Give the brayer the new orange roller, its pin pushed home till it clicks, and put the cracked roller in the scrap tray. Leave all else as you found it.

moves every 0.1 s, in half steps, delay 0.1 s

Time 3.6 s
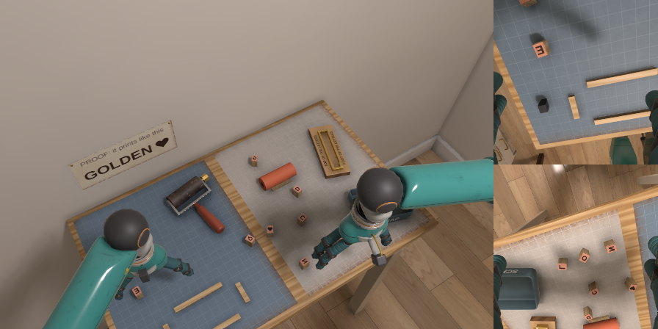C555 R551710342501600500404501474126t500425646i512574647m488574647e624663348 L447723330500600499596500527126t500575645i512426647m488426647e424676260

hold
B505500500
B518500500
B534500500
B547500500
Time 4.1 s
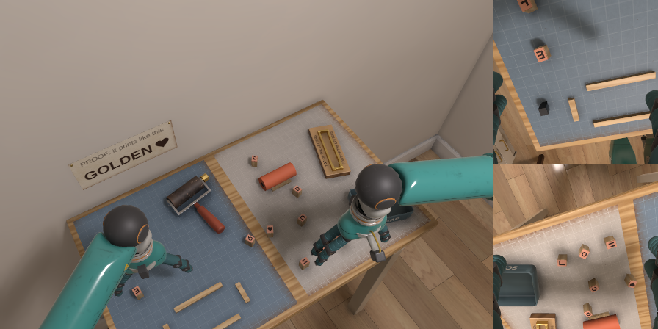C555 R550710345500600501404501474126t500425646i512574647m488574647e623663351 L446722333500600500596500527126t500575645i512426647m488426647e423675263

B552500500
B550500500
B540500500
B525500500
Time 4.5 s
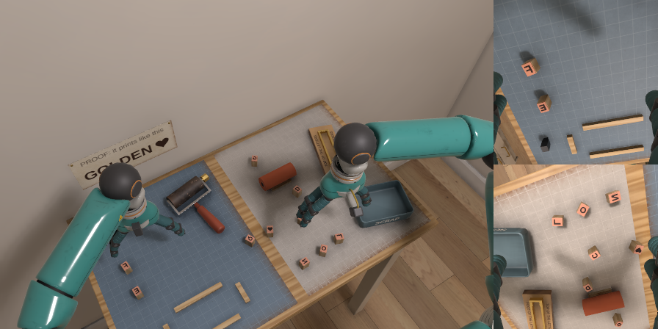C555 R544711368501600500404501474126t500425646i512574647m488574647e618663371 L439723356500600499596500527126t500575645i512426647m488426647e418676283

hold
hold
hold
hold
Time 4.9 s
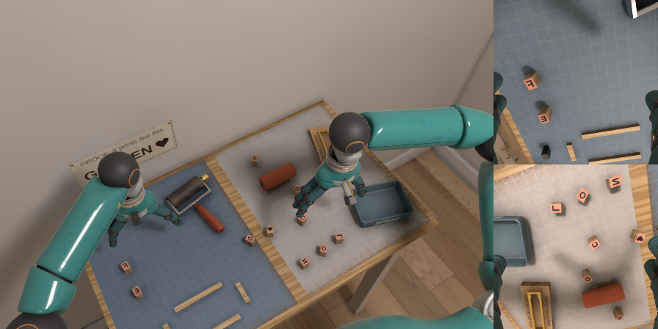C555 R543710370500600500404501474126t500425646i512574647m488574647e616663377 L439722358500600499596500527126t500575645i512426647m488426647e416676289

hold
hold
hold
R498502503499504502500t500501500i500499500m500499500 L502500504501504498500t500498500i500502500m500502500
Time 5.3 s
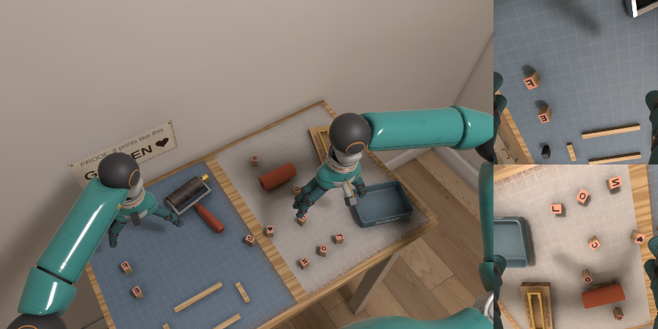C555 R543710371501600500404501474126t500425646i512574647m488574647e616663377 L439723359500600499596500527126t500575645i512426647m488426647e416676289

R494506511499510502500t500510500i500490500m500490500 L503502510501506498500t500490500i500510500m500510500
R489510517498514503500t500512500i500488500m500488500 L505504514502510497500t500488500i500512500m500512500
R485512519496516505500t500511499i500489499m500489499 L506506515504514498500t500489500i500511500m500511500
R485514523496522505500t500508499i500490499m500490499 L508506519505516496500t500492500i500511500m500511500
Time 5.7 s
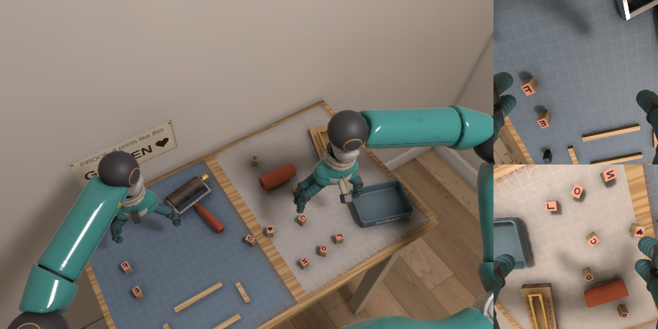C555 R541712374498600498402498483108t500437646i512562647m488562647e615665377 L439723362502600501598498520108t500563646i512438647m488438647e416676291

R481516528495526506500t500506500i500489500m500489500 L510506523505518496500t500494500i500511500m500511500
R477520533494530508500t500506500i500488500m500488500 L509508527506520495500t500495500i500511500m500511500
R478522536494532508500t500506500i500488500m500488500 L510510530506524495500t500494500i500511500m500511500
R476522537492534507500t500507500i500488500m500488500 L511510531506526495500t500493500i500511500m500511500
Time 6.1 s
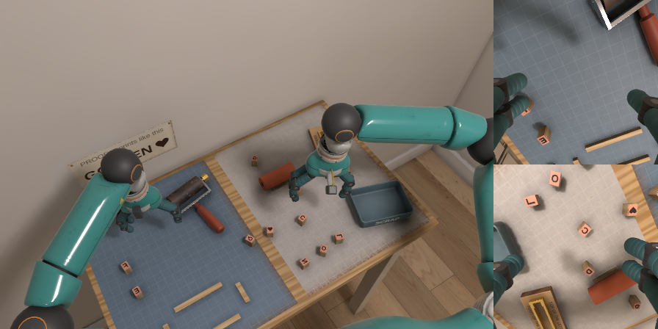C555 R537716380493600495400493502089t500444646i512550647m488550647e614667378 L441725367505600504600495507090t500557646i512449647m488449647e417678293

R474522538492534507500t500508500i500488500m500488500 L513510535509526494500t500492500i500511500m500511500
R474524538491534508500t500508500i500488500m500488500 L515510537511528496500t500492500i500511500m500511500
R475522539490534507500t500509500i500490500m500490500 L513510535511528496500t500491500i500512500m500512500
R476522537490534507500t500509500i500495500m500495500e485510503 L513510535511528496500t500491500i500505500m500505500
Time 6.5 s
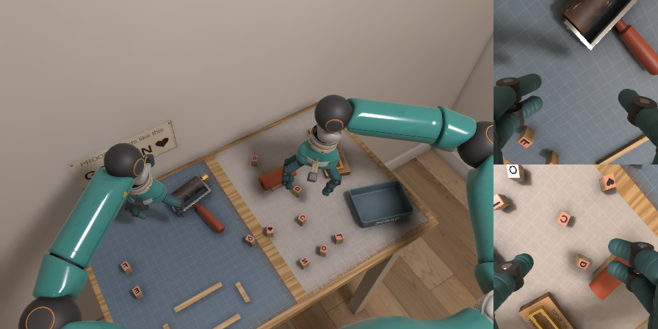C555 R530721389486599491405489531064t500454646i512535647m488535647e611672379 L445727375511599510598491484065t500546646i512464647m488464647e419681299

R475522536491534506500t500509500i500496500m500496500 L513510535511528496500t500491500i500505500m500505500
R474522538489534504500t500511500i500498500m500498500 L513510535511528496500t500490500
R474524538488534506500t500510498i500490498m500490498 L513512535512528497500t500497499i500505499m500505499
R475522539488534506500t500502500i500499500m500499500 L513512535512528497500t500483496i500516496m500516496
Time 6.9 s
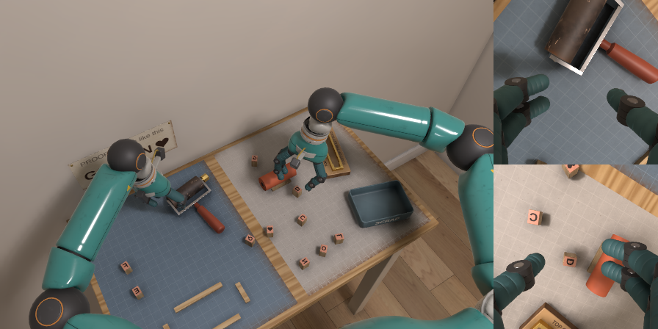C555 R525726397479597487417490555047t500466645i512530646m488530646e607676380 L448730383516597515592490462050t500536646i512469647m488469647e420684303

R475522536486534505500t500507499i500496499m500496499 L515512537512528497500t500497499i500503499m500503499
R475522536486532505500t500501501i500504501m500504501 L513510535514528498500t500484497i500508498m500508498
R476522535488530503500 L512510534514526498500t500503502i500492502m500492502
R478518531488528503500 L511508531511524499500
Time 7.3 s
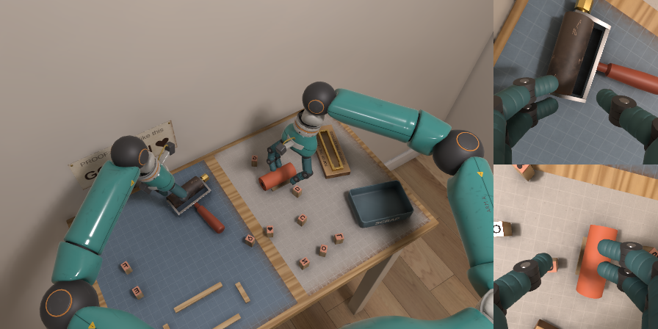C555 R519731405473595483433494574043t500469645i512530646m488530646e601680380 L451732391522595520582493443030t500524644i512477645m488477645e422688307

R482516527490524503500t500499500 L511508529511520499500
R486514522492520501500 L511506526511518499500
R487512517493516502500 L509506522510516500500
R490508513494510501500 L507506518507514500500
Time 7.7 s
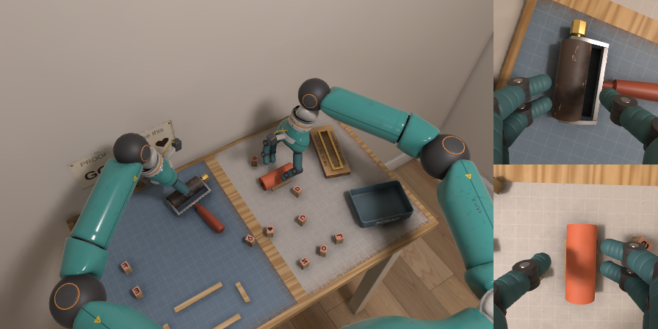C555 R516734409469593481444499583045t500468645i512531647m488531647e597682380 L453733396526594524574497433044t500531646i512470647m488470647e424689310

R496506509497506500500 L506506512506510499500
R498502506499504502500 L503504510506508499500
L502502507
L502500504502502501500
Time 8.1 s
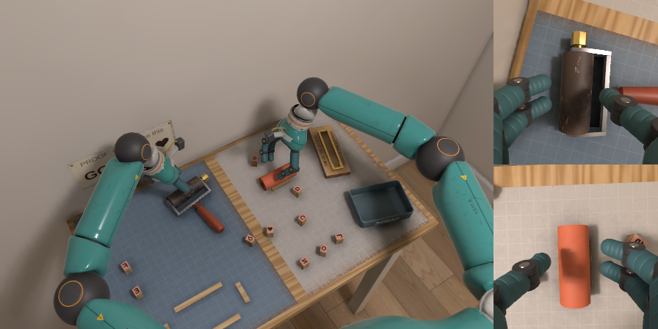C555 R515735411468593480448500586046t500468645i512531647m488531647e595684380 L454734399527593526569500427044t500531646i512470647m488470647e425691311

hold
hold
R509510502 L502512501
R519520505500502500500 L504526501
R516534505 L504538501
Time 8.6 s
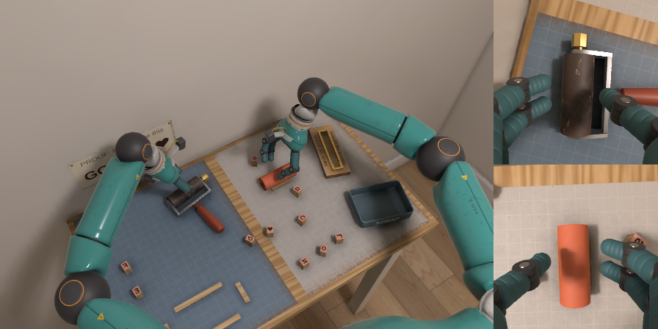C555 R516736411468593481448500586046t500468645i512531647m488531647e598685380 L454736399527593526568500427044t500531646i512470647m488470647e425692312

R506542499e506514502 L503538502
R498542499 L502534501
R499532502 L500526500
R502520501
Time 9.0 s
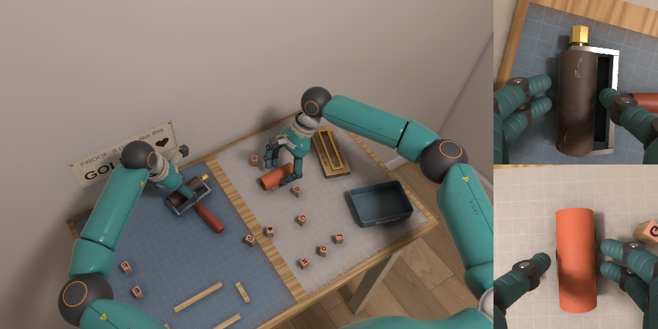C555 R518743412467593481449500586046t500468645i512531647m488531647e598687381 L455743399527593526568500427044t500531646i512470647m488470647e425695312

L500504500
hold
hold
Rt500505500i500495500m500495500 Lt500494500i500505500m500505500
hold
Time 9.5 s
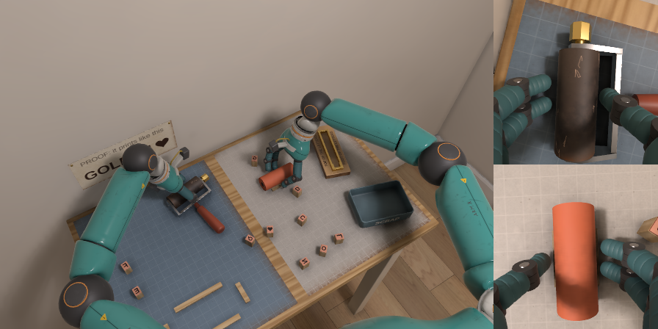C555 R518746412467593481449500586044t500469645i512530647m488530647e598689381 L455745399527593526568500427042t500530646i512470647m488470647e425696311

Rt500505500i500495500m500495500 Lt500494500i500505500m500505500
Rt500505500i500495500m500495500 Lt500500499i500505500m500505500
Rt500499500i500495500m500499500 Li500505500m500501500
Rt500507498i500494499m500494499 Li500505500
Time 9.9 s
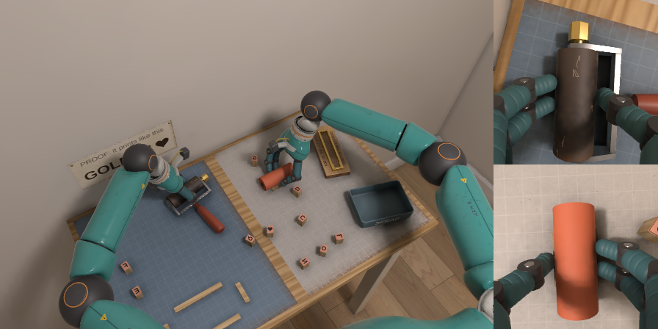C555 R518746412467593481449500586036t500472646i512525647m488526647e598689381 L455745399527593526568500427036t500528646i512476647m488474647e425696311

Rt500525490i500482494m500481494 Lt500498500i500501500m500502500
Rt500540480i500471488m500470488 Lt500481494i500512496m500514496
Rt500542476i500467485m500466485 Lt500465485i500524490m500527490
Rt500541476i500466484m500465484 Lt500457475i500533484m500534484
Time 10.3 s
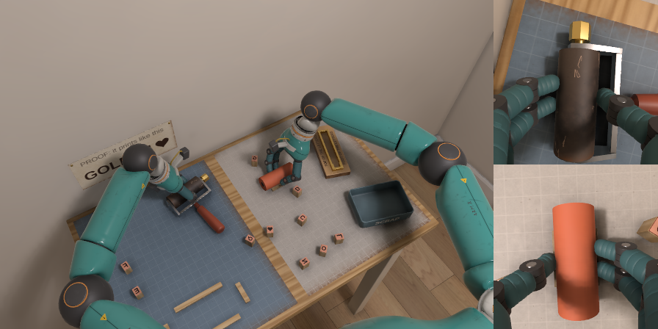C555 R518746412467593481449500586031t500476644i512524646m488525647e598689381 L455745399527593526568500427031t500525645i512478646m488476647e425696311

R500492500 L498500499500506500500t500459476m500534484
R500476500t500540477 L498498496500512500500i500533484m500536483
R495454496m500464483 L498496493499520502500i500533485
R492438491501502498500 L497496490499528502500t500461477
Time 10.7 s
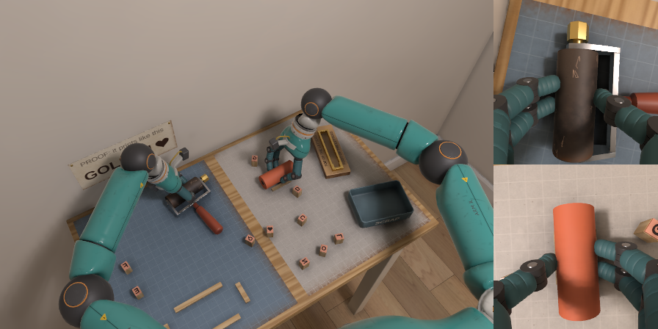C555 R517741412467593481449500586031t500476644i512524646m488525647e598686381 L454744399529593523562500422029t500524644i512479646m488476647e425696312

R481440478501506498500 L497498488499532502500
R466458462500508500500 L497498488500534500500
R450478444498512499500e485480496 L494498488500534500500
R437492431498514499500e476482495 L496500489500534500500
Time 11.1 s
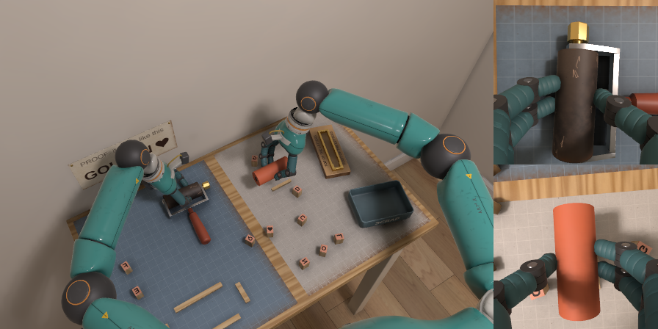C555 R511732404467593483454500589031t500476644i512524646m488525647e596681380 L454744396534593515541500409029t500524644i512479646m488476647e426696313

R430498427500516500500 L497502490500528500500
R430500424499516502500 L498502493500520500500
R432500425499516502500 L499504494500512500500
R433500426500516500500 L500502497
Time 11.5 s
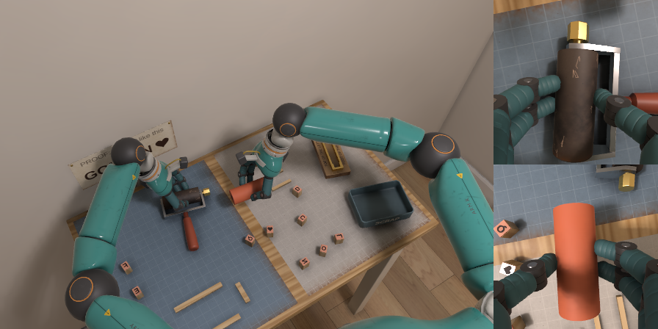C555 R497731390465593486464500593031t500476644i512524646m488525647e591679379 L453744394536593510527500404029t500524644i512479646m488476647e427696314

R440510437500514500500
R454524452499510502500e464500490
R472542471499506502500 Le498496499
R488556486500504500500
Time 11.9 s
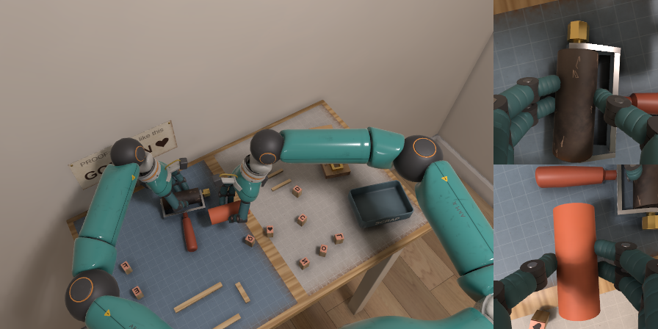C555 R485737377464593489473500596031t500476644i512524646m488525647e581679377 L453744394536593510526500403029t500524644i512479646m488476647e427696314

R497554498
R500542500
R500524500
hold
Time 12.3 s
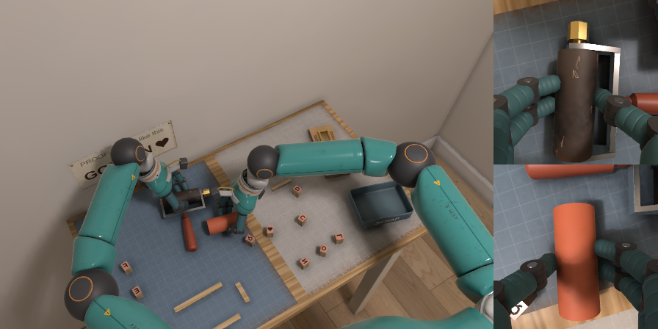C555 R485745377464593490474500596031t500476644i512524646m488525647e580684377 L453744394536593510526500403029t500524644i512479646m488476647e427696314

hold
Rt500531486i500473490m500472489
R500500500t500511497i500490498m500490498
Rt500499500i500501500m500501500
Rt500498500i500502500m500502500
Rt500498500i500503500m500503500
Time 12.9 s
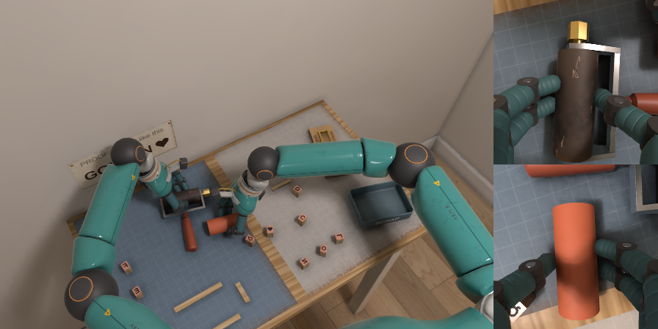C555 R485746377464593490474500596036t500473645i512526647m488527647e580684377 L453744394536593510526500403029t500524644i512479646m488476647e427696314

R500498500t500497500i500503500m500504500
R500484500t500495500i500505499
R499466502i500504500
R498448506499500504500t500498501
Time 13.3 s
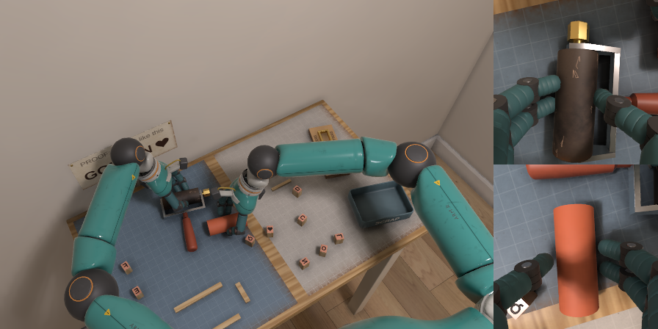C555 R485743377464593490473500596043t500470645i512529646m488530647e580684377 L453744394536593510526500403029t500524644i512479646m488476647e427696314

R497442513497500513500
R495458529494498528500 Lt500461478m500537482
R492482550490498543500e555540517
R489502567486498557500t500499500
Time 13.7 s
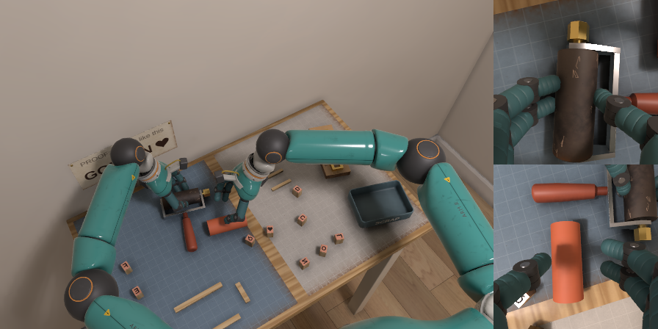C555 R483733383447583486473499596045t500469646i512531647m488531647e588685379 L453744394536593510526500403029t500524644i512479646m488476647e427696314

R483508578485500569500
R480516575486500567500
R477522566489500560500
R475526539492500540500
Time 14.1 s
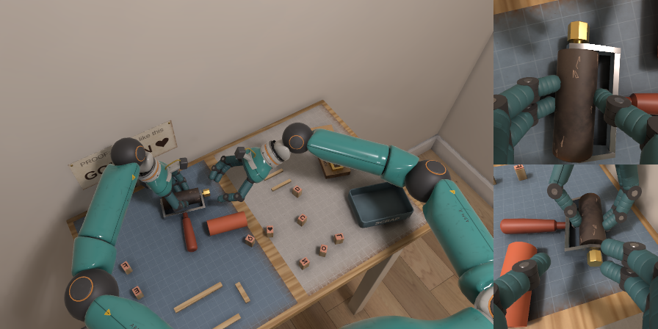C555 R478735397415548478473496596046t500468646i512531647m488531647e595709377 L453744394536593510526500403029t500524644i512479646m488476647e427696314

R476524515497502520500
R484512501
hold
R500500500
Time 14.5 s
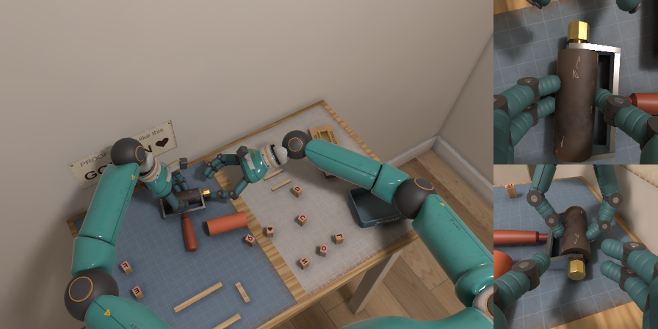C555 R475738399411540478474495596046t500468646i512531647m488531647e592715375 L453744394536593510526500403029t500524644i512479646m488476647e427696314

hold
R500502500t500504500i500496500m500495500
R497512500t500505500i500495500m500494500
R497524500t500505500i500495500m500494500
R496536499t500505500i500495500m500495500
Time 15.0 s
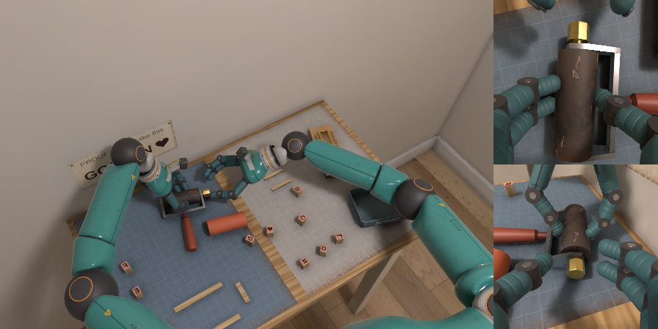C555 R474740399411541478474495596039t500471646i512528647m488527647e591716375 L453744394536593510526500403029t500524644i512479646m488476647e427696314

R491540498t500505499i500496499m500496499
R487532497t500514496i500490497m500489497
R485520496t500504499i500497499m500496499
Rt500498501i500501501m500502501
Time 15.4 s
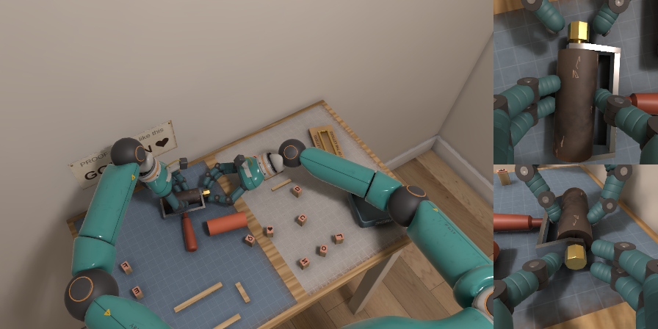C555 R472747399411540478474495596020t500482643i512520645m488518645e587720372 L453744394536593510526500403029t500524644i512479646m488476647e427696314

Rt500494502m500505501
hold
R500500500
Rt500504500i500496500m500496500
Ri500495500
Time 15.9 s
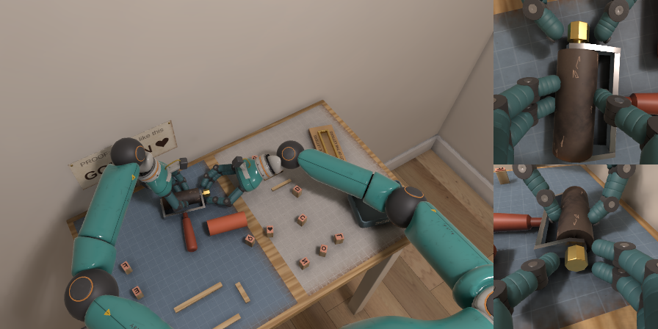C555 R472748399411541478474495596029t500476645i512523647m488523646e587720372 L453744394536593510526500403029t500524644i512479646m488476647e427696314

Rt500505500i500495500m500496500
R500498500t500505500i500495500m500495500
Rt500504500i500495500
Rt500505500i500495500m500495500
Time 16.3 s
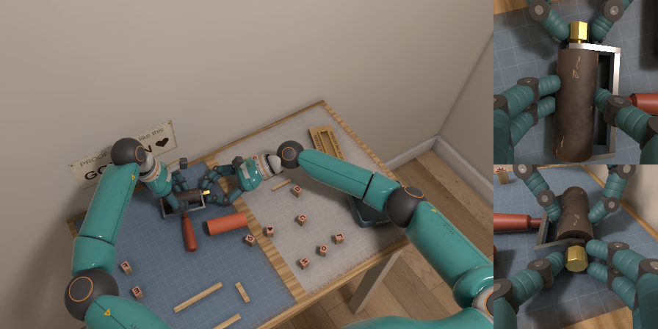C555 R472747399411541478474495596018t500482645i512517647m488517646e587720372 L453744394536593510526500403029t500524644i512479646m488476647e427696314

R502500501500502500500t500499500i500495500m500495500
Ri500495500m500498500 Lt500461479m500537481
Rt500502499i500499499
Rt500520492i500489495m500488495
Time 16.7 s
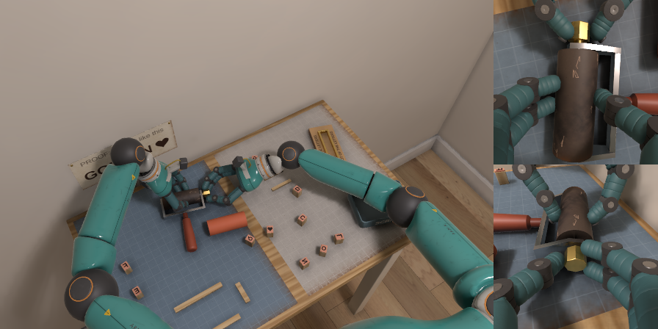C555 R472747399411541479475495597015t500481646i512512647m488514647e588720372 L453744394536593510526500403029t500524644i512479646m488476647e427696314

Rt500534482i500478489m500477489
Ri500478489m500477488 L497502500
R503500502i500478489m500476488 L496502499
Rt500531482i500476488m500474487 L490502497
R506500505t500534478i500473486m500471485 L484502495
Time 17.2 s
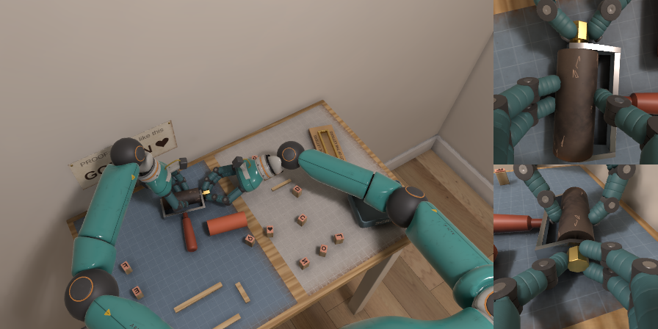C555 R472747398411540479475495597010t500486645i512511646m488514646e588720372 L453744394537593510526500403029t500524644i512479646m488476647e427696314

R509500504t500537474i500471483m500468482 L476502495
R512502507t500538473i500469482m500467481 L469502491
R516502509 L463502489
R518502509e516492505 L460502490
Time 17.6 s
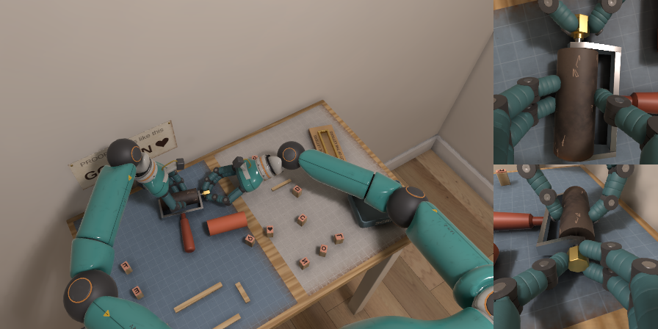C555 R472747398411540479475495597009t500486645i512511646m488514646e588720372 L450744393537592510526500403029t500524644i512479646m488476646e426696313

R523502510e521494506 L462502491
R529502512 L466502492
R540504513 L473502492
R548500516
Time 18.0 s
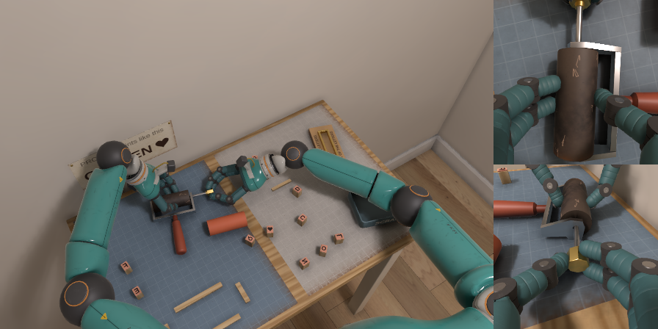C555 R475747399411540479475495597009t500486645i512511646m488514646e591720373 L446744392537592510526500403029t500524644i512479646m488476646e425695312

R549502518 L482502497
R541500512
R528502506t500533479i500473485m500470483
R516502505t500529484i500477489m500474487
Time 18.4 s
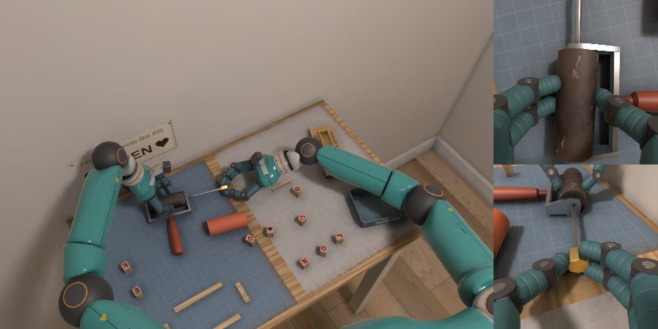C555 R485747402411540479475495597009t500487644i512511646m488514646e600721374 L444744391537593510526500403029t500524644i512479646m488476646e425695311

R506500502t500527485i500478489m500475487
hold
hold
R503500502500498500500 L498502499
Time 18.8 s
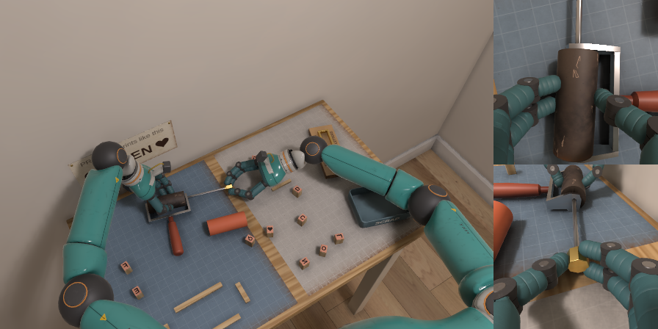C555 R486748403411540479475495597009t500486645i512511646m488514646e601721374 L444744391537593510526500403029t500524644i512479646m488476646e425695311

R508500506500496500500 L498502499499496502500
R506500505
L500500500500496500500
L501492498500496500500
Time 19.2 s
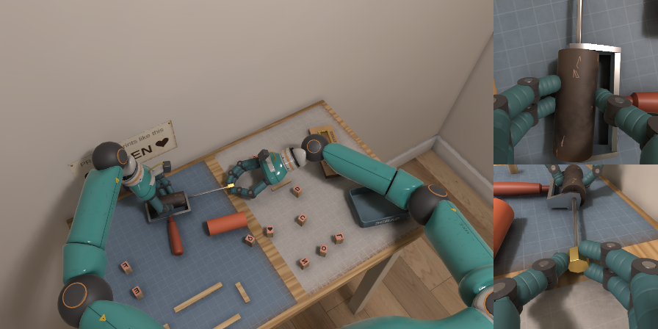C555 R488747403411540478473495596009t500486645i512511646m488514646e601721374 L444744391536593511528500404029t500524644i512479646m488476646e425695311

L501478498500496500500
L502462501
L502450501
L502442497
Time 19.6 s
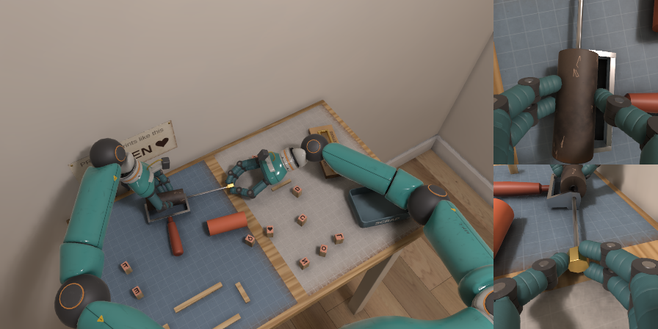C555 R487747403411540478473495596009t500486645i512511646m488514646e601721374 L444738391536593511530500405029t500524644i512480646m488476646e424692311

L506442489
L516458472
L528480453i500531485m500537480
L538496434500502500500
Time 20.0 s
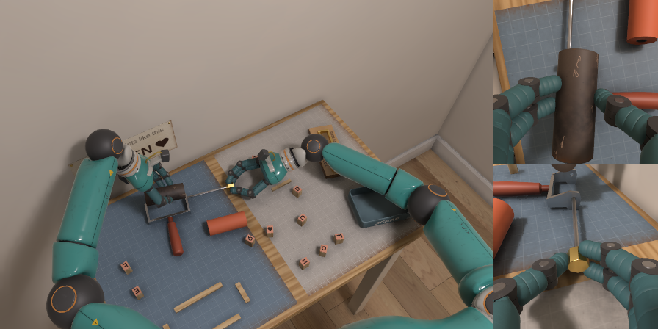C555 R487747403411540478473495596009t500486645i512511646m488514646e601721374 L446729387536593511530500405029t500524644i512480646m488476646e423689309

L548500418
L552504409500502500500
L555504406e476470423
L553506407498504499500
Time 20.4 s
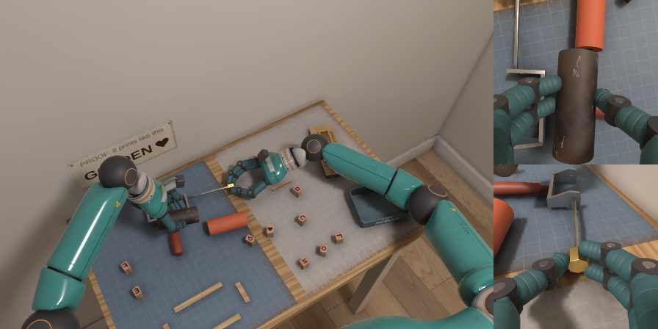C555 R487747403411540478473495596009t500486645i512511646m488514646e601721374 L457729370535593512529501404029t500524644i512480646m488476646e417686294

L550508412
L540520428
L531532446
L517550471498502499500
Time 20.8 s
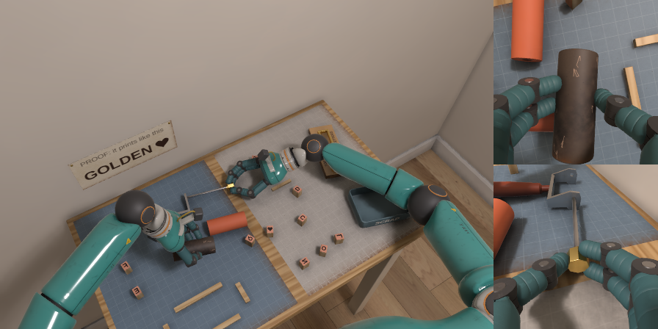C555 R488747403411540478473495596009t500486645i512511646m488514646e601721374 L467734351536593511527500404029t500524644i512480646m488476646e413680278

Rm500474486 L507560488
L501552498
L500534500
L500516500
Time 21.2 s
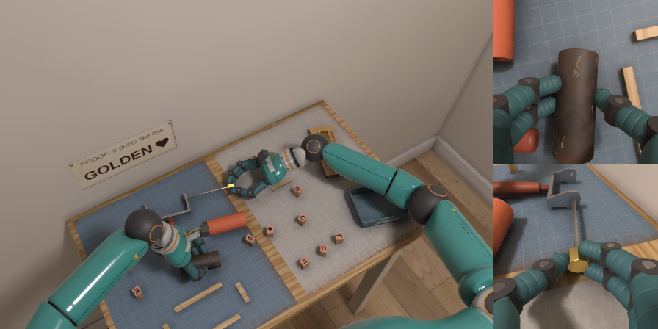C555 R487747403411540478473495596009t500486645i512511646m488514646e601721374 L468744350536593510527500404029t500524644i512480646m488476646e413683278

hold
hold
Lt500469486i500524490m500529487
L503504500500500500500t500489497i500509498m500511497
Lt500501500i500499500m500499500
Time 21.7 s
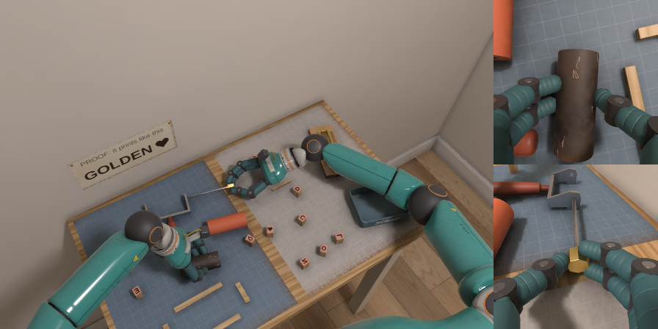C555 R488747403411540478473495596009t500486645i512511646m488514646e601721374 L468744350536593510527500404029t500524645i512480646m488476646e413683278

Lt500501500i500498500m500498500
Lt500502500i500497500m500497500
L500500500t500503500i500496500m500496500
L500486500t500505500i500492501m500496500
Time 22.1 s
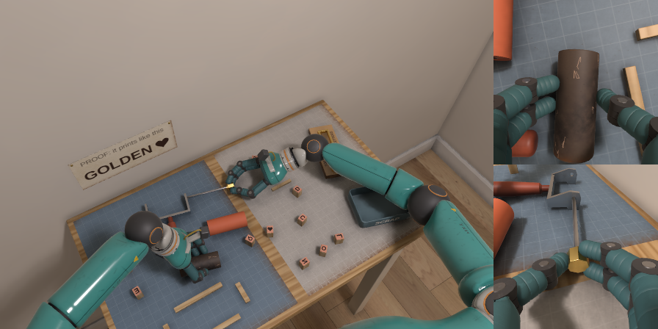C555 R488747403411540478473495596009t500486645i512511646m488514646e601721374 L468744350536593510527500404036t500528645i512476646m488473646e413683278

L502466501t500505500i500492501
L502448504t500502500i500495500
L506438512i500499500
L517452531e506504538
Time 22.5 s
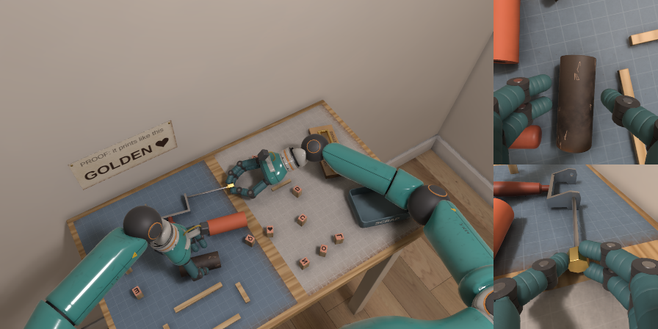C555 R488747403411540478473495596009t500486645i512511646m488514646e601721374 L469736350536593510527500404045t500532645i512469646m488470647e413681279

L530472550e512518567
L539490570
L547498584
L546506581t500500501
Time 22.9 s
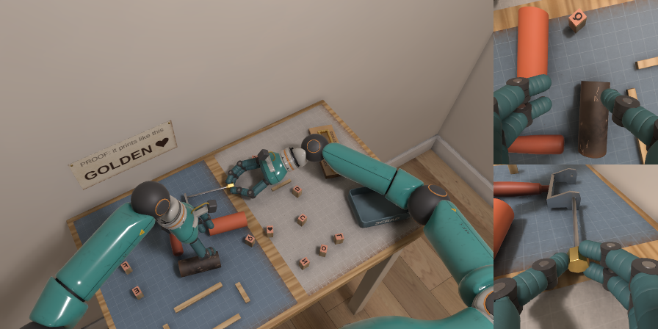C555 R487747403411540478473495596009t500486645i512511646m488514646e601721374 L475731363537593510526500404045t500532645i512470646m488470647e417687296

L542508570
L528514546
L515518527
R500500500 L504512511
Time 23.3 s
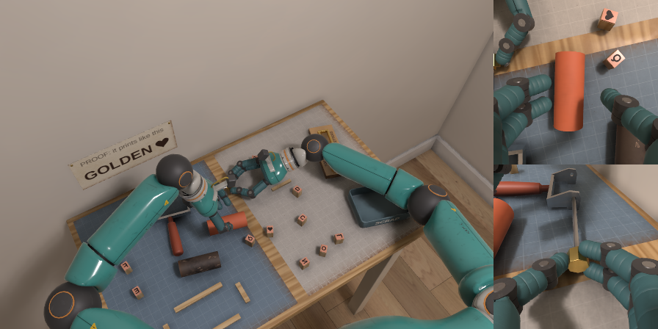C555 R488747403411540478473495596009t500486645i512511646m488514646e601721374 L483733376536593510526500404045t500532646i512470646m488470647e423691308

L500506503
hold
Rt500527485i500479489m500473485 L501500498500502500500
hold
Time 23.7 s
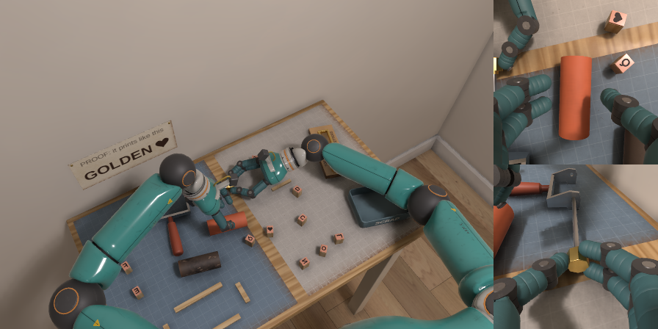C555 R488747403411540478473495596009t500486645i512511646m488514646e601721374 L483735376536593510526500404045t500532646i512470646m488470647e423692308

hold
L500512500500498500500
L500526500500496500500
L500538500
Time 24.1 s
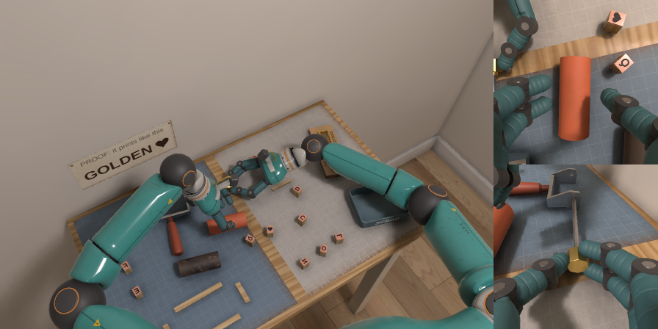C555 R488747403411540478473495596009t500486645i512511646m488514646e601721374 L483735376536593510526500403045t500532646i512470646m488470647e423692308

L500540500500498500500
L500534500
L500526500
L500514500
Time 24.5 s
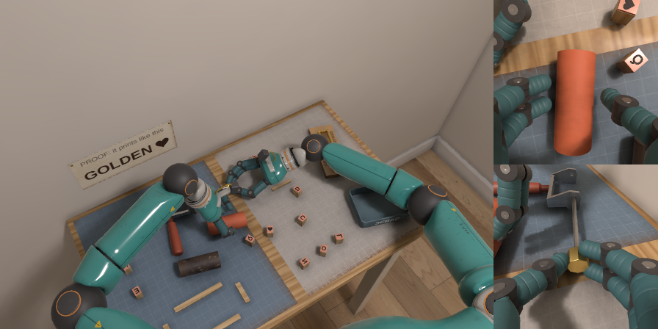C555 R488748403411540478473495596009t500486645i512511646m488514646e601721374 L483743376536593510528500404045t500532646i512470646m488470647e423696308

hold
hold
Lt500495500i500504500m500504500
Lt500494500i500505500m500505500
Lt500494500m500505500
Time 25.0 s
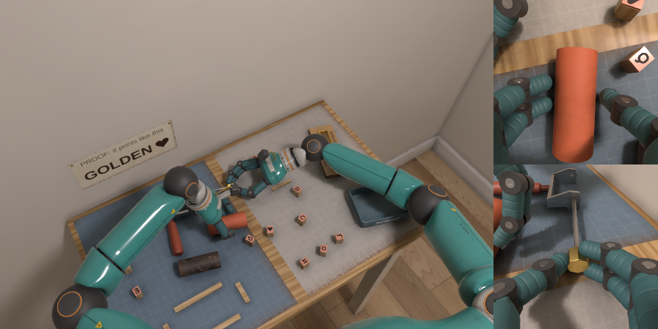C555 R488747403411540478473495596009t500486645i512511646m488514646e601721374 L483745376536593510528500404039t500528646i512472646m488472647e423696307

Lt500494500i500505500m500505500
Lt500499500i500505500m500499500
Lt500492498i500505499m500506499
Lt500475489i500517494m500519493
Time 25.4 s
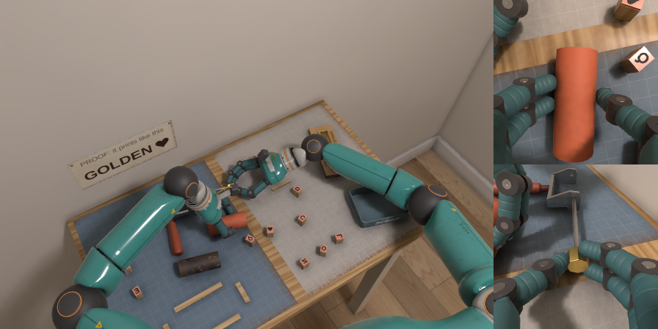C555 R488747403411540478473495596009t500486645i512511646m488514646e601721374 L483745376536593510528500404035t500527646i512475647m488473647e423696307

Lt500461479i500529488m500531488
L500498500t500458474i500533485m500535484
L500482500t500459475
L500462500t500460476i500533485m500536484
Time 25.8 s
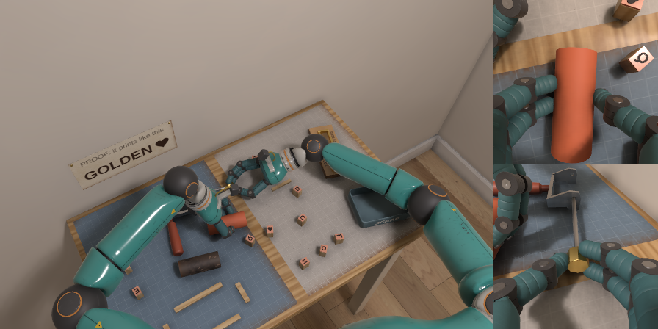C555 R487748403411540478473495596009t500486645i512511646m488514646e601721374 L483744376536593510528500404030t500523644i512476646m488474646e423696307

L494444501t500461477
Rt500527486i500479490 L484436505e499466502
L463450515
L442472523
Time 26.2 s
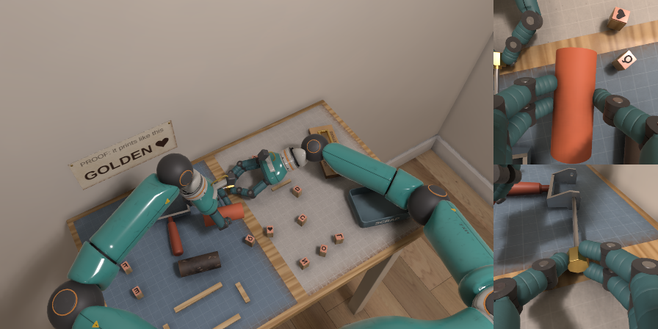C555 R488748403411540477473495596009t500486645i512511646m488514646e601721374 L479732378536593511528500404030t500523644i512476646m488474646e422690308

L421490530
L408498535
L401502537500498500500
L402502539
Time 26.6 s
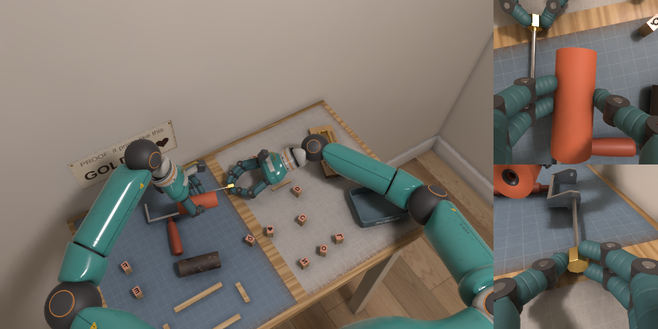C555 R488747403411540477473495596009t500486645i512511646m488514646e601721374 L460731385537592510528499404030t500523644i512476646m488474646e422690307

L413504534
L428508528
L453518519
L477524510
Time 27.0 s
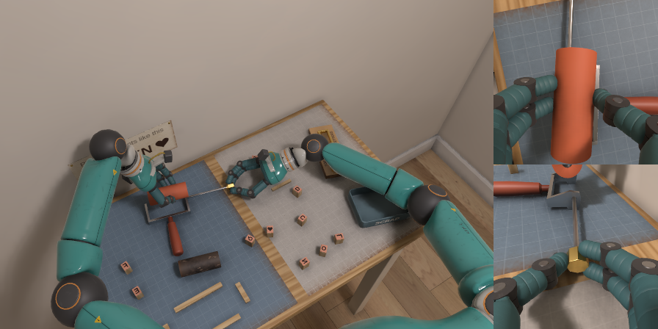C555 R488747403411540478473495596009t500486645i512511646m488514646e601721374 L445733391537592510528500404030t500523644i512476646m488474646e424691311

L490516503
L497504500502498501500
hold
hold
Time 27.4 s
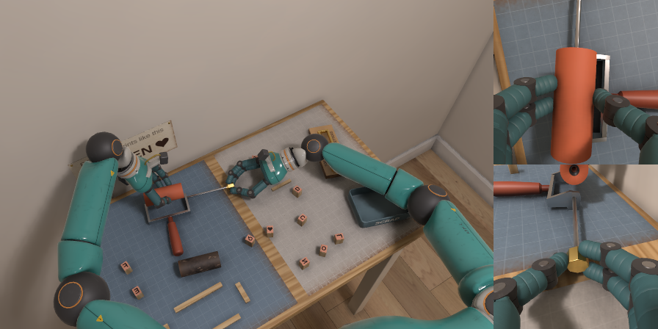C555 R488747403411540477473495596009t500486645i512511646m488514646e601721374 L444735391536593511529500404030t500523644i512476646m488474646e424692311

L500504497501498498500
L500508497501496496500
L500516497
L498524499
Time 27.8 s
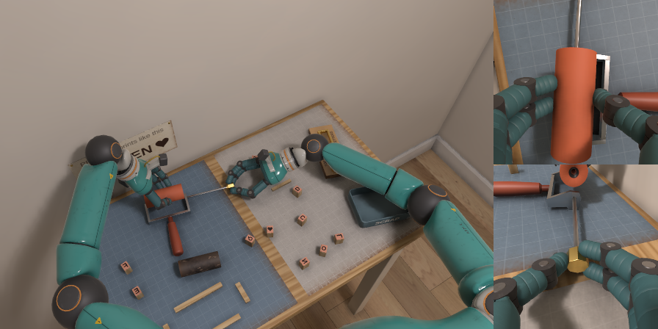C555 R488747403411540477473495596009t500486645i512511646m488514646e601721374 L444737391538592512531500405030t500523644i512476646m488474646e424693310

R500500500500498500500m500472484 L500530500
R499500502 L500530500
L500528500
R499500502 L500520500
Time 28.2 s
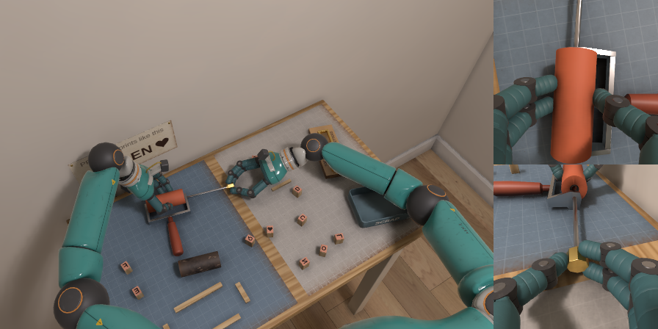C555 R487748404411540477472495596009t500486645i512511646m488514646e600721374 L444743391538592512531500405030t500523644i512476646m488474646e424695309

R499500502501498498500 L500512500
hold
R500500500500500500500
hold
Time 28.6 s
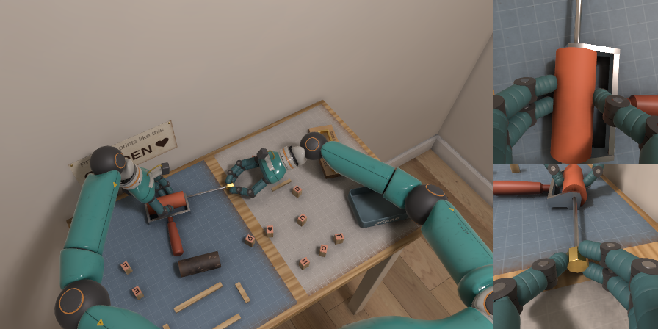C555 R487747404412541476471495596009t500486645i512511646m488514646e599721374 L444745391538592512531500405030t500523644i512476646m488474646e424696309

hold
Lt500461478i500534484
hold
R498500499
R496500499
R491500496
R486500495
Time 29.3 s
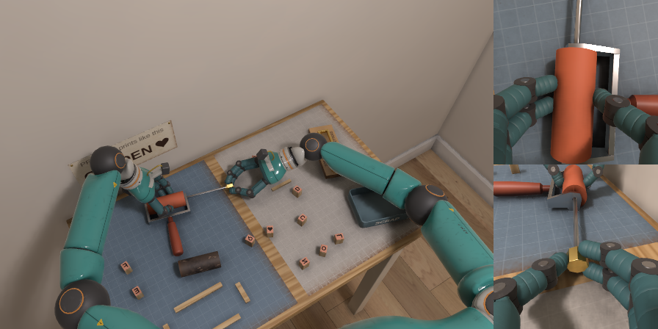C555 R486748403412540476472495596009t500486645i512511646m488513646e599721374 L444745391538592512531500405030t500523644i512476646m488474646e424696309

R478500493
R470500493
R461500488
R455500486e464488498 L502500501
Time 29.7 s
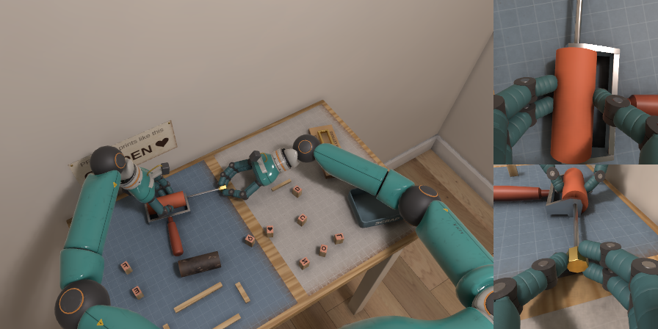C555 R482747402412540476472495596009t500486645i512511646m488513646e595721373 L444745391538592512531500405030t500523644i512476646m488474646e424696309

R455500486 L506500502
R460500487 L512500504
R465500486t500531483i500477489m500470482 L524500505
R470500487t500534479i500474487m500467480 L534500508
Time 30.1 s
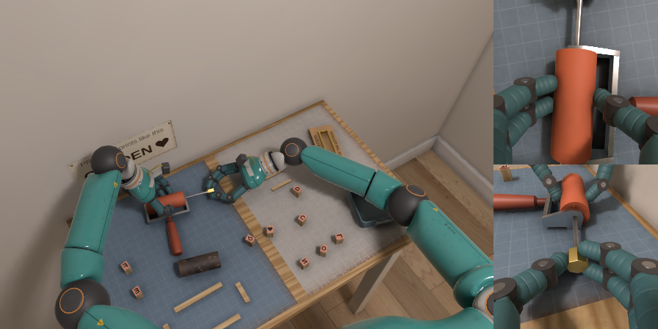C555 R473748400412541476472495596009t500486645i512510645m488513646e587719372 L444745391537592512532500405030t500523644i512476646m488474646e424696309

R471500488t500539472i500470483m500468482 L541500512t500460476i500532486m500535485
R476498489 L541500512
R477500490 L539500512
R476500489t500538473 L533500510
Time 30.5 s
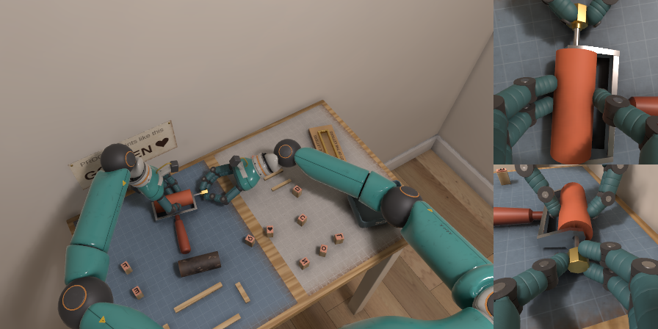C555 R470748399412540477472495596008t500487644i512510645m488514646e583719372 L450745392537592512532500405030t500522644i512476646m488474646e425697311

R476500489 L527500508
R476500489 L521500506
R477500487 L519500505
R477500487
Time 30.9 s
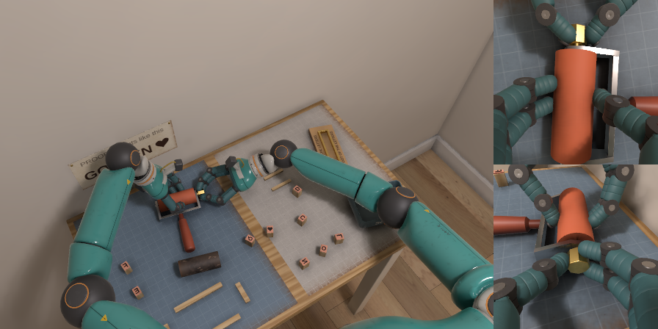C555 R468748398412541477472494596008t500487644i512510645m488514646e581718371 L451745393536592512532500405030t500522644i512476646m488474646e425697312

hold
hold
hold
R489500489 L518500503
R496500492 L510500500
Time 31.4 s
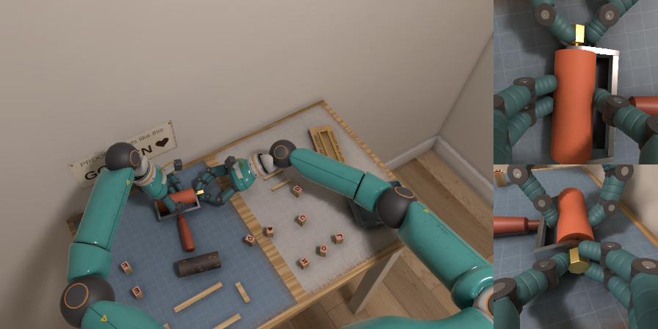C555 R468747398412541477472494596008t500487644i512511645m488514646e581718371 L450745393536592513532500405030t500522644i512476646m488474646e425697311

R502500494 L506500499
R507500498 L501500498
R507500500 L498500499
Rt500536476i500471484m500469483
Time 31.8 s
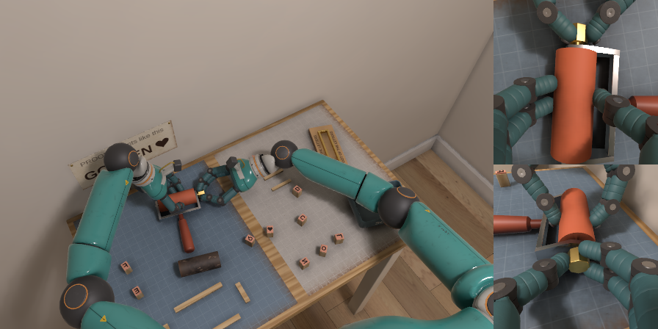C555 R468747398412540476472494596008t500487644i512511646m488514646e582719371 L450745393538592512531500405030t500522644i512476646m488474646e425697311

Rt500532479i500474486m500472485
Rt500528484i500478489m500476488
Rt500522489i500483492m500481492
R500500500t500508497i500494498m500493498
Rt500499500i500501500m500501500
Rt500499500i500502500m500502500
Rt500498500i500503500m500503500
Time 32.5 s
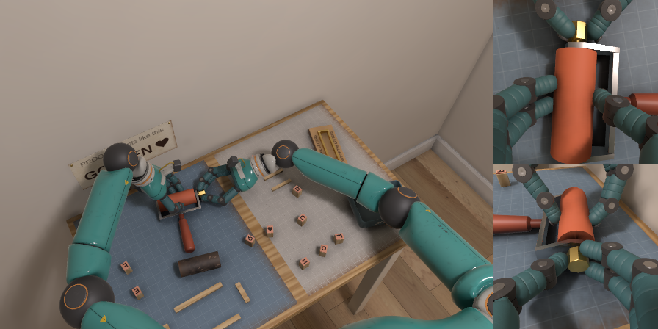C555 R469747398412540476472495596014t500484645i512513646m488517647e583719371 L450745393538592512531500405030t500522644i512476646m488474646e425697311

R498502499t500497500i500504500m500503500
R500500500t500486500i500515500m500512499
R512492504t500485500i500520500m500513499
R526480509t500489500i500515500
R527460508i500506500m500505500
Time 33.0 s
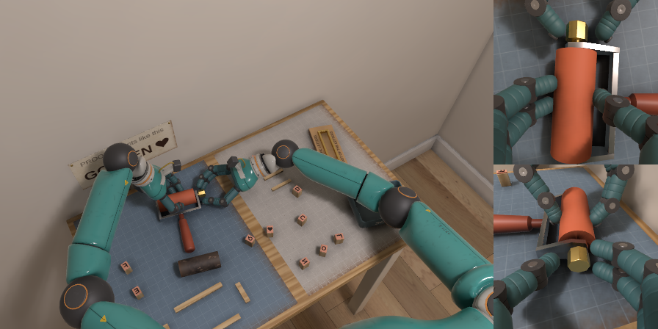C555 R470747398412540476472494596035t500473645i512525646m488526646e584719372 L450745393538592512531500405030t500522644i512476646m488474646e425697311

R520442503
R515432494501500496500e527454523
R512434481501500488500 L500500500500498500500
R504450458503500480500 L503498502500492500500
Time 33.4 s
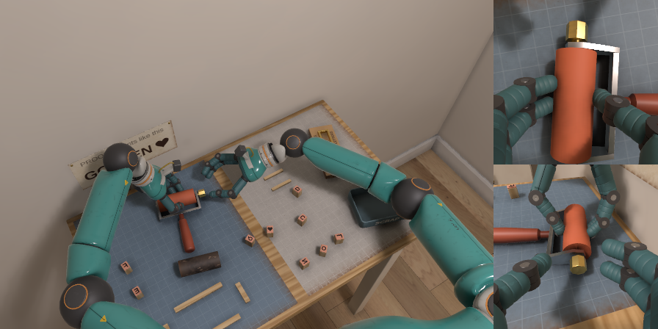C555 R474736399412542477472495596045t500469645i512531646m488531646e590713375 L450745393538592512531500405030t500522644i512476646m488474646e425697311

R497472435506500472500 L506496505500486500500e497490498
R490486414508500463500 L510494510500480500500
R486494403507502458500 L510494513500474500500
R485500398508502456500 L512498514500468500500
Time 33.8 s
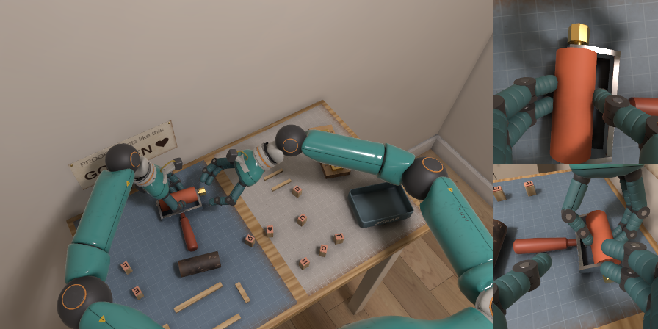C555 R474729384424562480471497596045t500469645i512531646m488531646e590693379 L452744394536592517542500409030t500522644i512476646m488474646e424695310

R485500395508502456500e435412483 L512500514500466500500
R486500396508502456500e423414472 L512500514500470500500
R487502402510504457500e418432462 L510500513501474498500
R489512416508502463500e420454459 L508500509501480498500
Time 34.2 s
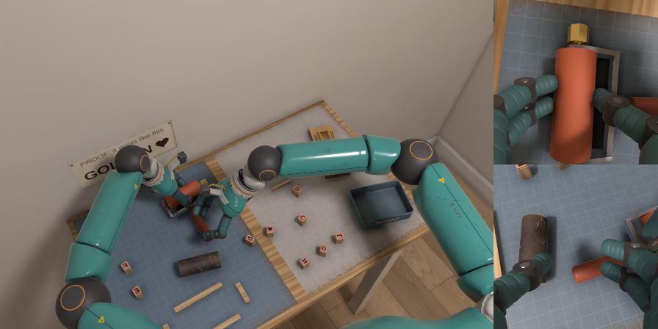C555 R472729364445582485472499596045t500469645i512531646m488531646e579679376 L454744397531592523560500420030t500522644i512476646m488474646e424695310

R488520433506502472500e435474463 L505502506500486500500
R493528460503502482500 L504502505500492500500
R498528483
R500516497
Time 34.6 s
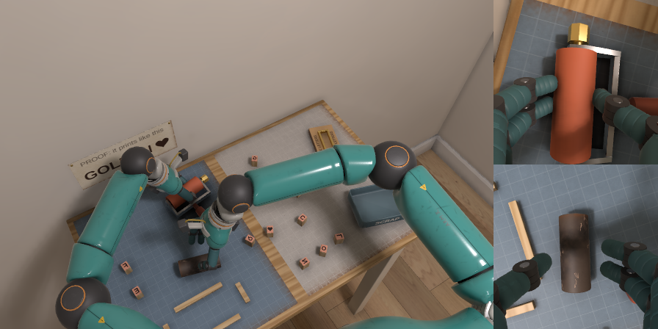C555 R470733350463592490474500597045t500469645i512531646m488531646e565673368 L455745399529592527569500427030t500522644i512476646m488474646e424696310

R501506498
hold
R500500500
hold
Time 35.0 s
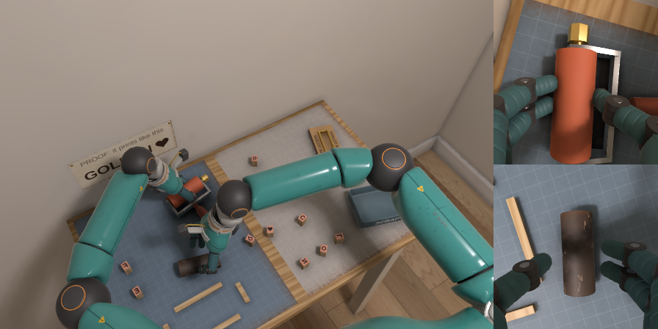C555 R470736350464593490474500597045t500469645i512531646m488531646e565674368 L455745399529592527569500427030t500522644i512476646m488474646e424696310

hold
R497512500 Lt500478491i500517494m500519494
R494526501 L500498500t500501500i500501500m500501500
R494536501 Lt500501500i500499500m500499500
R496538502 Lt500502500i500498500m500498500
R499534502 Lt500502500i500497500m500497500
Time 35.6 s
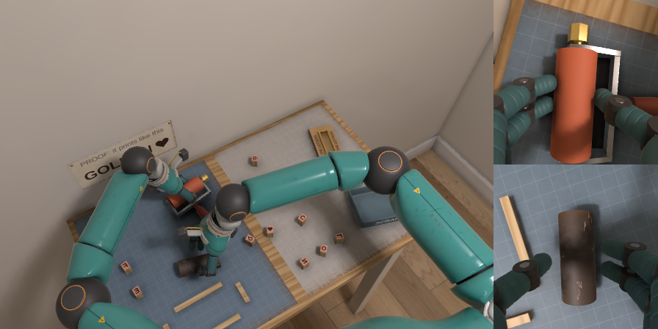C555 R469741350464593490474500597045t500469645i512531646m488531646e563678368 L455745399529592527569500427035t500525645i512474646m488472647e424696310

R500524500 L500496500
R500512500 L500482500t500502500i500498500m500498500
L500462497t500503500i500498500m500500499
L501436496t500503501m500501500
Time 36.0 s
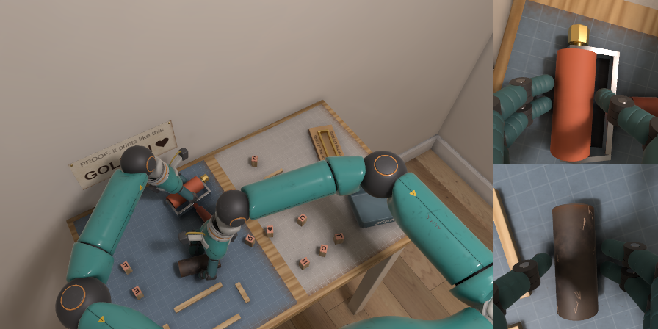C555 R469746350463593490474500597045t500469645i512531646m488531646e563680368 L455743399529592527569500427039t500527645i512472646m488470647e424695310

L499416492t500503501
L497412480i500499500
L497420470
L496438472
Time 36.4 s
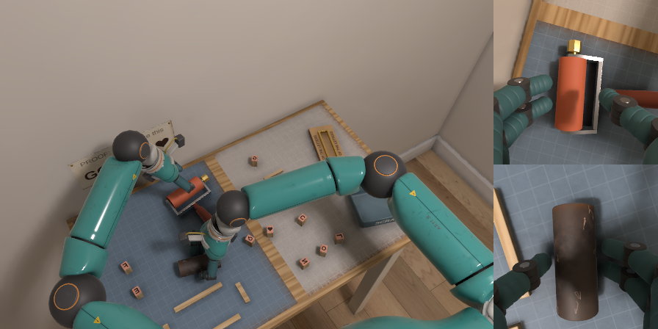C555 R469746350463593490474500597045t500469645i512531646m488531646e563680368 L455727397529592527569500427042t500530645i512471646m488470647e423688309

L499460482
L502482491
L500496497
hold
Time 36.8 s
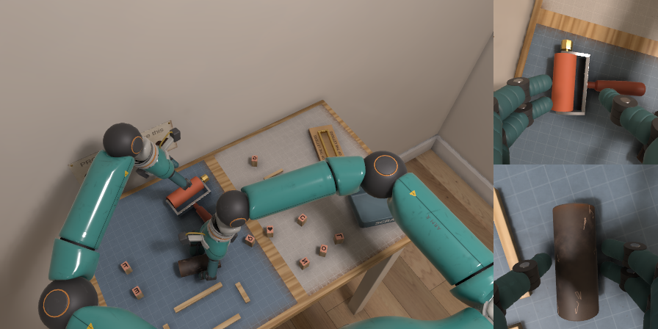C555 R469746350463593490474500597045t500469645i512531646m488531646e563680368 L455717392529592527569500427043t500530646i512470646m488471647e422684307

Lm500499500
Rt500503500i500497500m500496500
Rt500504500i500496500
Rt500504500i500496500m500495500
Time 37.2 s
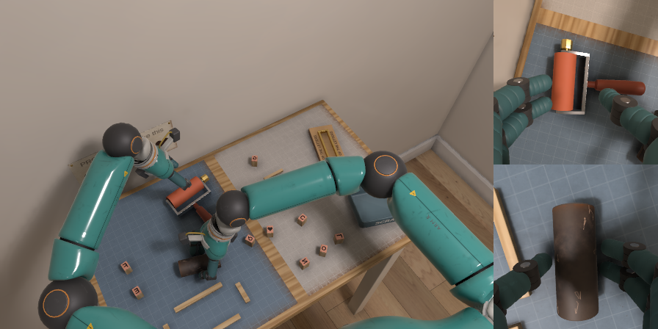C555 R469746350463593490474500597041t500471645i512529646m488528646e563680368 L455717392529592527569500427043t500530646i512470646m488470647e422684307

Rt500504500i500496500m500496500
Rt500499500i500496500m500496500
Ri500496500m500501500
Ri500496500m500501500
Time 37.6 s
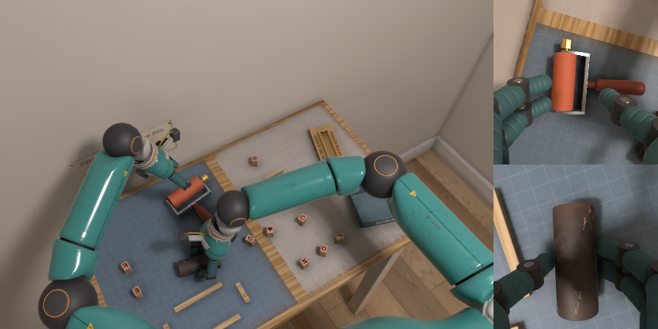C555 R469746350463593490474500597037t500471645i512525646m488526647e563680368 L455717392529592527569500427043t500530646i512470646m488470647e422684307

Rt500508498i500495499m500494498
Rt500525491i500483494m500480494
Rt500538481i500471488m500469488
R500498500t500541477i500468485m500467485
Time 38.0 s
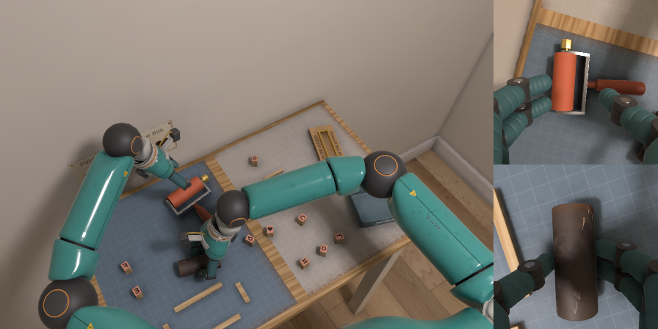C555 R469746350463593490474500597033t500474644i512523646m488524646e563680368 L455717392529592527569500427043t500530646i512470646m488470647e422684307

R500484500i500468485m500466485
R500464500e500474497
R503442500e504464498
R510430503t500539479e512460501
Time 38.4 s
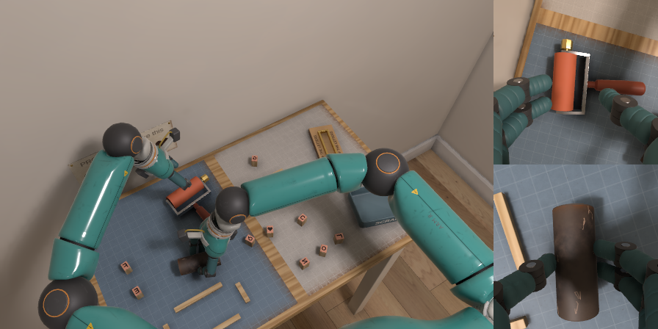C555 R469741350464593490474500597031t500476644i512523645m488524646e563678368 L455717392529592527569500427043t500530646i512470646m488470647e422684307

R530444510e529468512
R551464519e549474522
R574482529
R589492535500502500500
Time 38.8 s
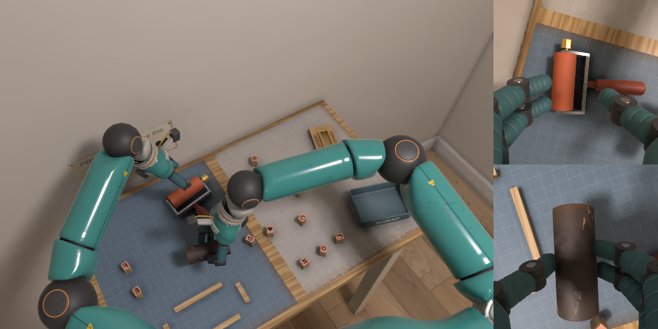C555 R480730354463593490474500597031t500475644i512523645m488524646e574670373 L454717392529592527569500427043t500530646i512470646m488470647e422684306

R598500537
R599500535e597496524
R597500534e598492517
R599500535
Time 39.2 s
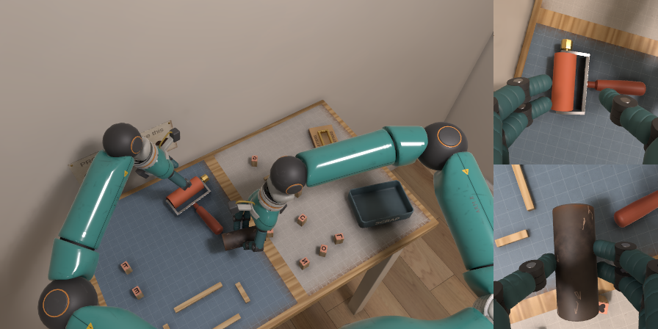C555 R501730361463592491475500597031t500476644i512523645m488524646e596669378 L455718392529592527569500427043t500530646i512470646m488470647e422684307

R598500537
R599500538501502498500
R599500535
R599498535e601500484
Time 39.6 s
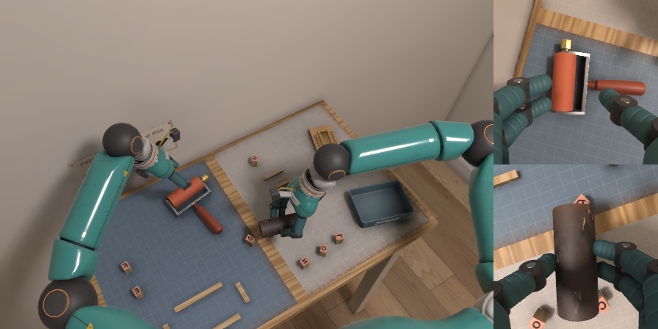C555 R522730369463593492476499597031t500476644i512523645m488524646e618670378 L455717392529592527569500427043t500530646i512470646m488470647e422684307

R598500537e601498477
R598500537e593498470
R599500535498502499500e590500465
R599500535e589502460
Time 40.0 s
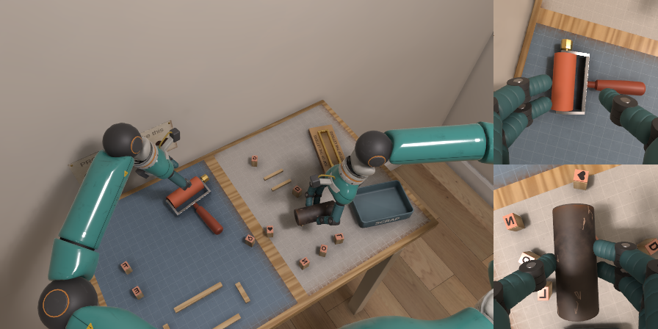C555 R541730376463593491476500597031t500476644i512523645m488524646e634670374 L455718392529592527569500427043t500530646i512470646m488470647e422684306

R598500537e581502456
R599500535e574500453
R598498537e569494449
R596498536500502500500
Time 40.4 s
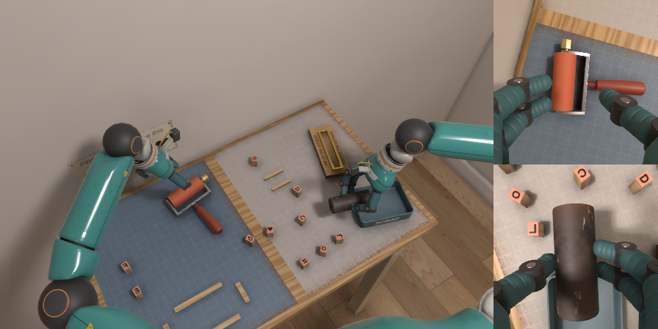C555 R562730383463593491477500597031t500476644i512523645m488524646e652670365 L455718392529592527569500427043t500530646i512470646m488470647e422684307

R588500532
R577506528
R553512520
R528516509
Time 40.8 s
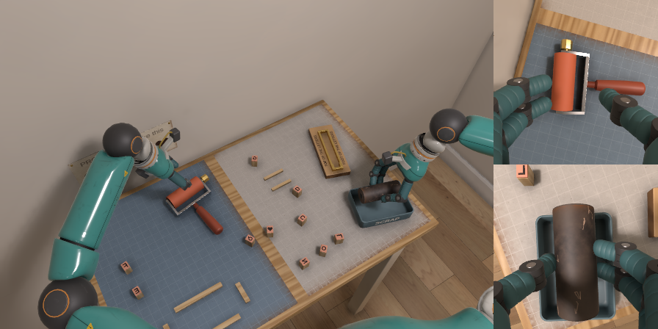C555 R580731390463592491478500598031t500476644i512523645m488524646e663670355 L455717392529592527569500427043t500530646i512470646m488470647e422684307

R512512504
R503504502
hold
hold
hold
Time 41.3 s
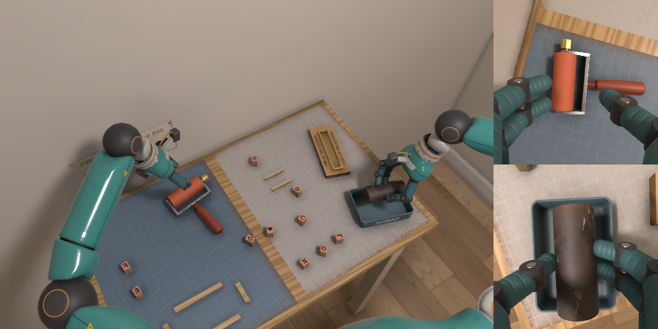C555 R583733391463593491478500598031t500476644i512523645m488524646e665671353 L455718392529592527569500427043t500530646i512470646m488470647e422684307

R500514493499502504500
R503530487498502509500
R503540490
R499542494500500503500
R498538499
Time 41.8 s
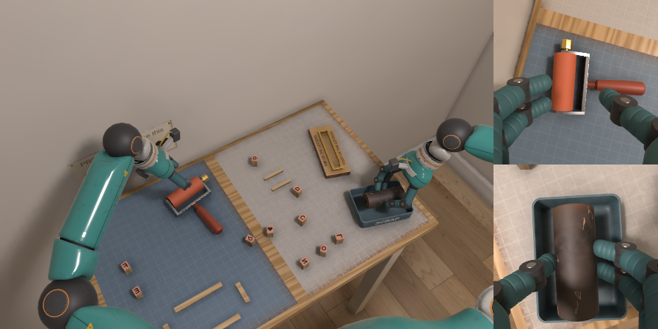C555 R583739389459591491479500598031t500476644i512523645m488524646e667673352 L455717392529592527569500427043t500530646i512470646m488470647e422684307

R500532500
R500516500
hold
R500500500
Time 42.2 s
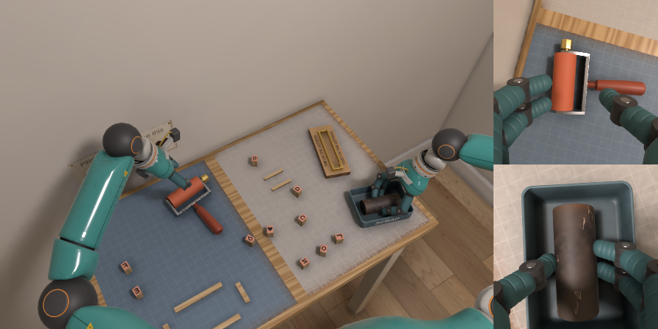C555 R583744389459591491479500598031t500476644i512523646m488524646e666674353 L455717392529592527569500427043t500530646i512470646m488470647e422684307

hold
Rt500530486i500475490m500473489
Rt500511497i500491498m500490498
R500498500t500499500i500501500m500501500
Rt500498500i500502500m500502500
Rt500498500i500502500m500502500
hold
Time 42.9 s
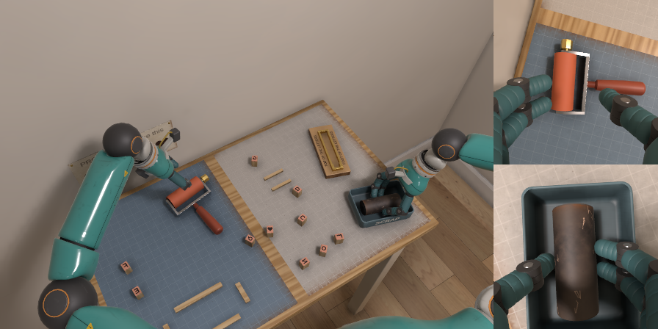C555 R583744389459591491479500598037t500472644i512526646m488527646e666674353 L455718392529592527569500427043t500530646i512470646m488470647e422684307

R500496500
R501482498
R501462498
R504434498i500502500m500501500
R509414494t500499500i500503500m500502500
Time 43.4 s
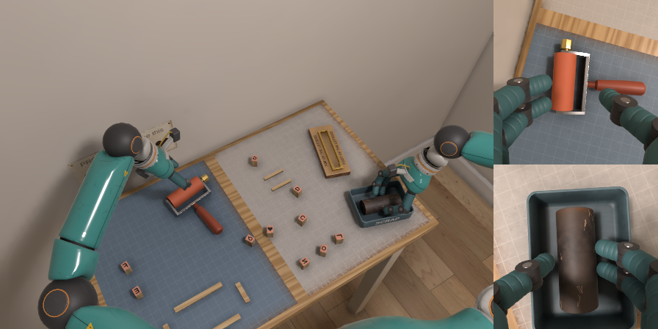C555 R583740389459591491479500598037t500472644i512526646m488527646e667673352 L455718392529592527569500427043t500530646i512470646m488470647e422684307

R521410486t500498501
R531420479i500502500
R530442480
R520462487
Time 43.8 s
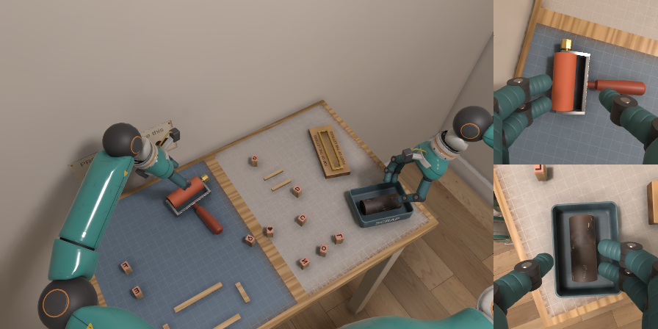C555 R588720386459591492479499598041t500470645i512528646m488529646e671667344 L455717392529592527569500427043t500530646i512470646m488470647e422684307

R508482493
hold
R500500500
hold
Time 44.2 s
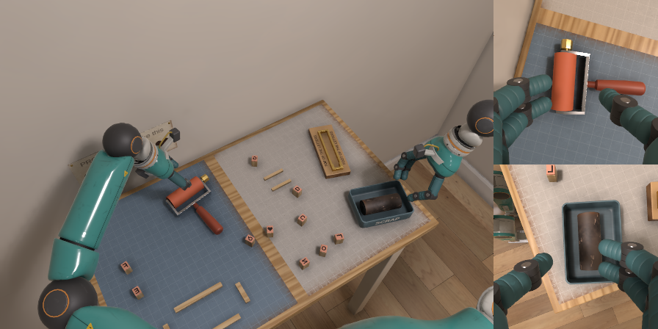C555 R589717384459591491479500598042t500470645i512529646m488529646e672667343 L455718392529592527569500427043t500530646i512470646m488470647e422684307

hold
hold
hold
hold
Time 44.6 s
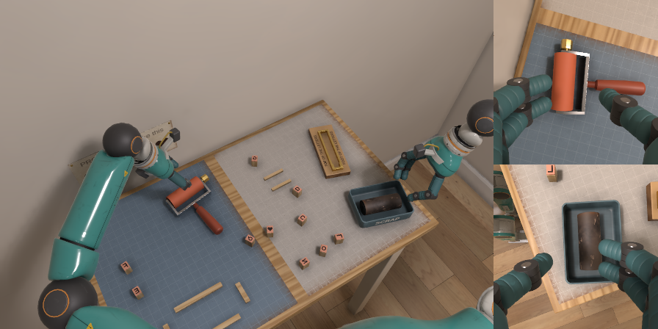C555 R590717384459591491479500598042t500470645i512529646m488529646e672667343 L455718392529592527569500427043t500530646i512470646m488470647e422684307

hold
hold
hold
hold
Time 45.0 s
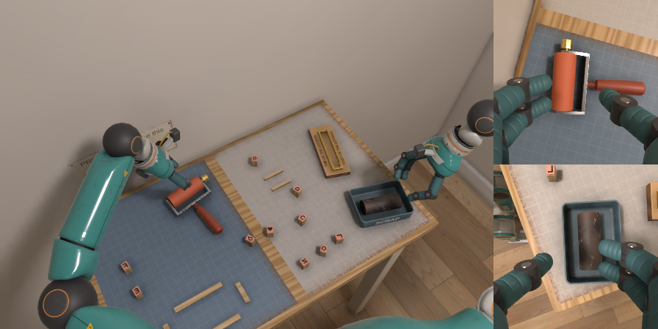C555 R590717384459591491479500598042t500470645i512529646m488529646e672667343 L455717392529592527569500427043t500530646i512470646m488470647e422684307

done
